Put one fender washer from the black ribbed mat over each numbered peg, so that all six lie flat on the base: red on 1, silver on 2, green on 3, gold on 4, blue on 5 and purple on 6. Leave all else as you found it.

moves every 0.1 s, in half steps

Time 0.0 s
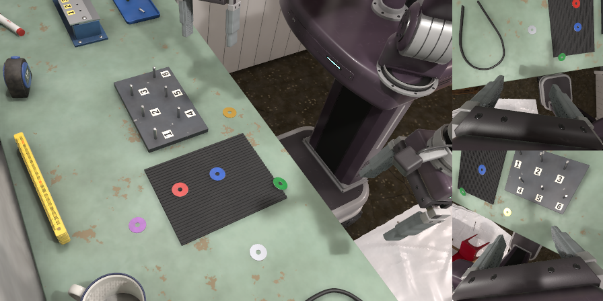C553 R500640419507596471414520547094e537543472 L567636323471596500483495598094e597544379

R500498503 L500498503500500500460
R494498508500502500500 L491498506500502503460
R486496520500508500500 L473498509500506506460
R470492538500514500500 L447498518500510508486
R454490553500522500500 L422498526500514514500
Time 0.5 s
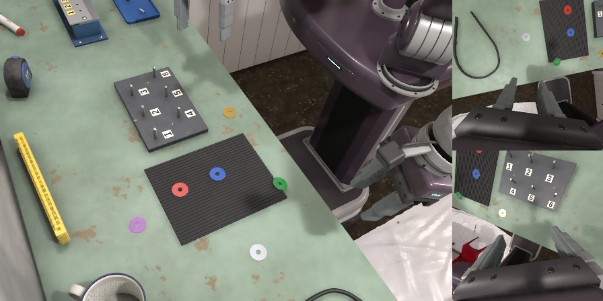C553 R495639424505596471418520553094e537543473 L559636325467594502488494599044e596544379

R441488568500528500500 L405498531500518517500
R435490580500530500500 L396498534500520520500
R436492587501532501500 L396498534501522521500
R441494588501534501500 L396498534501522521500
R449496585501532501500 L395498532500520523500
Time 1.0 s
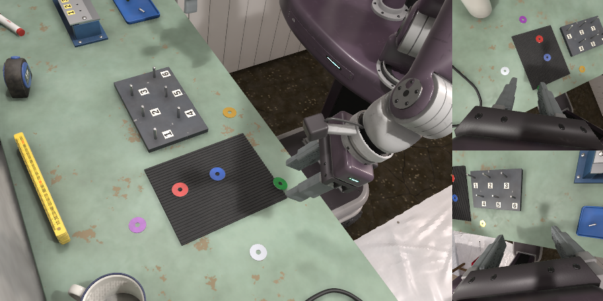C553 R479637445497595470436521574094e534543481 L532636333453588510508493599044e588546377

R456498576501526501500 L395498532500520523500
R469498557501520501500 L396498534501520521500
R481498538501514501500 L395498532501522521500
R490498521 L396500531500522523500
L399502531501522524500
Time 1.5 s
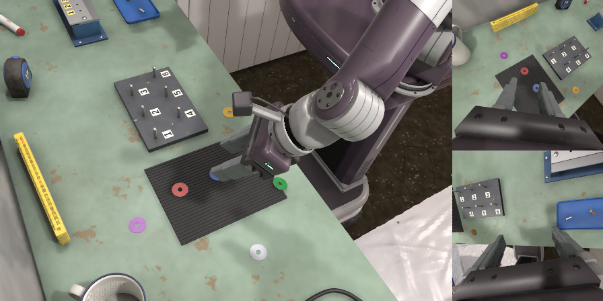C553 R473637455493595471446521581094e532543485 L507637340443580519526496596044e576552373

L409512530501520524500
L422526523500518520500
L442550517500512514500
L460576513
L479584507
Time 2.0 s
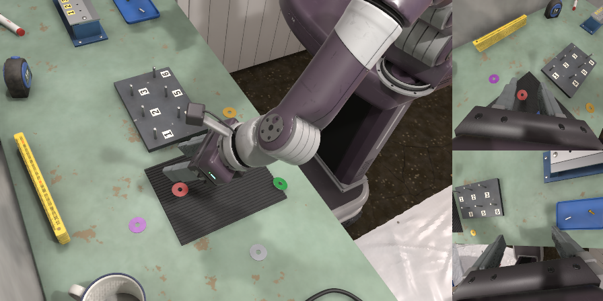C553 R473637456492595471446520581094e532543485 L488647345436572528539500592044e564563367

L493570504
L501546501
R503498503 L503524500
L503508500
L501502501
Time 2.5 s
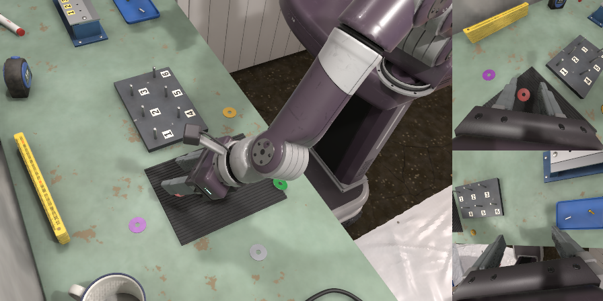C553 R473637456492595471446520581094e532543485 L487658346435571528539500592044e560569364

L501502501
hold
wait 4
L504496501
R501496501
hold
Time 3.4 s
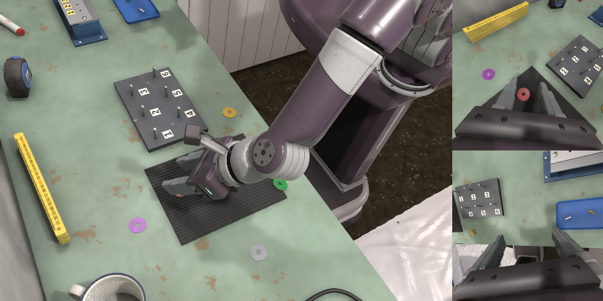C553 R473637456493595471446520581094e532543485 L488659346435571527539500592044e560569364

hold
hold
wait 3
L501506499
L501514496
L501520496
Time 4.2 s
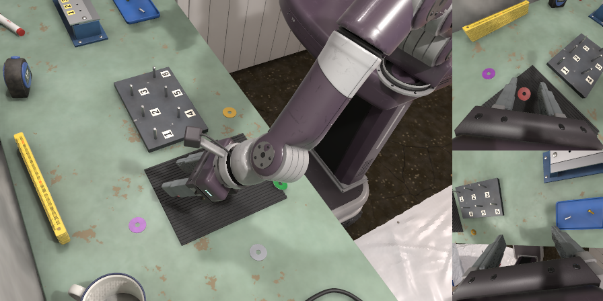C553 R473637456493595471446520581094e533543485 L487660345435571527539500592044e560570364

L501520499
L503516500
L501512501
L501508501
L501506501
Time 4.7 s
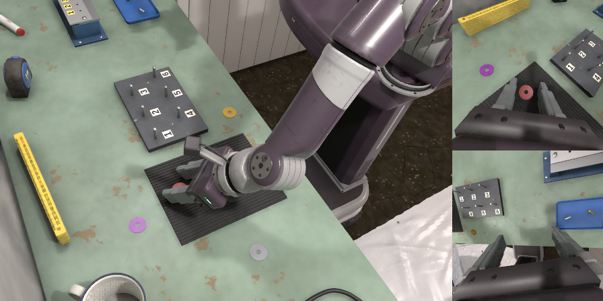C553 R473637456493595471446520581094e533543485 L487664345435571528539500592044e558573362

L501502501500500500479
R501500501
hold
hold
hold
L501502501500500500493
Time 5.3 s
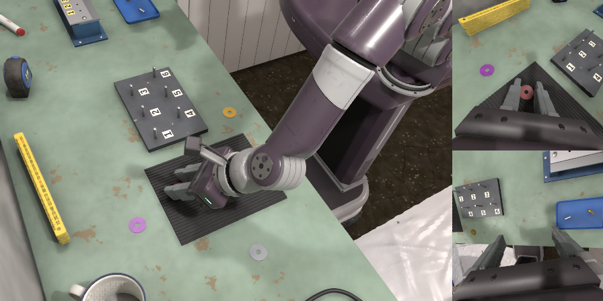C553 R473637456493595471446520581094e532543485 L487664345435571527539500592029e558573362

L501502501500500500504
hold
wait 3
L501476504
L498448507
L488428525
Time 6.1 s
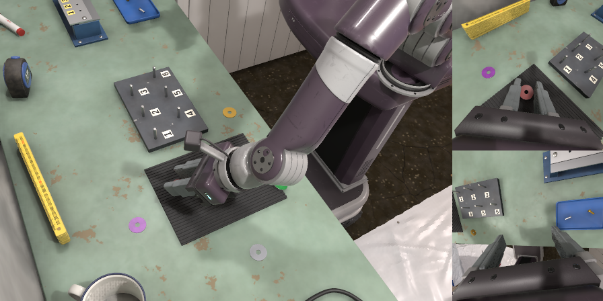C553 R473637456493595471446520581094e532543485 L487660345435571527539500592029e560570364

L479430548
L469450569
L460476583
L457492588
L460498586
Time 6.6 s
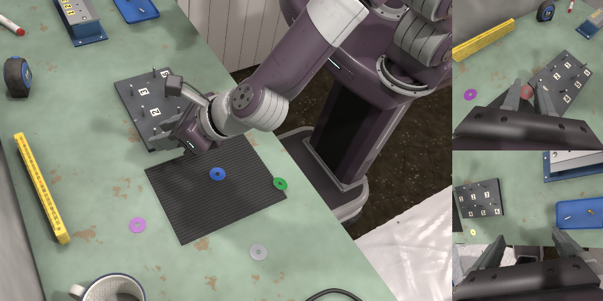C553 R473637456493595471446520581094e532543485 L478650363435571527539500592029e558562376

L471510565
L482522542
L493520518
L500512506500500500500
hold
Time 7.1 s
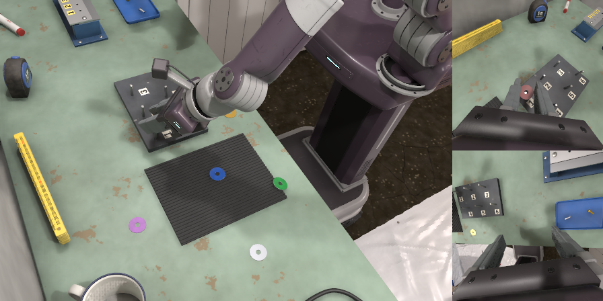C553 R473637456493595471446520581094e533543485 L473653373435571527539500592029e554564381

R503498500 L503502500
hold
hold
hold
L501498501
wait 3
L503500500
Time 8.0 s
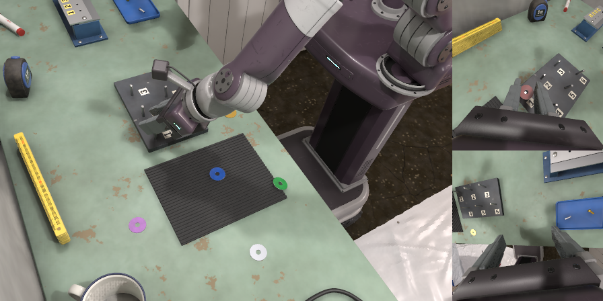C553 R473637456493595471446520581094e533543485 L473654373435571527539500592029e554564381

L500504500
L500508500
L501510501
L503516500
L503524500
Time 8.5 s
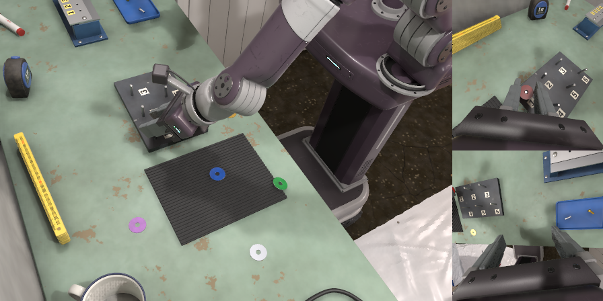C553 R473637456492595471446520581094e533543485 L473657373435571527539500592029e553566380

L503526500
L504526501
L501518501
L501510501
L503504500
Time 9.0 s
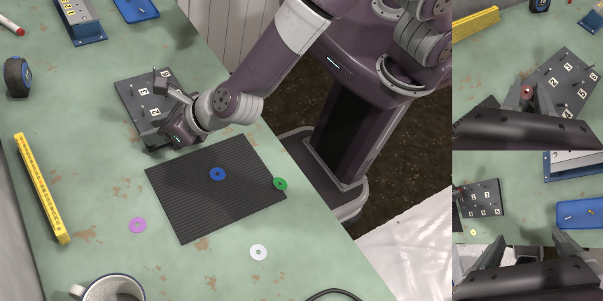C553 R473637456493595471446520581094e533543485 L473663373435571527539500592029e551569379

L503502500500500500515
hold
hold
hold
hold
hold
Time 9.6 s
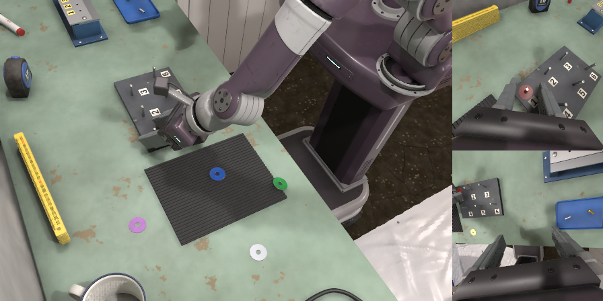C553 R473637456493595471446520581094e532543485 L473663373435571527539500592044e551569379

L500472500
L504442496
L522430476500496500500
R504498501500502500500 L543442455500492500500
L559464435500488500500
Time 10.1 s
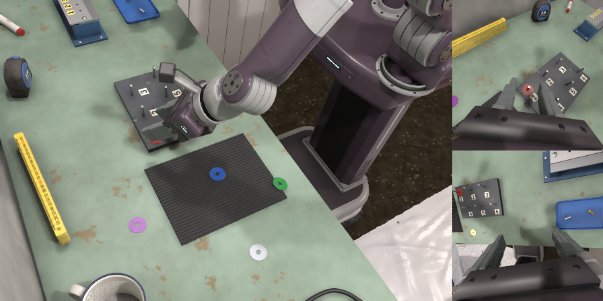C553 R473637456493595471446521582094e533543485 L477651368434571525536500593044e558562379

R503498500500500500500 L566486422500486500500
L572498416501486499500
L574500418501486499500
L574500418500484500500
L574498418499484499500
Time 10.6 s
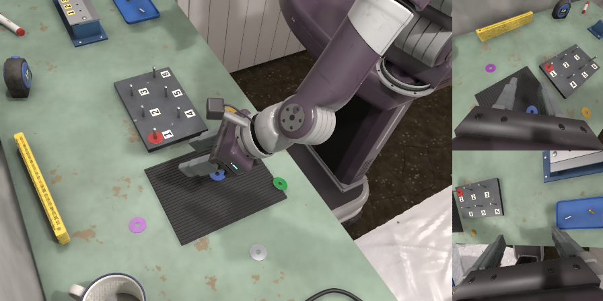C553 R473637456493595471446521582094e532543485 L495649347431571517524500597044e568559371

R501498501 L574498418499486499500
L572500416500486500500
L572500416500484500500
L572502419499484499500
L568518423499486499500
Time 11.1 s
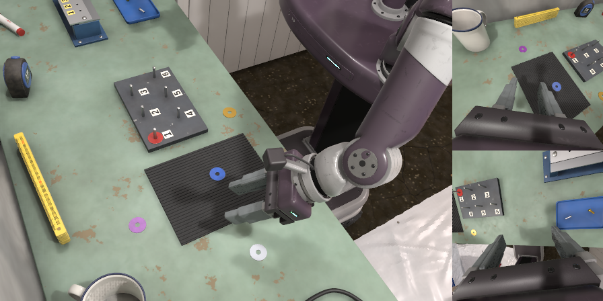C553 R473637456493595471446521582094e532543485 L514650326430571508511500599044e579559363

L559538435499488499500
L537554458500492500500
L517554480
L507538496499498499500
L503518500
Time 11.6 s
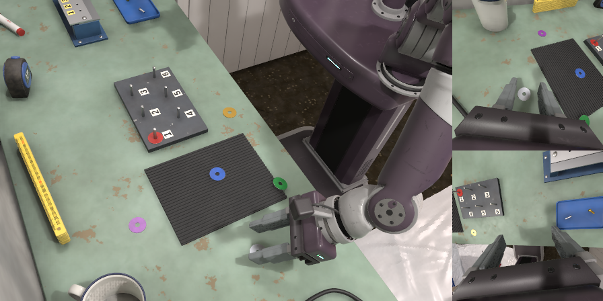C553 R473637456493595471446520582094e532543485 L522661316430571504505500600044e581567354

L501506504
hold
hold
hold
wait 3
L503508500
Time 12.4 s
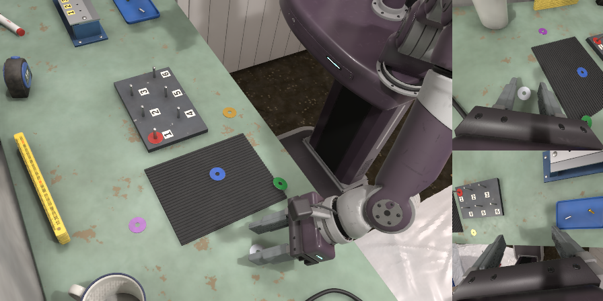C553 R473637456493595471446521582094e532543485 L522662316430571503505500600044e581567354

L504516499
L503516497
L501512499
Re501500499 L501508501e496502490
L501504501
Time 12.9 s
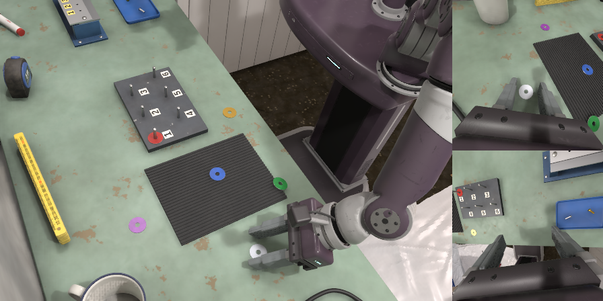C553 R473637456492595471446520582094e533543485 L523666315430571503505500600044e580569352

hold
hold
L501504501501500499479
hold
hold
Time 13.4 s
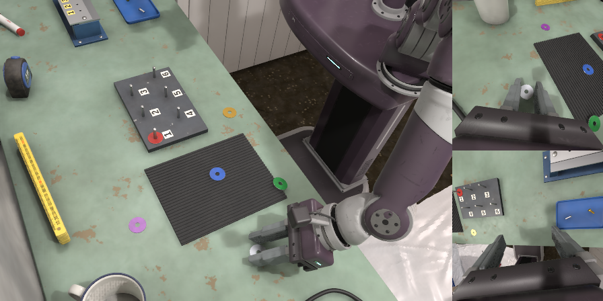C553 R473637456493595471446521582094e532543485 L523666315430571503505501600029e580569351

hold
hold
L501504504500500500493
L501504504500500500504
hold
L501504504501500499500
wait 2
L501474504
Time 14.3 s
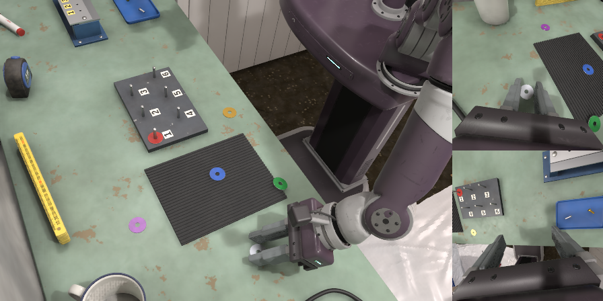C553 R473637456493595471446521582094e532543485 L523666315430571503505501600029e580569351

L497442508
L483420522500502500500
L468422545500506500500
L451446564500512500500
L439474578501518501500
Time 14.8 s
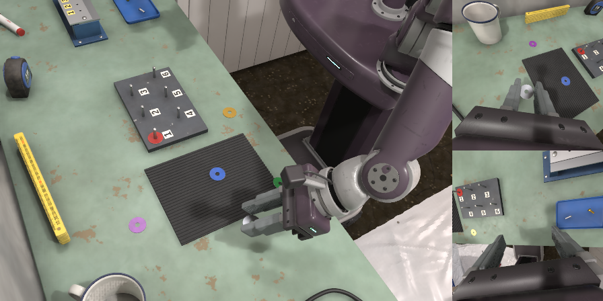C553 R473637456493595471446520582094e533543485 L517650323430572505509501600029e579559362

L435492585501520501500
L433496587501520501500
L435498588501518501500
L435498588500518500500
L435498588500518500500
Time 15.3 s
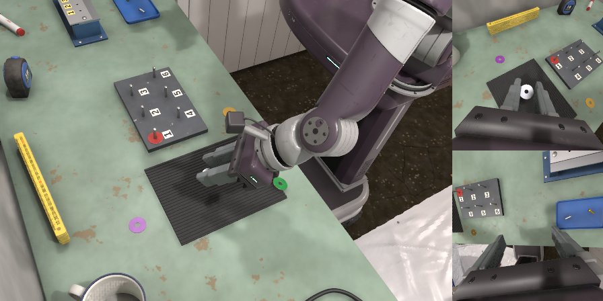C553 R473637456493595471446520582094e533543485 L499650345432572517525500597029e570558370

L433498589501518501500
L433498587501516501500
L433498587501516501500
L433496587500518503500
L435498588500518503500
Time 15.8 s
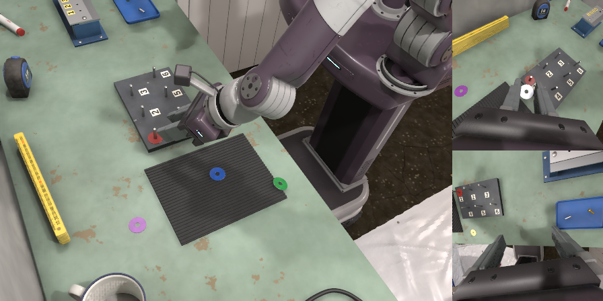C553 R473637456493595471446520582094e533543485 L481650368436572528540500592029e559560379

L433498587501516501500
L438500582500516500500
L451510564500512500500
L468520542500508503500
L486518520
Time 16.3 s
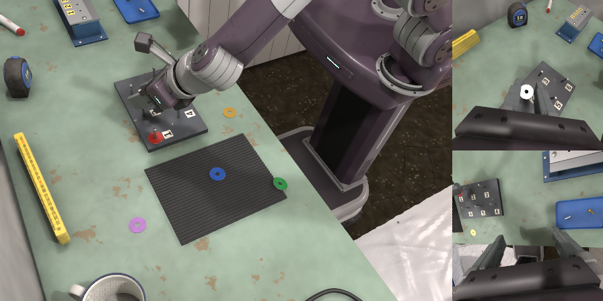C553 R473637456493595471446521582094e533543485 L467651386440572535550500587029e550565386

L497512506501502501500
L503506500
hold
hold
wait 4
L501502499
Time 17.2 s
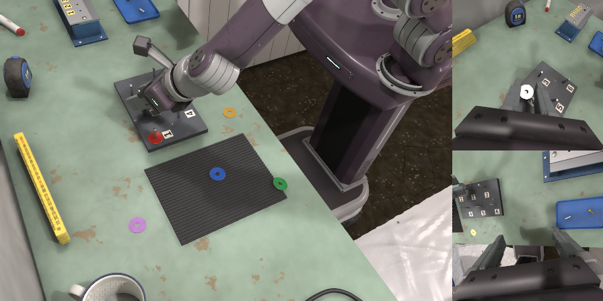C553 R473637456493595471446521582094e533543485 L466654387440571536551500586029e549566385

L501504499
L501508499
L503512500
L503518500
L503522500
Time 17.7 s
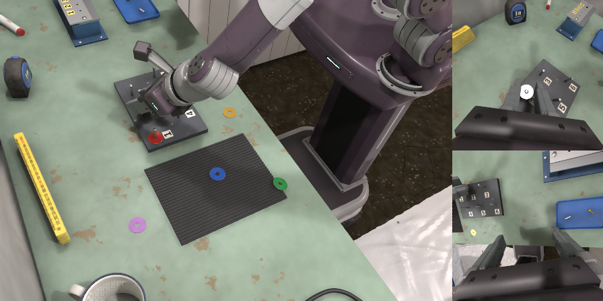C553 R473637456493595471446521582094e533543485 L466657387440571536551500586029e547568385

L501526501
L503524500
L503518500
L503512500
hold
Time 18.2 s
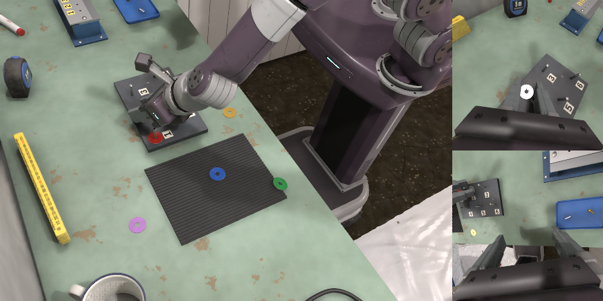C553 R473637456493595471446521582094e533543485 L466663387440571536551500586029e545572384

L503502500500500500515
hold
hold
hold
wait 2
L500472500
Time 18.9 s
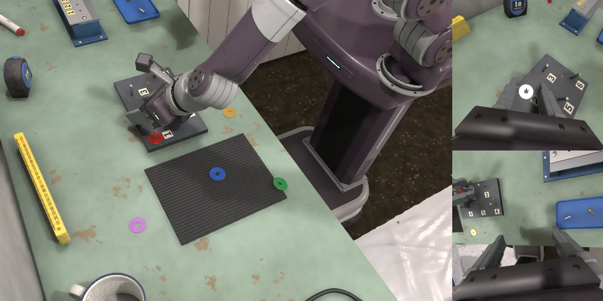C553 R473637456493595471446521582094e532543485 L466663387439571536551500586044e545572384

L504444499500498500500
L517432492500494500500
L538440482499488499500
L561462468499478499500
L581486458499470499500
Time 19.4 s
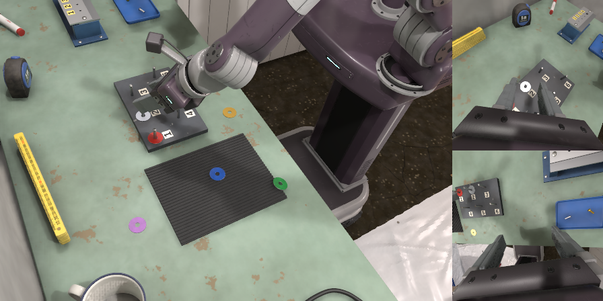C553 R473637456493595471446521582094e533543485 L473650383437571530543500590044e555560386

L593498452499466499500
L598500449497464497500
L598500449497464497500
L598500449497464497500e557472504
L598502449497464497500e555476505
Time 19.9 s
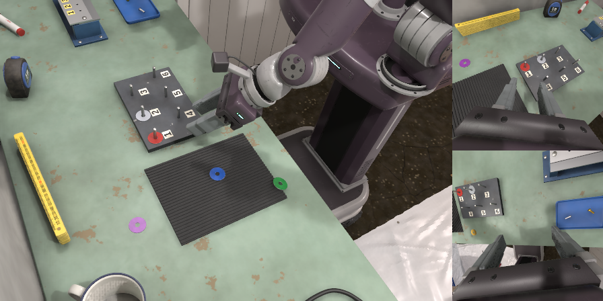C553 R473637456493595471446521582094e532543485 L497649370431572508513502599044e571552387

L598502449497464497500e554480507
L597502451497466497500
L596498449497464497500
L594500451497464497500
L588504456497464497500
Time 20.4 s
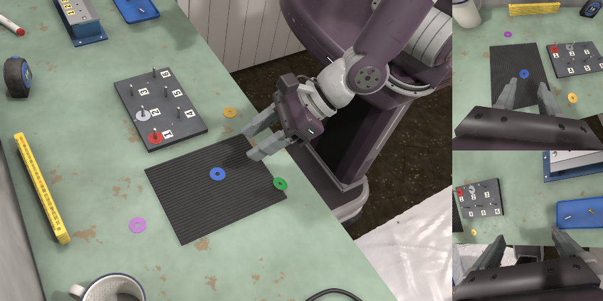C553 R473637456493595471446521582094e532543485 L522649357433572485481503598044e585547390

L574516462497470497500
L560528470499476499500
L540542478499486499500
L524550488
L511538495
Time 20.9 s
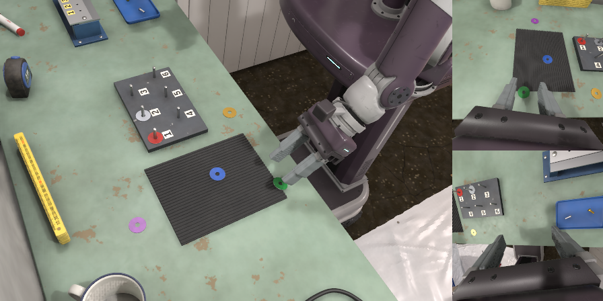C553 R473637456493595471446521582094e532543485 L535658350437573473465504594044e587552386

L506518500
L503506503
hold
hold
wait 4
L496510499499508501500
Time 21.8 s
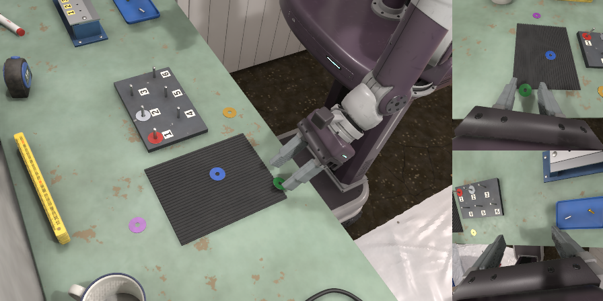C553 R473637456493595471446521582094e532543485 L535661350437573472465505593044e586554384

L492520494499514501500
L493522496500512500500
L499516499
L503510503
L503506503
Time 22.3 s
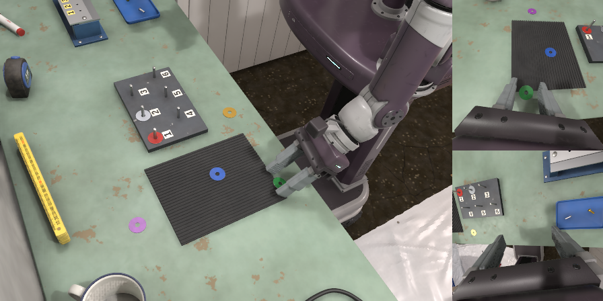C553 R473637456493595471446521582094e532543485 L534665349435572477472505596044e583557379

hold
L503506503501500499489
hold
L501506504503500500500
hold
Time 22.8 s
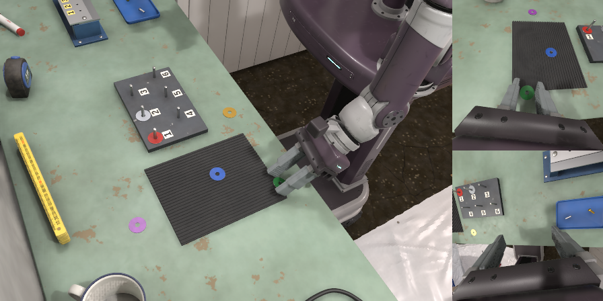C553 R473637456493595471446521582094e532543485 L534665348435572476472506596034e584557379

L501506504504500499489
hold
hold
hold
hold
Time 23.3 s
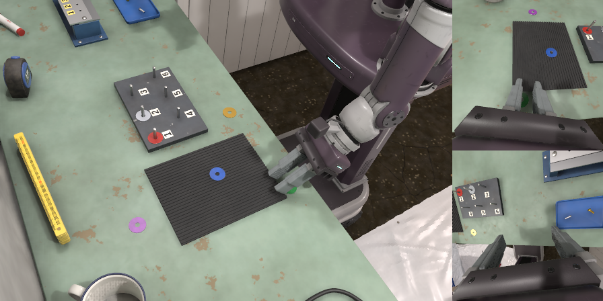C553 R473637456493595471446521582094e532543485 L534665348435572476472506596024e584557379

hold
L501502507
L501494507501500499520
L500480506
L500466503
L501472501
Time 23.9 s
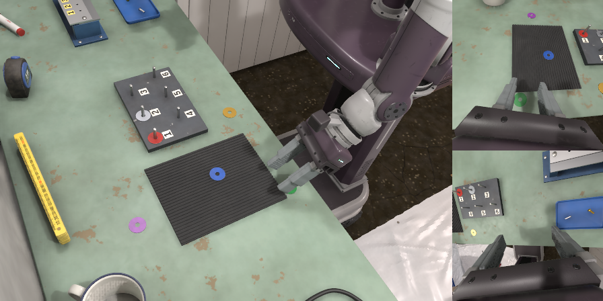C553 R473637456493595471446521582094e532543485 L534660349435572476472506596044e585554382

L501484501
hold
hold
hold
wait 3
L504492499501504501500
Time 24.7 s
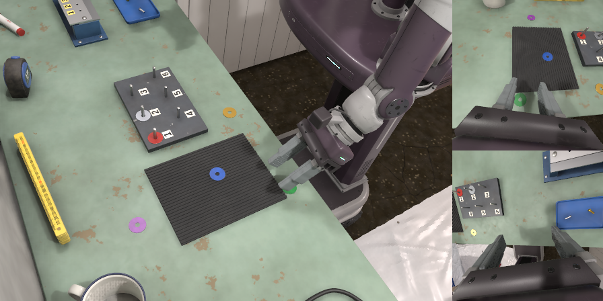C553 R473637456493595471446521582094e532543485 L534659349435573477472505596044e586553383

L507488499501510501500
L511490497504518501500
L513494499506526500500
L513498499506530500500
L513502502504530501500
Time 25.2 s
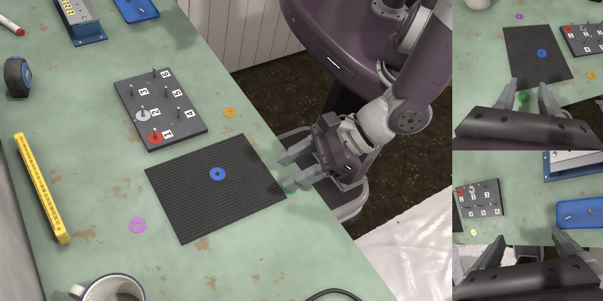C553 R473637456493595471446521582094e532543485 L537658349432573493492502600044e588552377

L513510502504524501500
L511516500503514500500
L507516499501506501500
L503510500
L501506501
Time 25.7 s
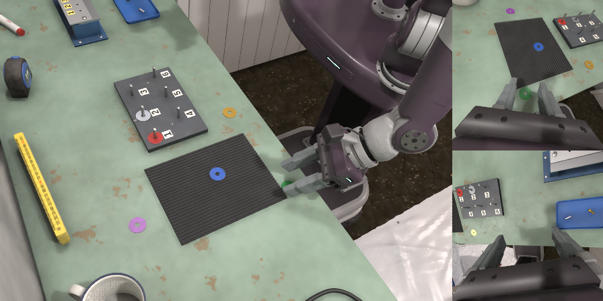C553 R473637456493595471446521582094e532543485 L538661348431572501501500600044e588555371

L501502501499500499500
L501500501
hold
hold
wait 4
L503508503
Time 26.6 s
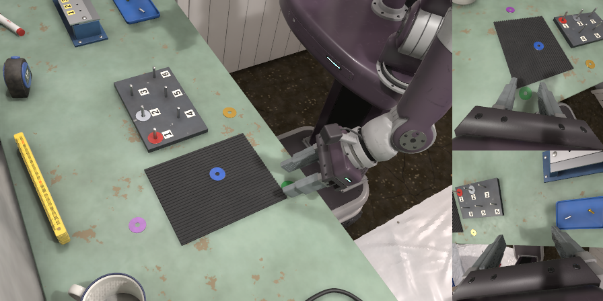C553 R473637456493595471446521582094e532543485 L538662348432573501501500600044e588555371

L503518503
L504520501
L503516500
L501510501
L501506501
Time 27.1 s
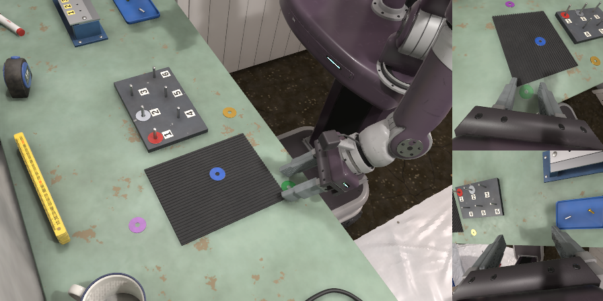C553 R473637456493595471446521582094e532543485 L539666348431573500501501600044e587558368

hold
hold
L501504501501500499479
hold
hold
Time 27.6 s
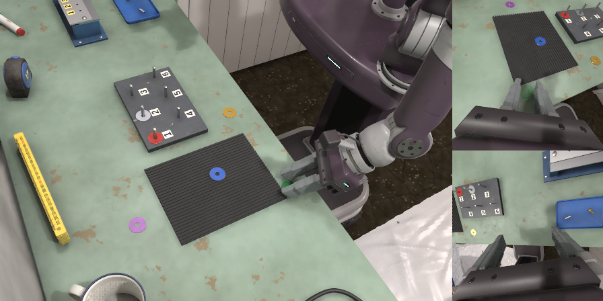C553 R473637456493595471446521582094e532543485 L539666348431573500501501600029e587558368

hold
hold
L500504503501500499493
L500504503501500499504
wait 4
L499472501
L494440506
L476420518501504501500
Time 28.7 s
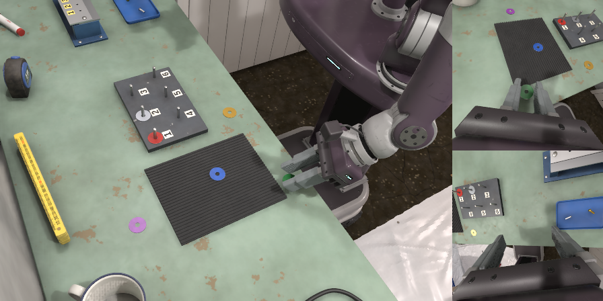C553 R473637456493596471446520582094e532543485 L538658349432573501501500600029e588554372

L454424533501508501500
L431448547500516500500
L416476557500522500500
L408492561500524503500
L406496563500524503500
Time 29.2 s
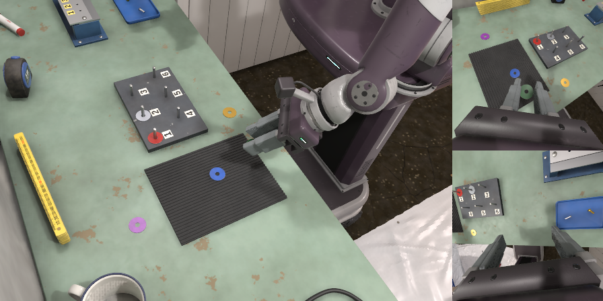C553 R473637456493595471446520582094e532543485 L517650362433573512517500599029e583549382

L407496565501524501500
L406496566501522501500
L404498565500522503500
L406498563500522503500
L406496563501522501500
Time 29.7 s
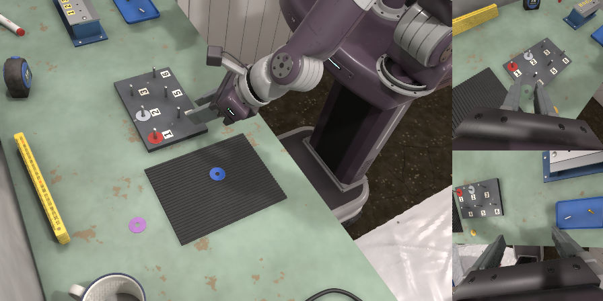C553 R473637456493595471446520582094e533543485 L492650379437573525537500593029e568553386

L406496566501522501500
L406496566500522503500
L404496565501522504500
L406496563501522504500
L408500561501520501500
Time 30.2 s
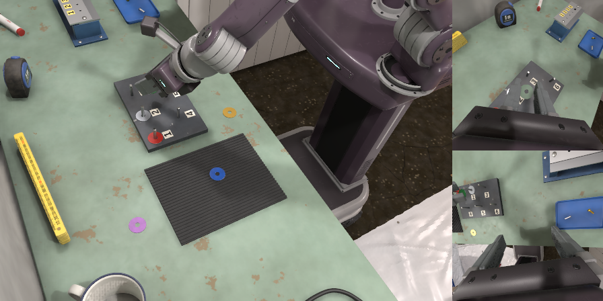C553 R473637456493595471446520582094e533543485 L467650395443573537554500584029e552562390

L430510548501516501500
L454520533500510503500
L479516515
L493510504
hold
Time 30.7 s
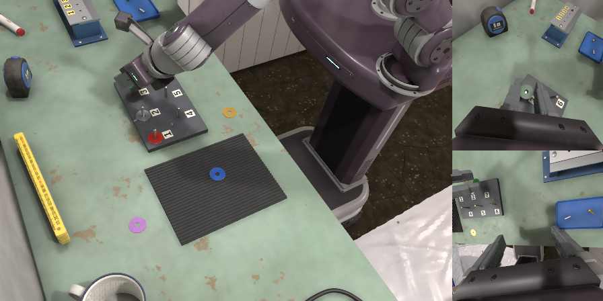C553 R473637456493595471446521582094e533543485 L458654401445573541559500580029e544570392

L503502500
hold
hold
hold
hold
hold
L501498499
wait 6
L503500500
L503502500
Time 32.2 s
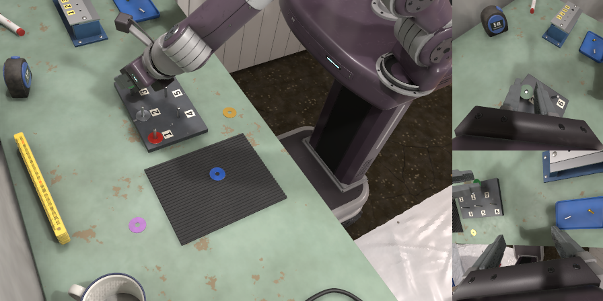C553 R473637456493595471446521582094e533543485 L458654401445573541559500580029e543570392

L500506500
L500512500
L503518500
L504526499
L501526499
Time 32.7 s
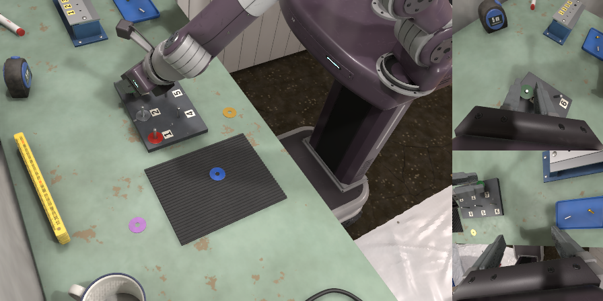C553 R473637456493595471446521582094e533543485 L458658401445573541559500580029e542572391

L503524500
L503518500
L503512500
hold
L503502500500500500515
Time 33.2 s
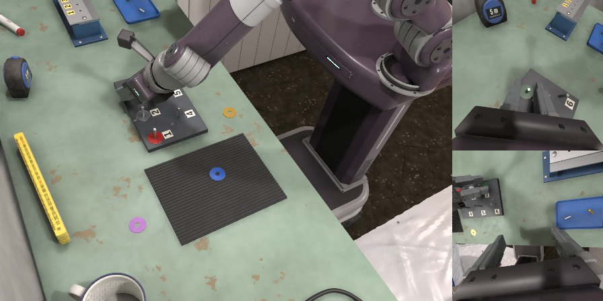C553 R473637456493595471446521582094e533543485 L458663401445573541559500580029e540575391

hold
hold
hold
hold
hold
L500470500
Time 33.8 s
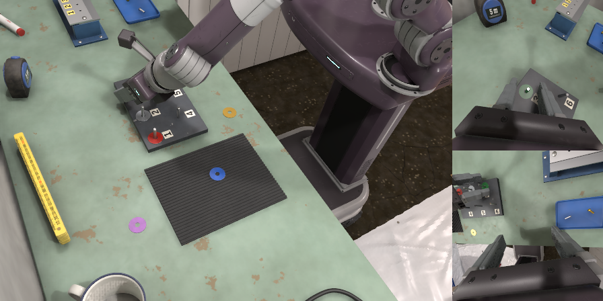C553 R473637456493595471446521582094e532543485 L459663401445573541559500580044e540575391

L506442500
L534430498
L568440493
L592464489
L605486488500500497500
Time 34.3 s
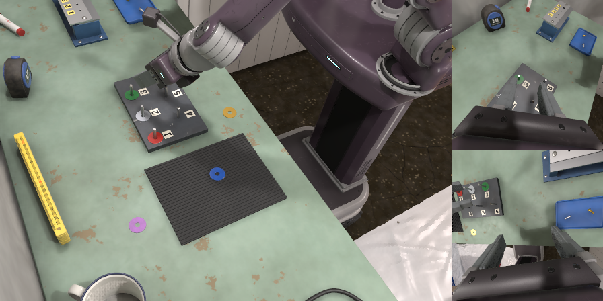C553 R473637456493595471446521582094e533543485 L473649399444572540559501581044e552562392

L611498488500498497500
L613500488
L613500488
L611504488500500497500e554470495
L603520489e538482491
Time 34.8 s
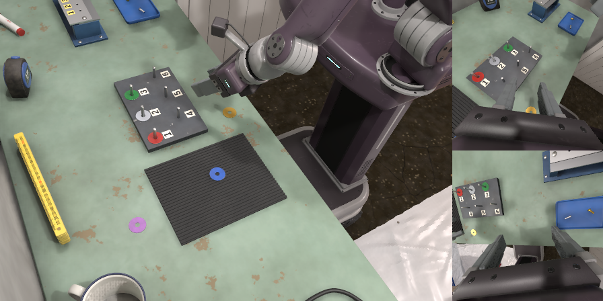C553 R473637456493595471446521582094e532543485 L498649396444573539558500582044e568552391

L589540492500500497500e519500485
L559554495e492518477
L528558498499500499500
L511542500
L504520501
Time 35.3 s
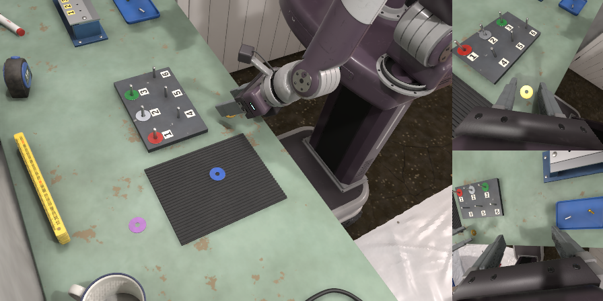C553 R473637456493595471446521582094e532543485 L511662395444573539557500582044e567556386

L504506501
hold
hold
hold
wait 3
L499508504
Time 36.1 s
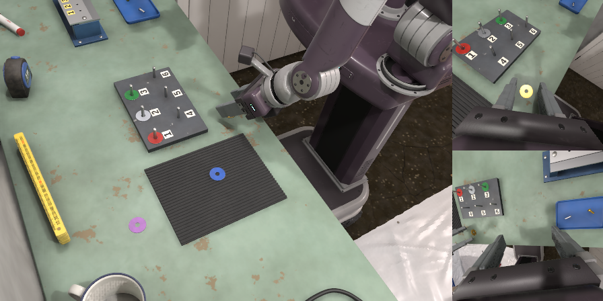C553 R473637456493595471446521582094e532543485 L511662395444574539557500582044e566556386

L497516506
L499516504
L501512501
L503508500
L503504500
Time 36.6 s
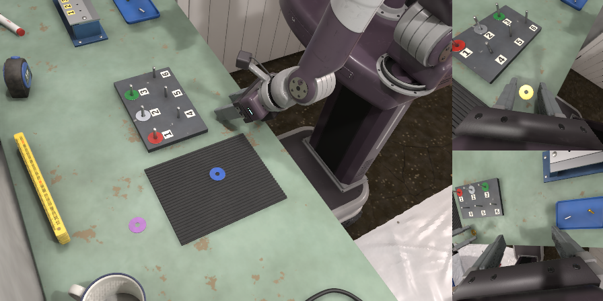C553 R473637456493595471446521582094e532543485 L510666396444573539558500582044e564559385

L503504500
hold
L503504500500500497479
hold
hold
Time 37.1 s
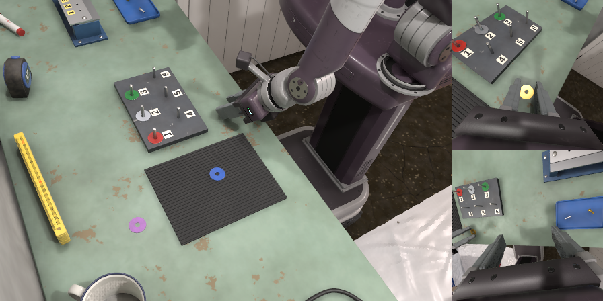C553 R473637456493595471446521582094e532543485 L510666395444573539558501582029e564559385

L503504503
hold
L503504503501500499493
L503504503501500499504
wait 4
L503478503
L499452501
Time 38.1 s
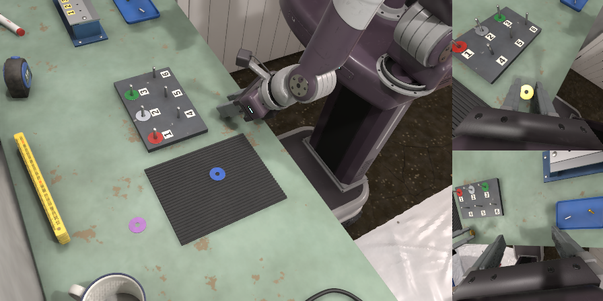C553 R473637456493595471446521582094e532543485 L510663395445574539557500582029e564558385

L483428497
L465424490
L440442481
L420468475
L410486473
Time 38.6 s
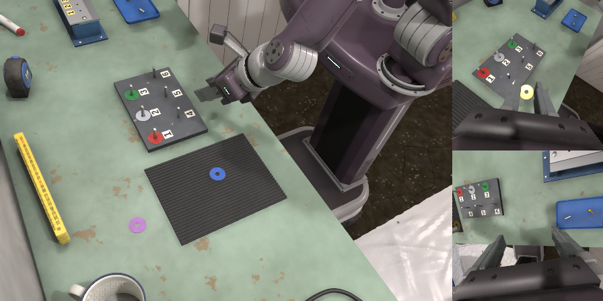C553 R473637456493595471446521582094e532543485 L496650391446574539558499582029e567552388

L413496473
L435510479
L461520488
L483518494
L496510499
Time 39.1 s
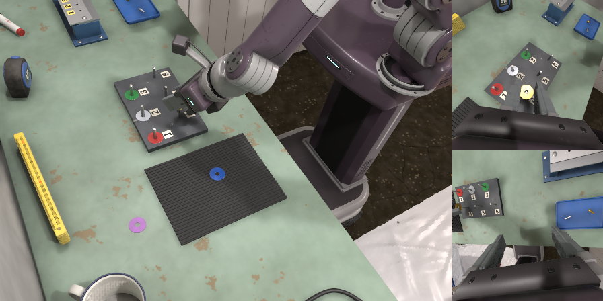C553 R473637456493595471446521582094e533543485 L484653387445574539558500582029e557559385

L501506499
hold
hold
hold
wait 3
L503502503
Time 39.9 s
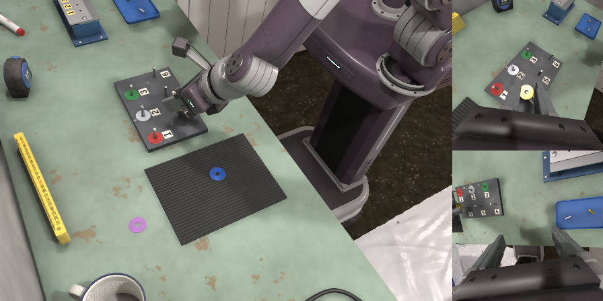C553 R473637456493595471446521582094e532543485 L484654387445574539557500582029e557560385

L504504504
L504508504
L503510503
L503518500
L503524500
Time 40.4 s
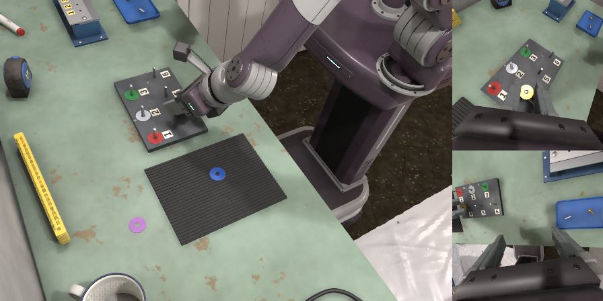C553 R473637456493595471446521582094e532543485 L484658388445574539558500582029e555561384

L501526499
L500524500
L503518500
L503512500
hold
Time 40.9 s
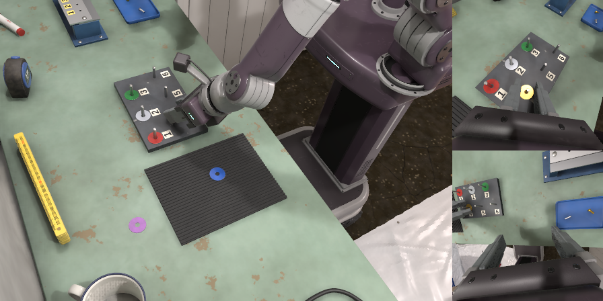C553 R473637456493595471446521582094e532543485 L484663388445574539558500582029e553565383

L501502501500500500515
L501500501
hold
hold
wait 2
L501472501
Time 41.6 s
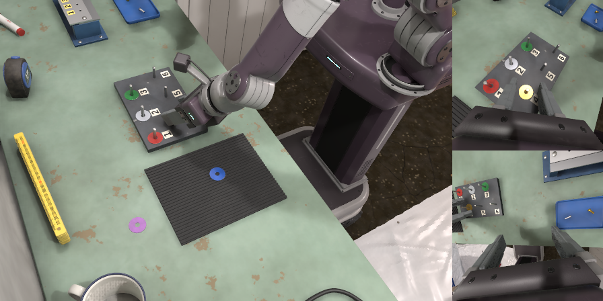C553 R473637456493595471446521582094e532543485 L484663388445574539558500582044e553565383

L504444496
L516432476501496501500
L530440454501490501500
L544462433501488501500
L551484417500486500500
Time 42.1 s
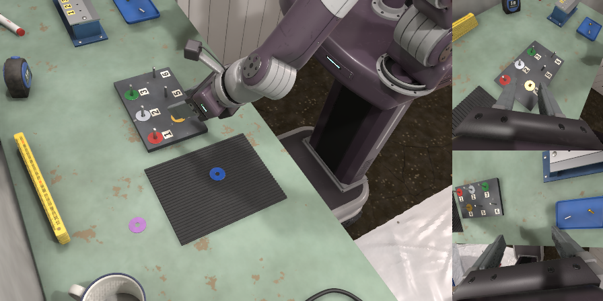C553 R473637456493595471446521582094e532543485 L489650379442573536553500585044e562556382

L554498409500484500500
L554502412501484501500
L552518419501484501500
L545534429500486500500
L529548452499490499500
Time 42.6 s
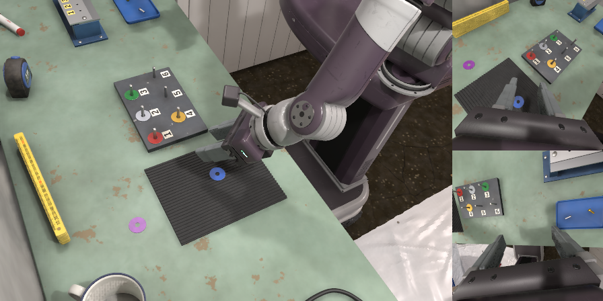C553 R473637456493595471446521582094e532543485 L502653357437572528541499591044e569558372

L517550478
L506536494
L503518500499500501500
L501506501
L503502500
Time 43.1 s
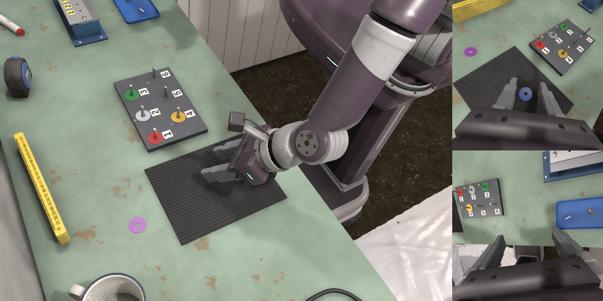C553 R473637456493595471446521582094e532543485 L504661354436572527539500592044e568562368

hold
hold
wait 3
L501498504
hold
hold
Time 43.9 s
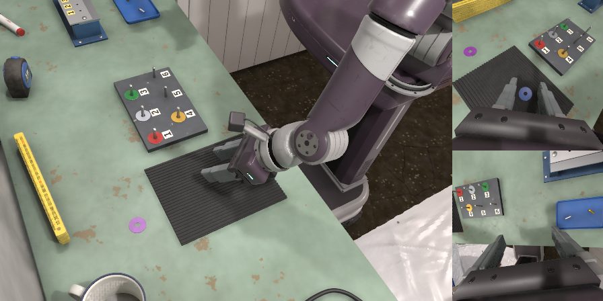C553 R473637456493595471446521582094e532543485 L504661354436572527539500592044e567562368

hold
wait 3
L503506500
L504514499
L504516499
L503512500
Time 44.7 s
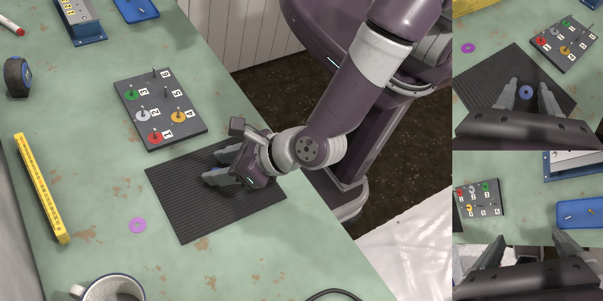C553 R473637456493595471446521582094e532543485 L504664354436572527539500592044e567564367

L501508501
L501504501
hold
hold
L501502501501500499479
hold
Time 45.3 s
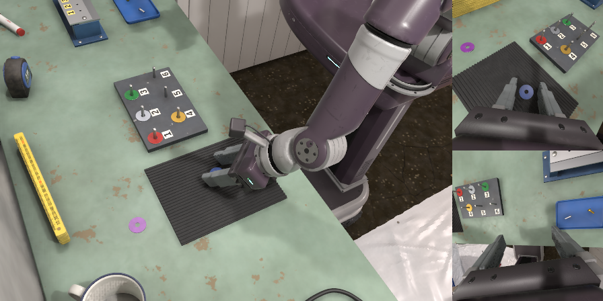C553 R473637456493595471446521582094e532543485 L504665354436572527539500592040e566565366

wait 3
L501502504501500499493
L501502504501500499504
hold
L501502501500500500500
hold
hold
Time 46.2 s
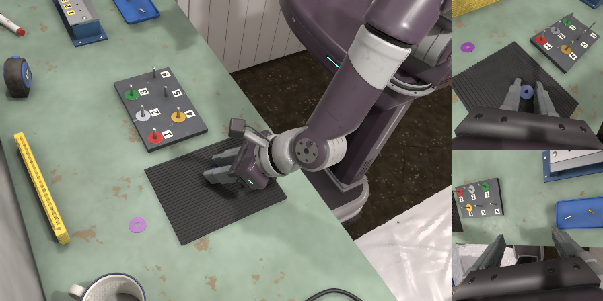C553 R473637456493595471446521582094e532543485 L504665354436572527539500592029e566565366

L501474504
L497446508
L485426528500502500500
L474428550500506500500
L461452571500510500500
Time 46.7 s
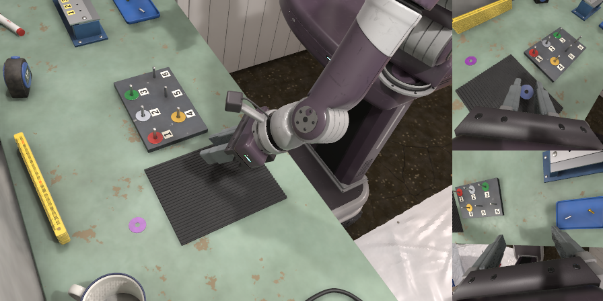C553 R473637456493595471446520582094e532543485 L501652359437572527540500592029e569557374

L452478585500514500500
L448494590501516501500
L448496590501514501500
L450498590501514501500
L450498590501514501500
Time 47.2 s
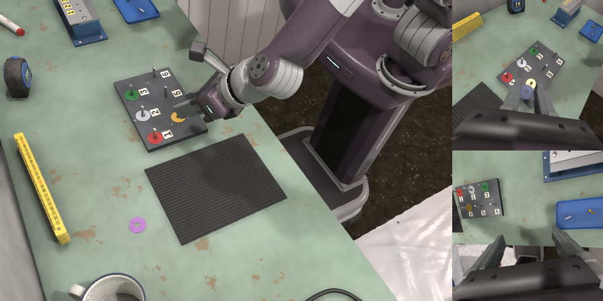C553 R473637456493595471446520582094e532543485 L488649382441573535551500586029e562556385

L449498591501512501500
L450502587500512500500
L462512567500510500500
L477520542501506501500
L491520520
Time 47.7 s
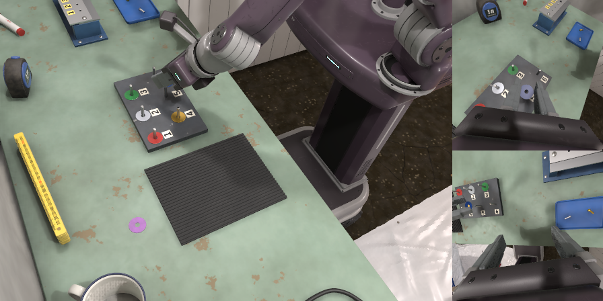C553 R473637456493595471446521582094e532543485 L477651400445573540559500581029e554560392

L500512506
L503506500
L501502499
hold
hold
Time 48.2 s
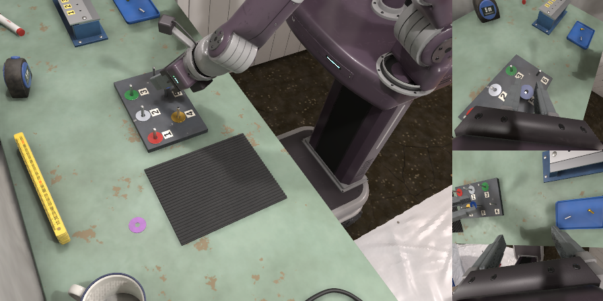C553 R473637456493595471446521582094e532543485 L476654402444572541559499581029e553561392

hold
hold
hold
L504500499
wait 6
L500500500
L500502500
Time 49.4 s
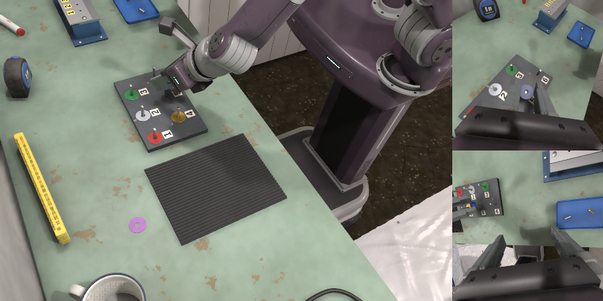C553 R473637456493595471446521582094e532543485 L476654402444572541559499581029e553561392

L500506500
L503510500
L503518500
L503524500
L503526500
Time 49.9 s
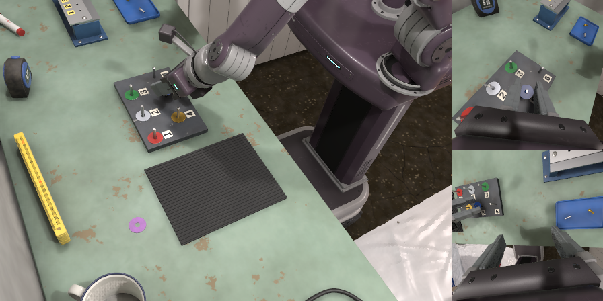C553 R473637456493595471446521582094e532543485 L476659402445572541559499581029e551564391

L503524500499500501500
L501518499
L503512500
hold
L501500501500500500515
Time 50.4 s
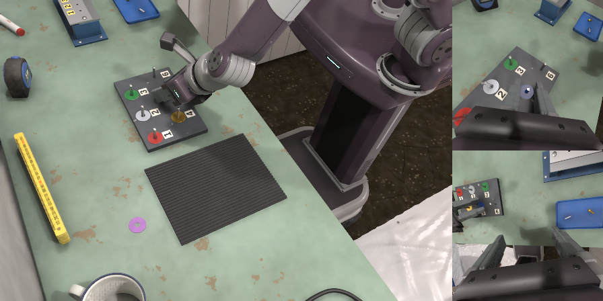C553 R473637456493595471446521582094e532543485 L476663402444572541559500581031e549566391

hold
L499502499
hold
hold
hold
L500470500
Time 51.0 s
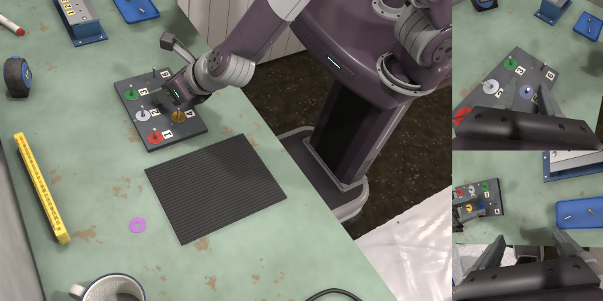C553 R473637456493595471446521582094e532543485 L476663402444572541559500581044e549566391

L500442494
L499430470500496500500
L498442441501490501500
L494464414501486501500
L492488397501484501500
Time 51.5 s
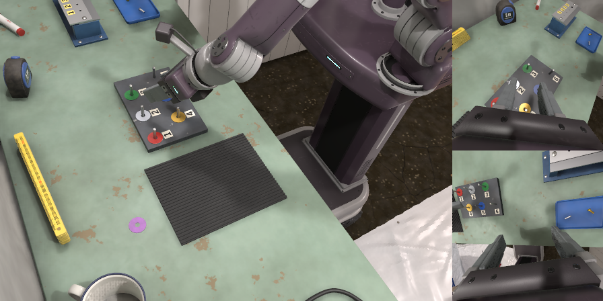C553 R473637456493595471446521582094e532543485 L475649388441572537553500585044e555560388

L491498390501482501500
L491500390500482503500
L492498391500482503500
L493498390499480501500
L493498390499480501500
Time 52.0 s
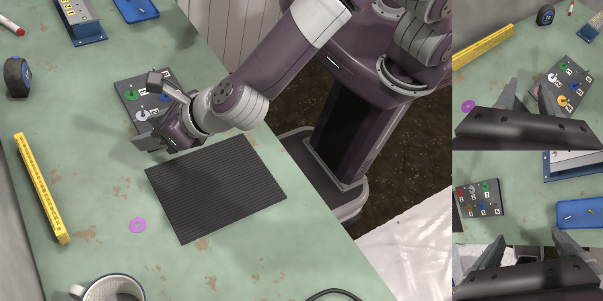C553 R473637456493595471446521582094e533543485 L473649359435571527538500592044e555565375

L492498391500482503500
L491498390500482503500
L492502391500480503500
L493518401500482503500
L494538416499484501500
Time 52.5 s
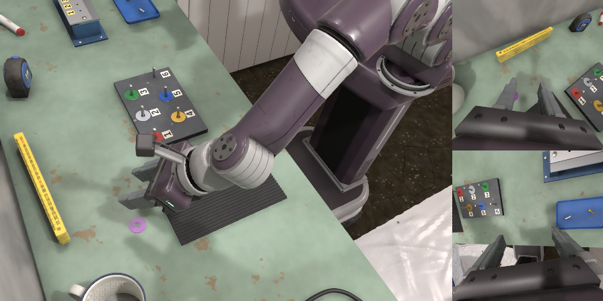C553 R473637456493595471446521582094e533543485 L471652331431570518524499597044e555575363

L495552446499490501500
L498554477
L501538496
L501518501
L501506501
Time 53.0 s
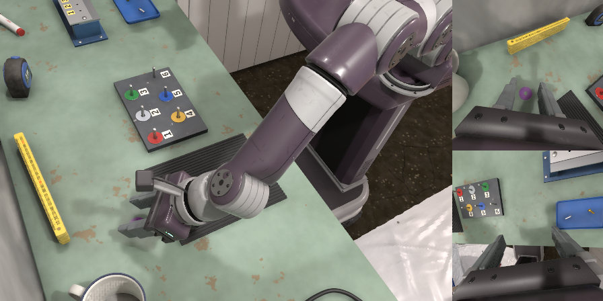C553 R473637456493595471446521582094e533543485 L470662326430570515521500598044e553584358

L500502503
hold
L501500501
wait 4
L501498504
hold
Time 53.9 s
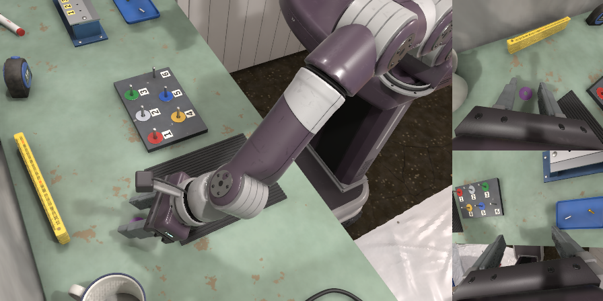C553 R473637456493595471446521582094e533543485 L470662326430570515521500598044e553584358

hold
hold
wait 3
L503506500
L504514499
L504516499
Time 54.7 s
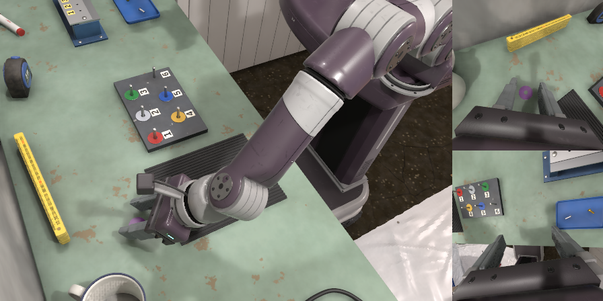C553 R473637456493595471446521582094e533543485 L471665326430570515521500598044e552585358

L503512500
L501506501
L501504501
hold
hold
L501504501501500499479
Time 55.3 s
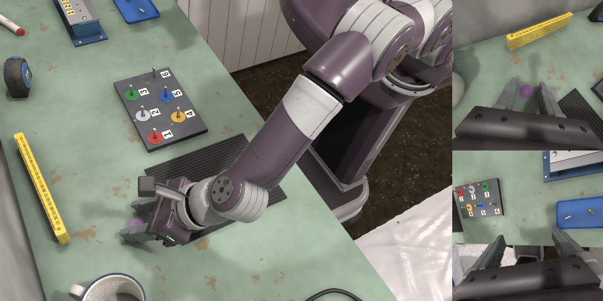C553 R473637456493595471446521582094e532543485 L471666326430569515521500598044e552587357

hold
hold
hold
hold
L501504504500500500493
L501504504500500500504
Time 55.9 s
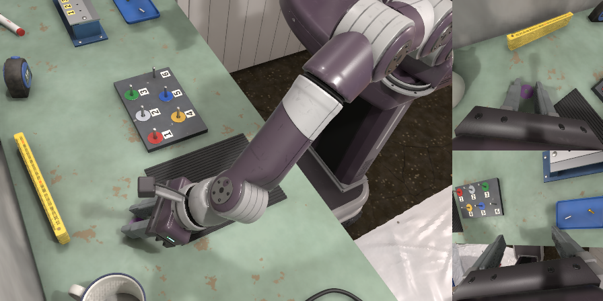C553 R473637456493595471446521582094e532543485 L471666326430569515521500598029e552587357

hold
L501504504501500499500
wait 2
L501474504
L501444510
L500420528
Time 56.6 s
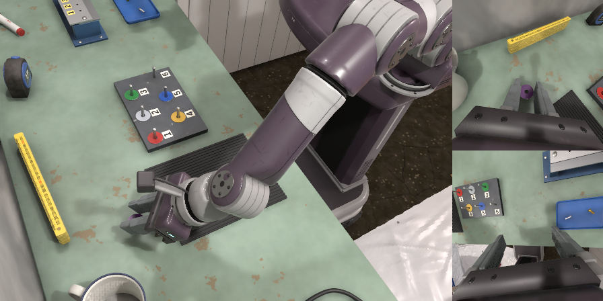C553 R473637456493595471446521582094e533543485 L470661326430569515521500598029e553583359

L501422552500504500500
L500446581500512500500
L500474600501518499500
L500492609501520499500
L498496610501520499500
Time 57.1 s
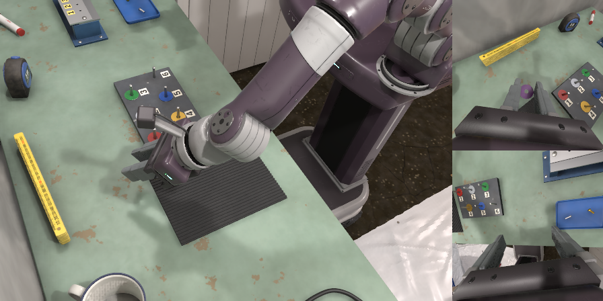C553 R473637456493595471446521582094e533543485 L470650347432570521530500595029e555570369

L500496612500518500500
L501498613500518500500
L502498612500518500500
L501498610503518500500
L501498610503518500500
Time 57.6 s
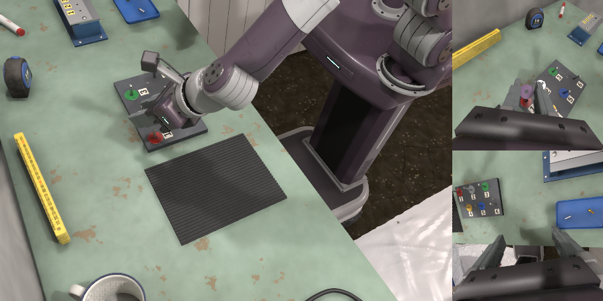C553 R473637456493595471446521582094e533543485 L469649375436570532544500590029e554564382

L501500610500518500500
Re499502499 L501498610500516500500e488486545
L501498610500516500500
L502498609500518500500
L503500603501516501500
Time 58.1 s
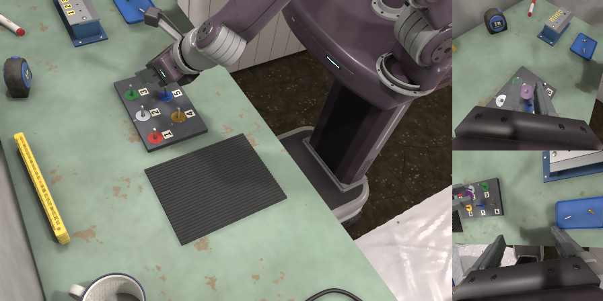C553 R473637456493595471446521582094e533543485 L469649404441570541557501582029e551561394

L502512579503512500500
L502522548501508499500
L501520521
L503510506
L503504500
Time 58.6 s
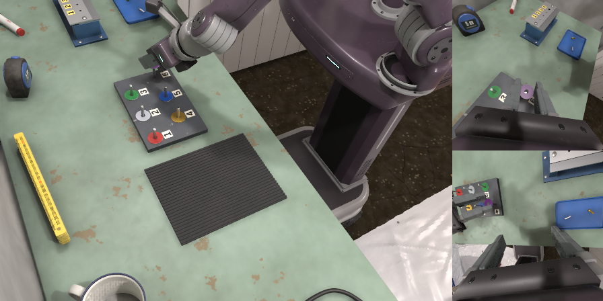C553 R473637456493595471446521582094e533543485 L469653416444570545562500578029e548563399

hold
L501500499
hold
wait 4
L504498499
hold
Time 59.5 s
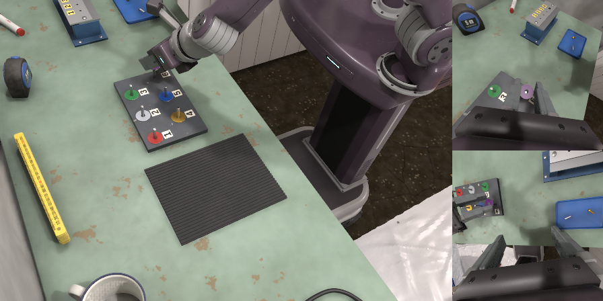C553 R473637456493595471446521582094e533543485 L469654416444570545562500578029e548563398

hold
L501498499
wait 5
L501500501
L503504503
L504508501
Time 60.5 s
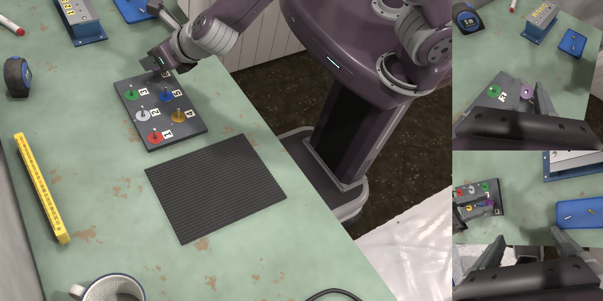C553 R473637456493595471446521582094e533543485 L469655416444570545562500578029e548564398

L503510500
L503516500
L503524500
L503526500
L503524500
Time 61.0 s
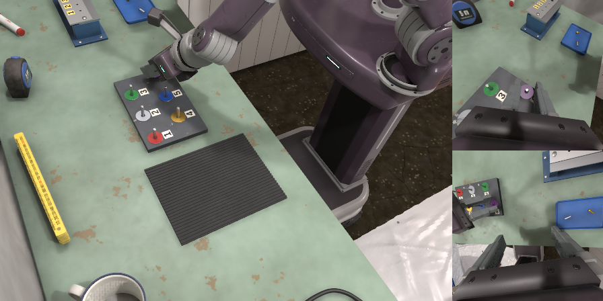C553 R473637456493595471446521582094e533543485 L469660416444570545562500578029e546567398

L503518500
L503510500
L503504500
L503502500500500500515
hold
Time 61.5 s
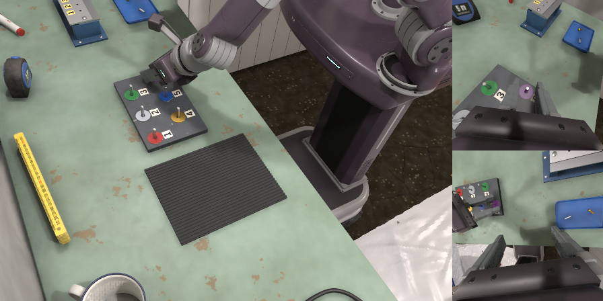C553 R473637456493595471446521582094e533543485 L469663416444570545562500578044e545569398

hold
hold
hold
hold
L501474499
L503446497500500500540
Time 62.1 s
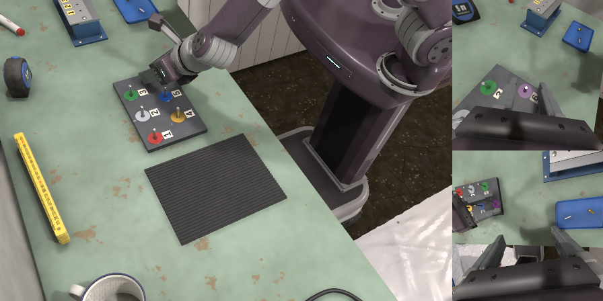C553 R473637456493595471446521582094e532543485 L469661416444570545562499578044e545568398

L509420492500500503540
L517408483500500500536
L532412464499498499500
L546428444499496499500
L555438433500496497500
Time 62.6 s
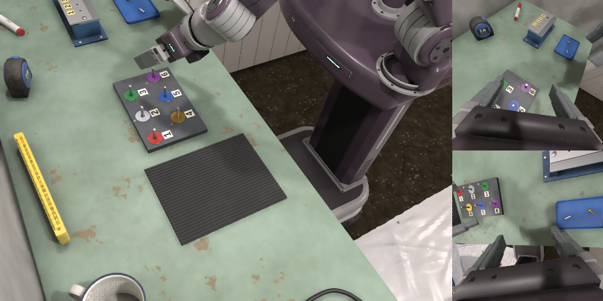C553 R473637456493595471446521582094e532543485 L475641409443570543561500579094e558555396

L556442432499496496500
L555448436497496497500
L548456443497496497500
L535468458
L522480473
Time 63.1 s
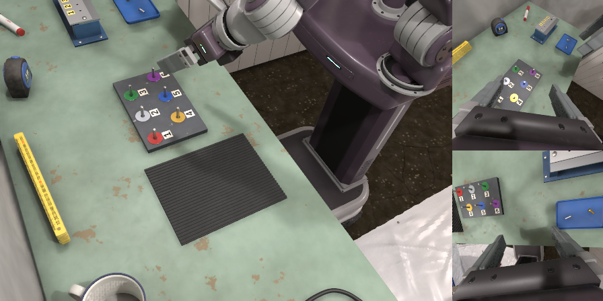C553 R473637456493595471446521582094e532543485 L487629394443572540558500582094e572547393

L512490489
L506496497
hold
L503498500500498500500
hold
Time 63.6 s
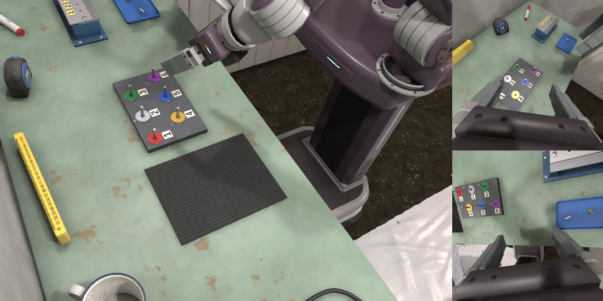C553 R473637456493595471446521582094e532543485 L489627392443572540557500582094e573546393

hold
hold
hold
hold
hold
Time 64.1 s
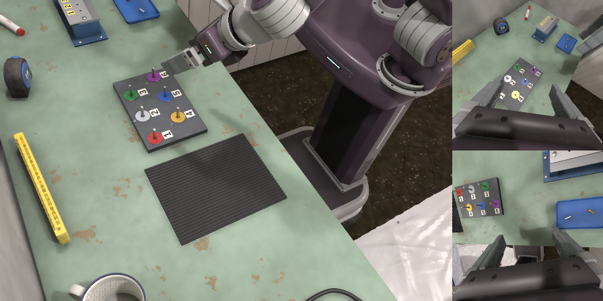C553 R473637456493595471446521582094e532543485 L489628392443572540557500582094e573546393

hold
hold
hold
hold
hold
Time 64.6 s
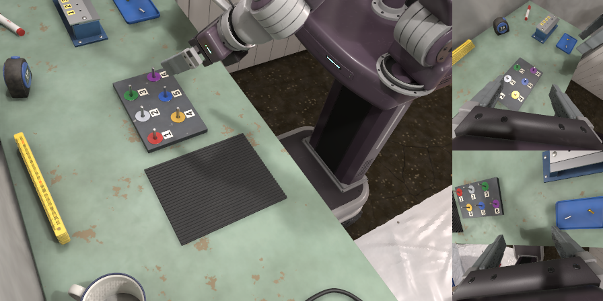C553 R473637456493595471446521582094e532543485 L489628392443572540557500582094e573546393

done
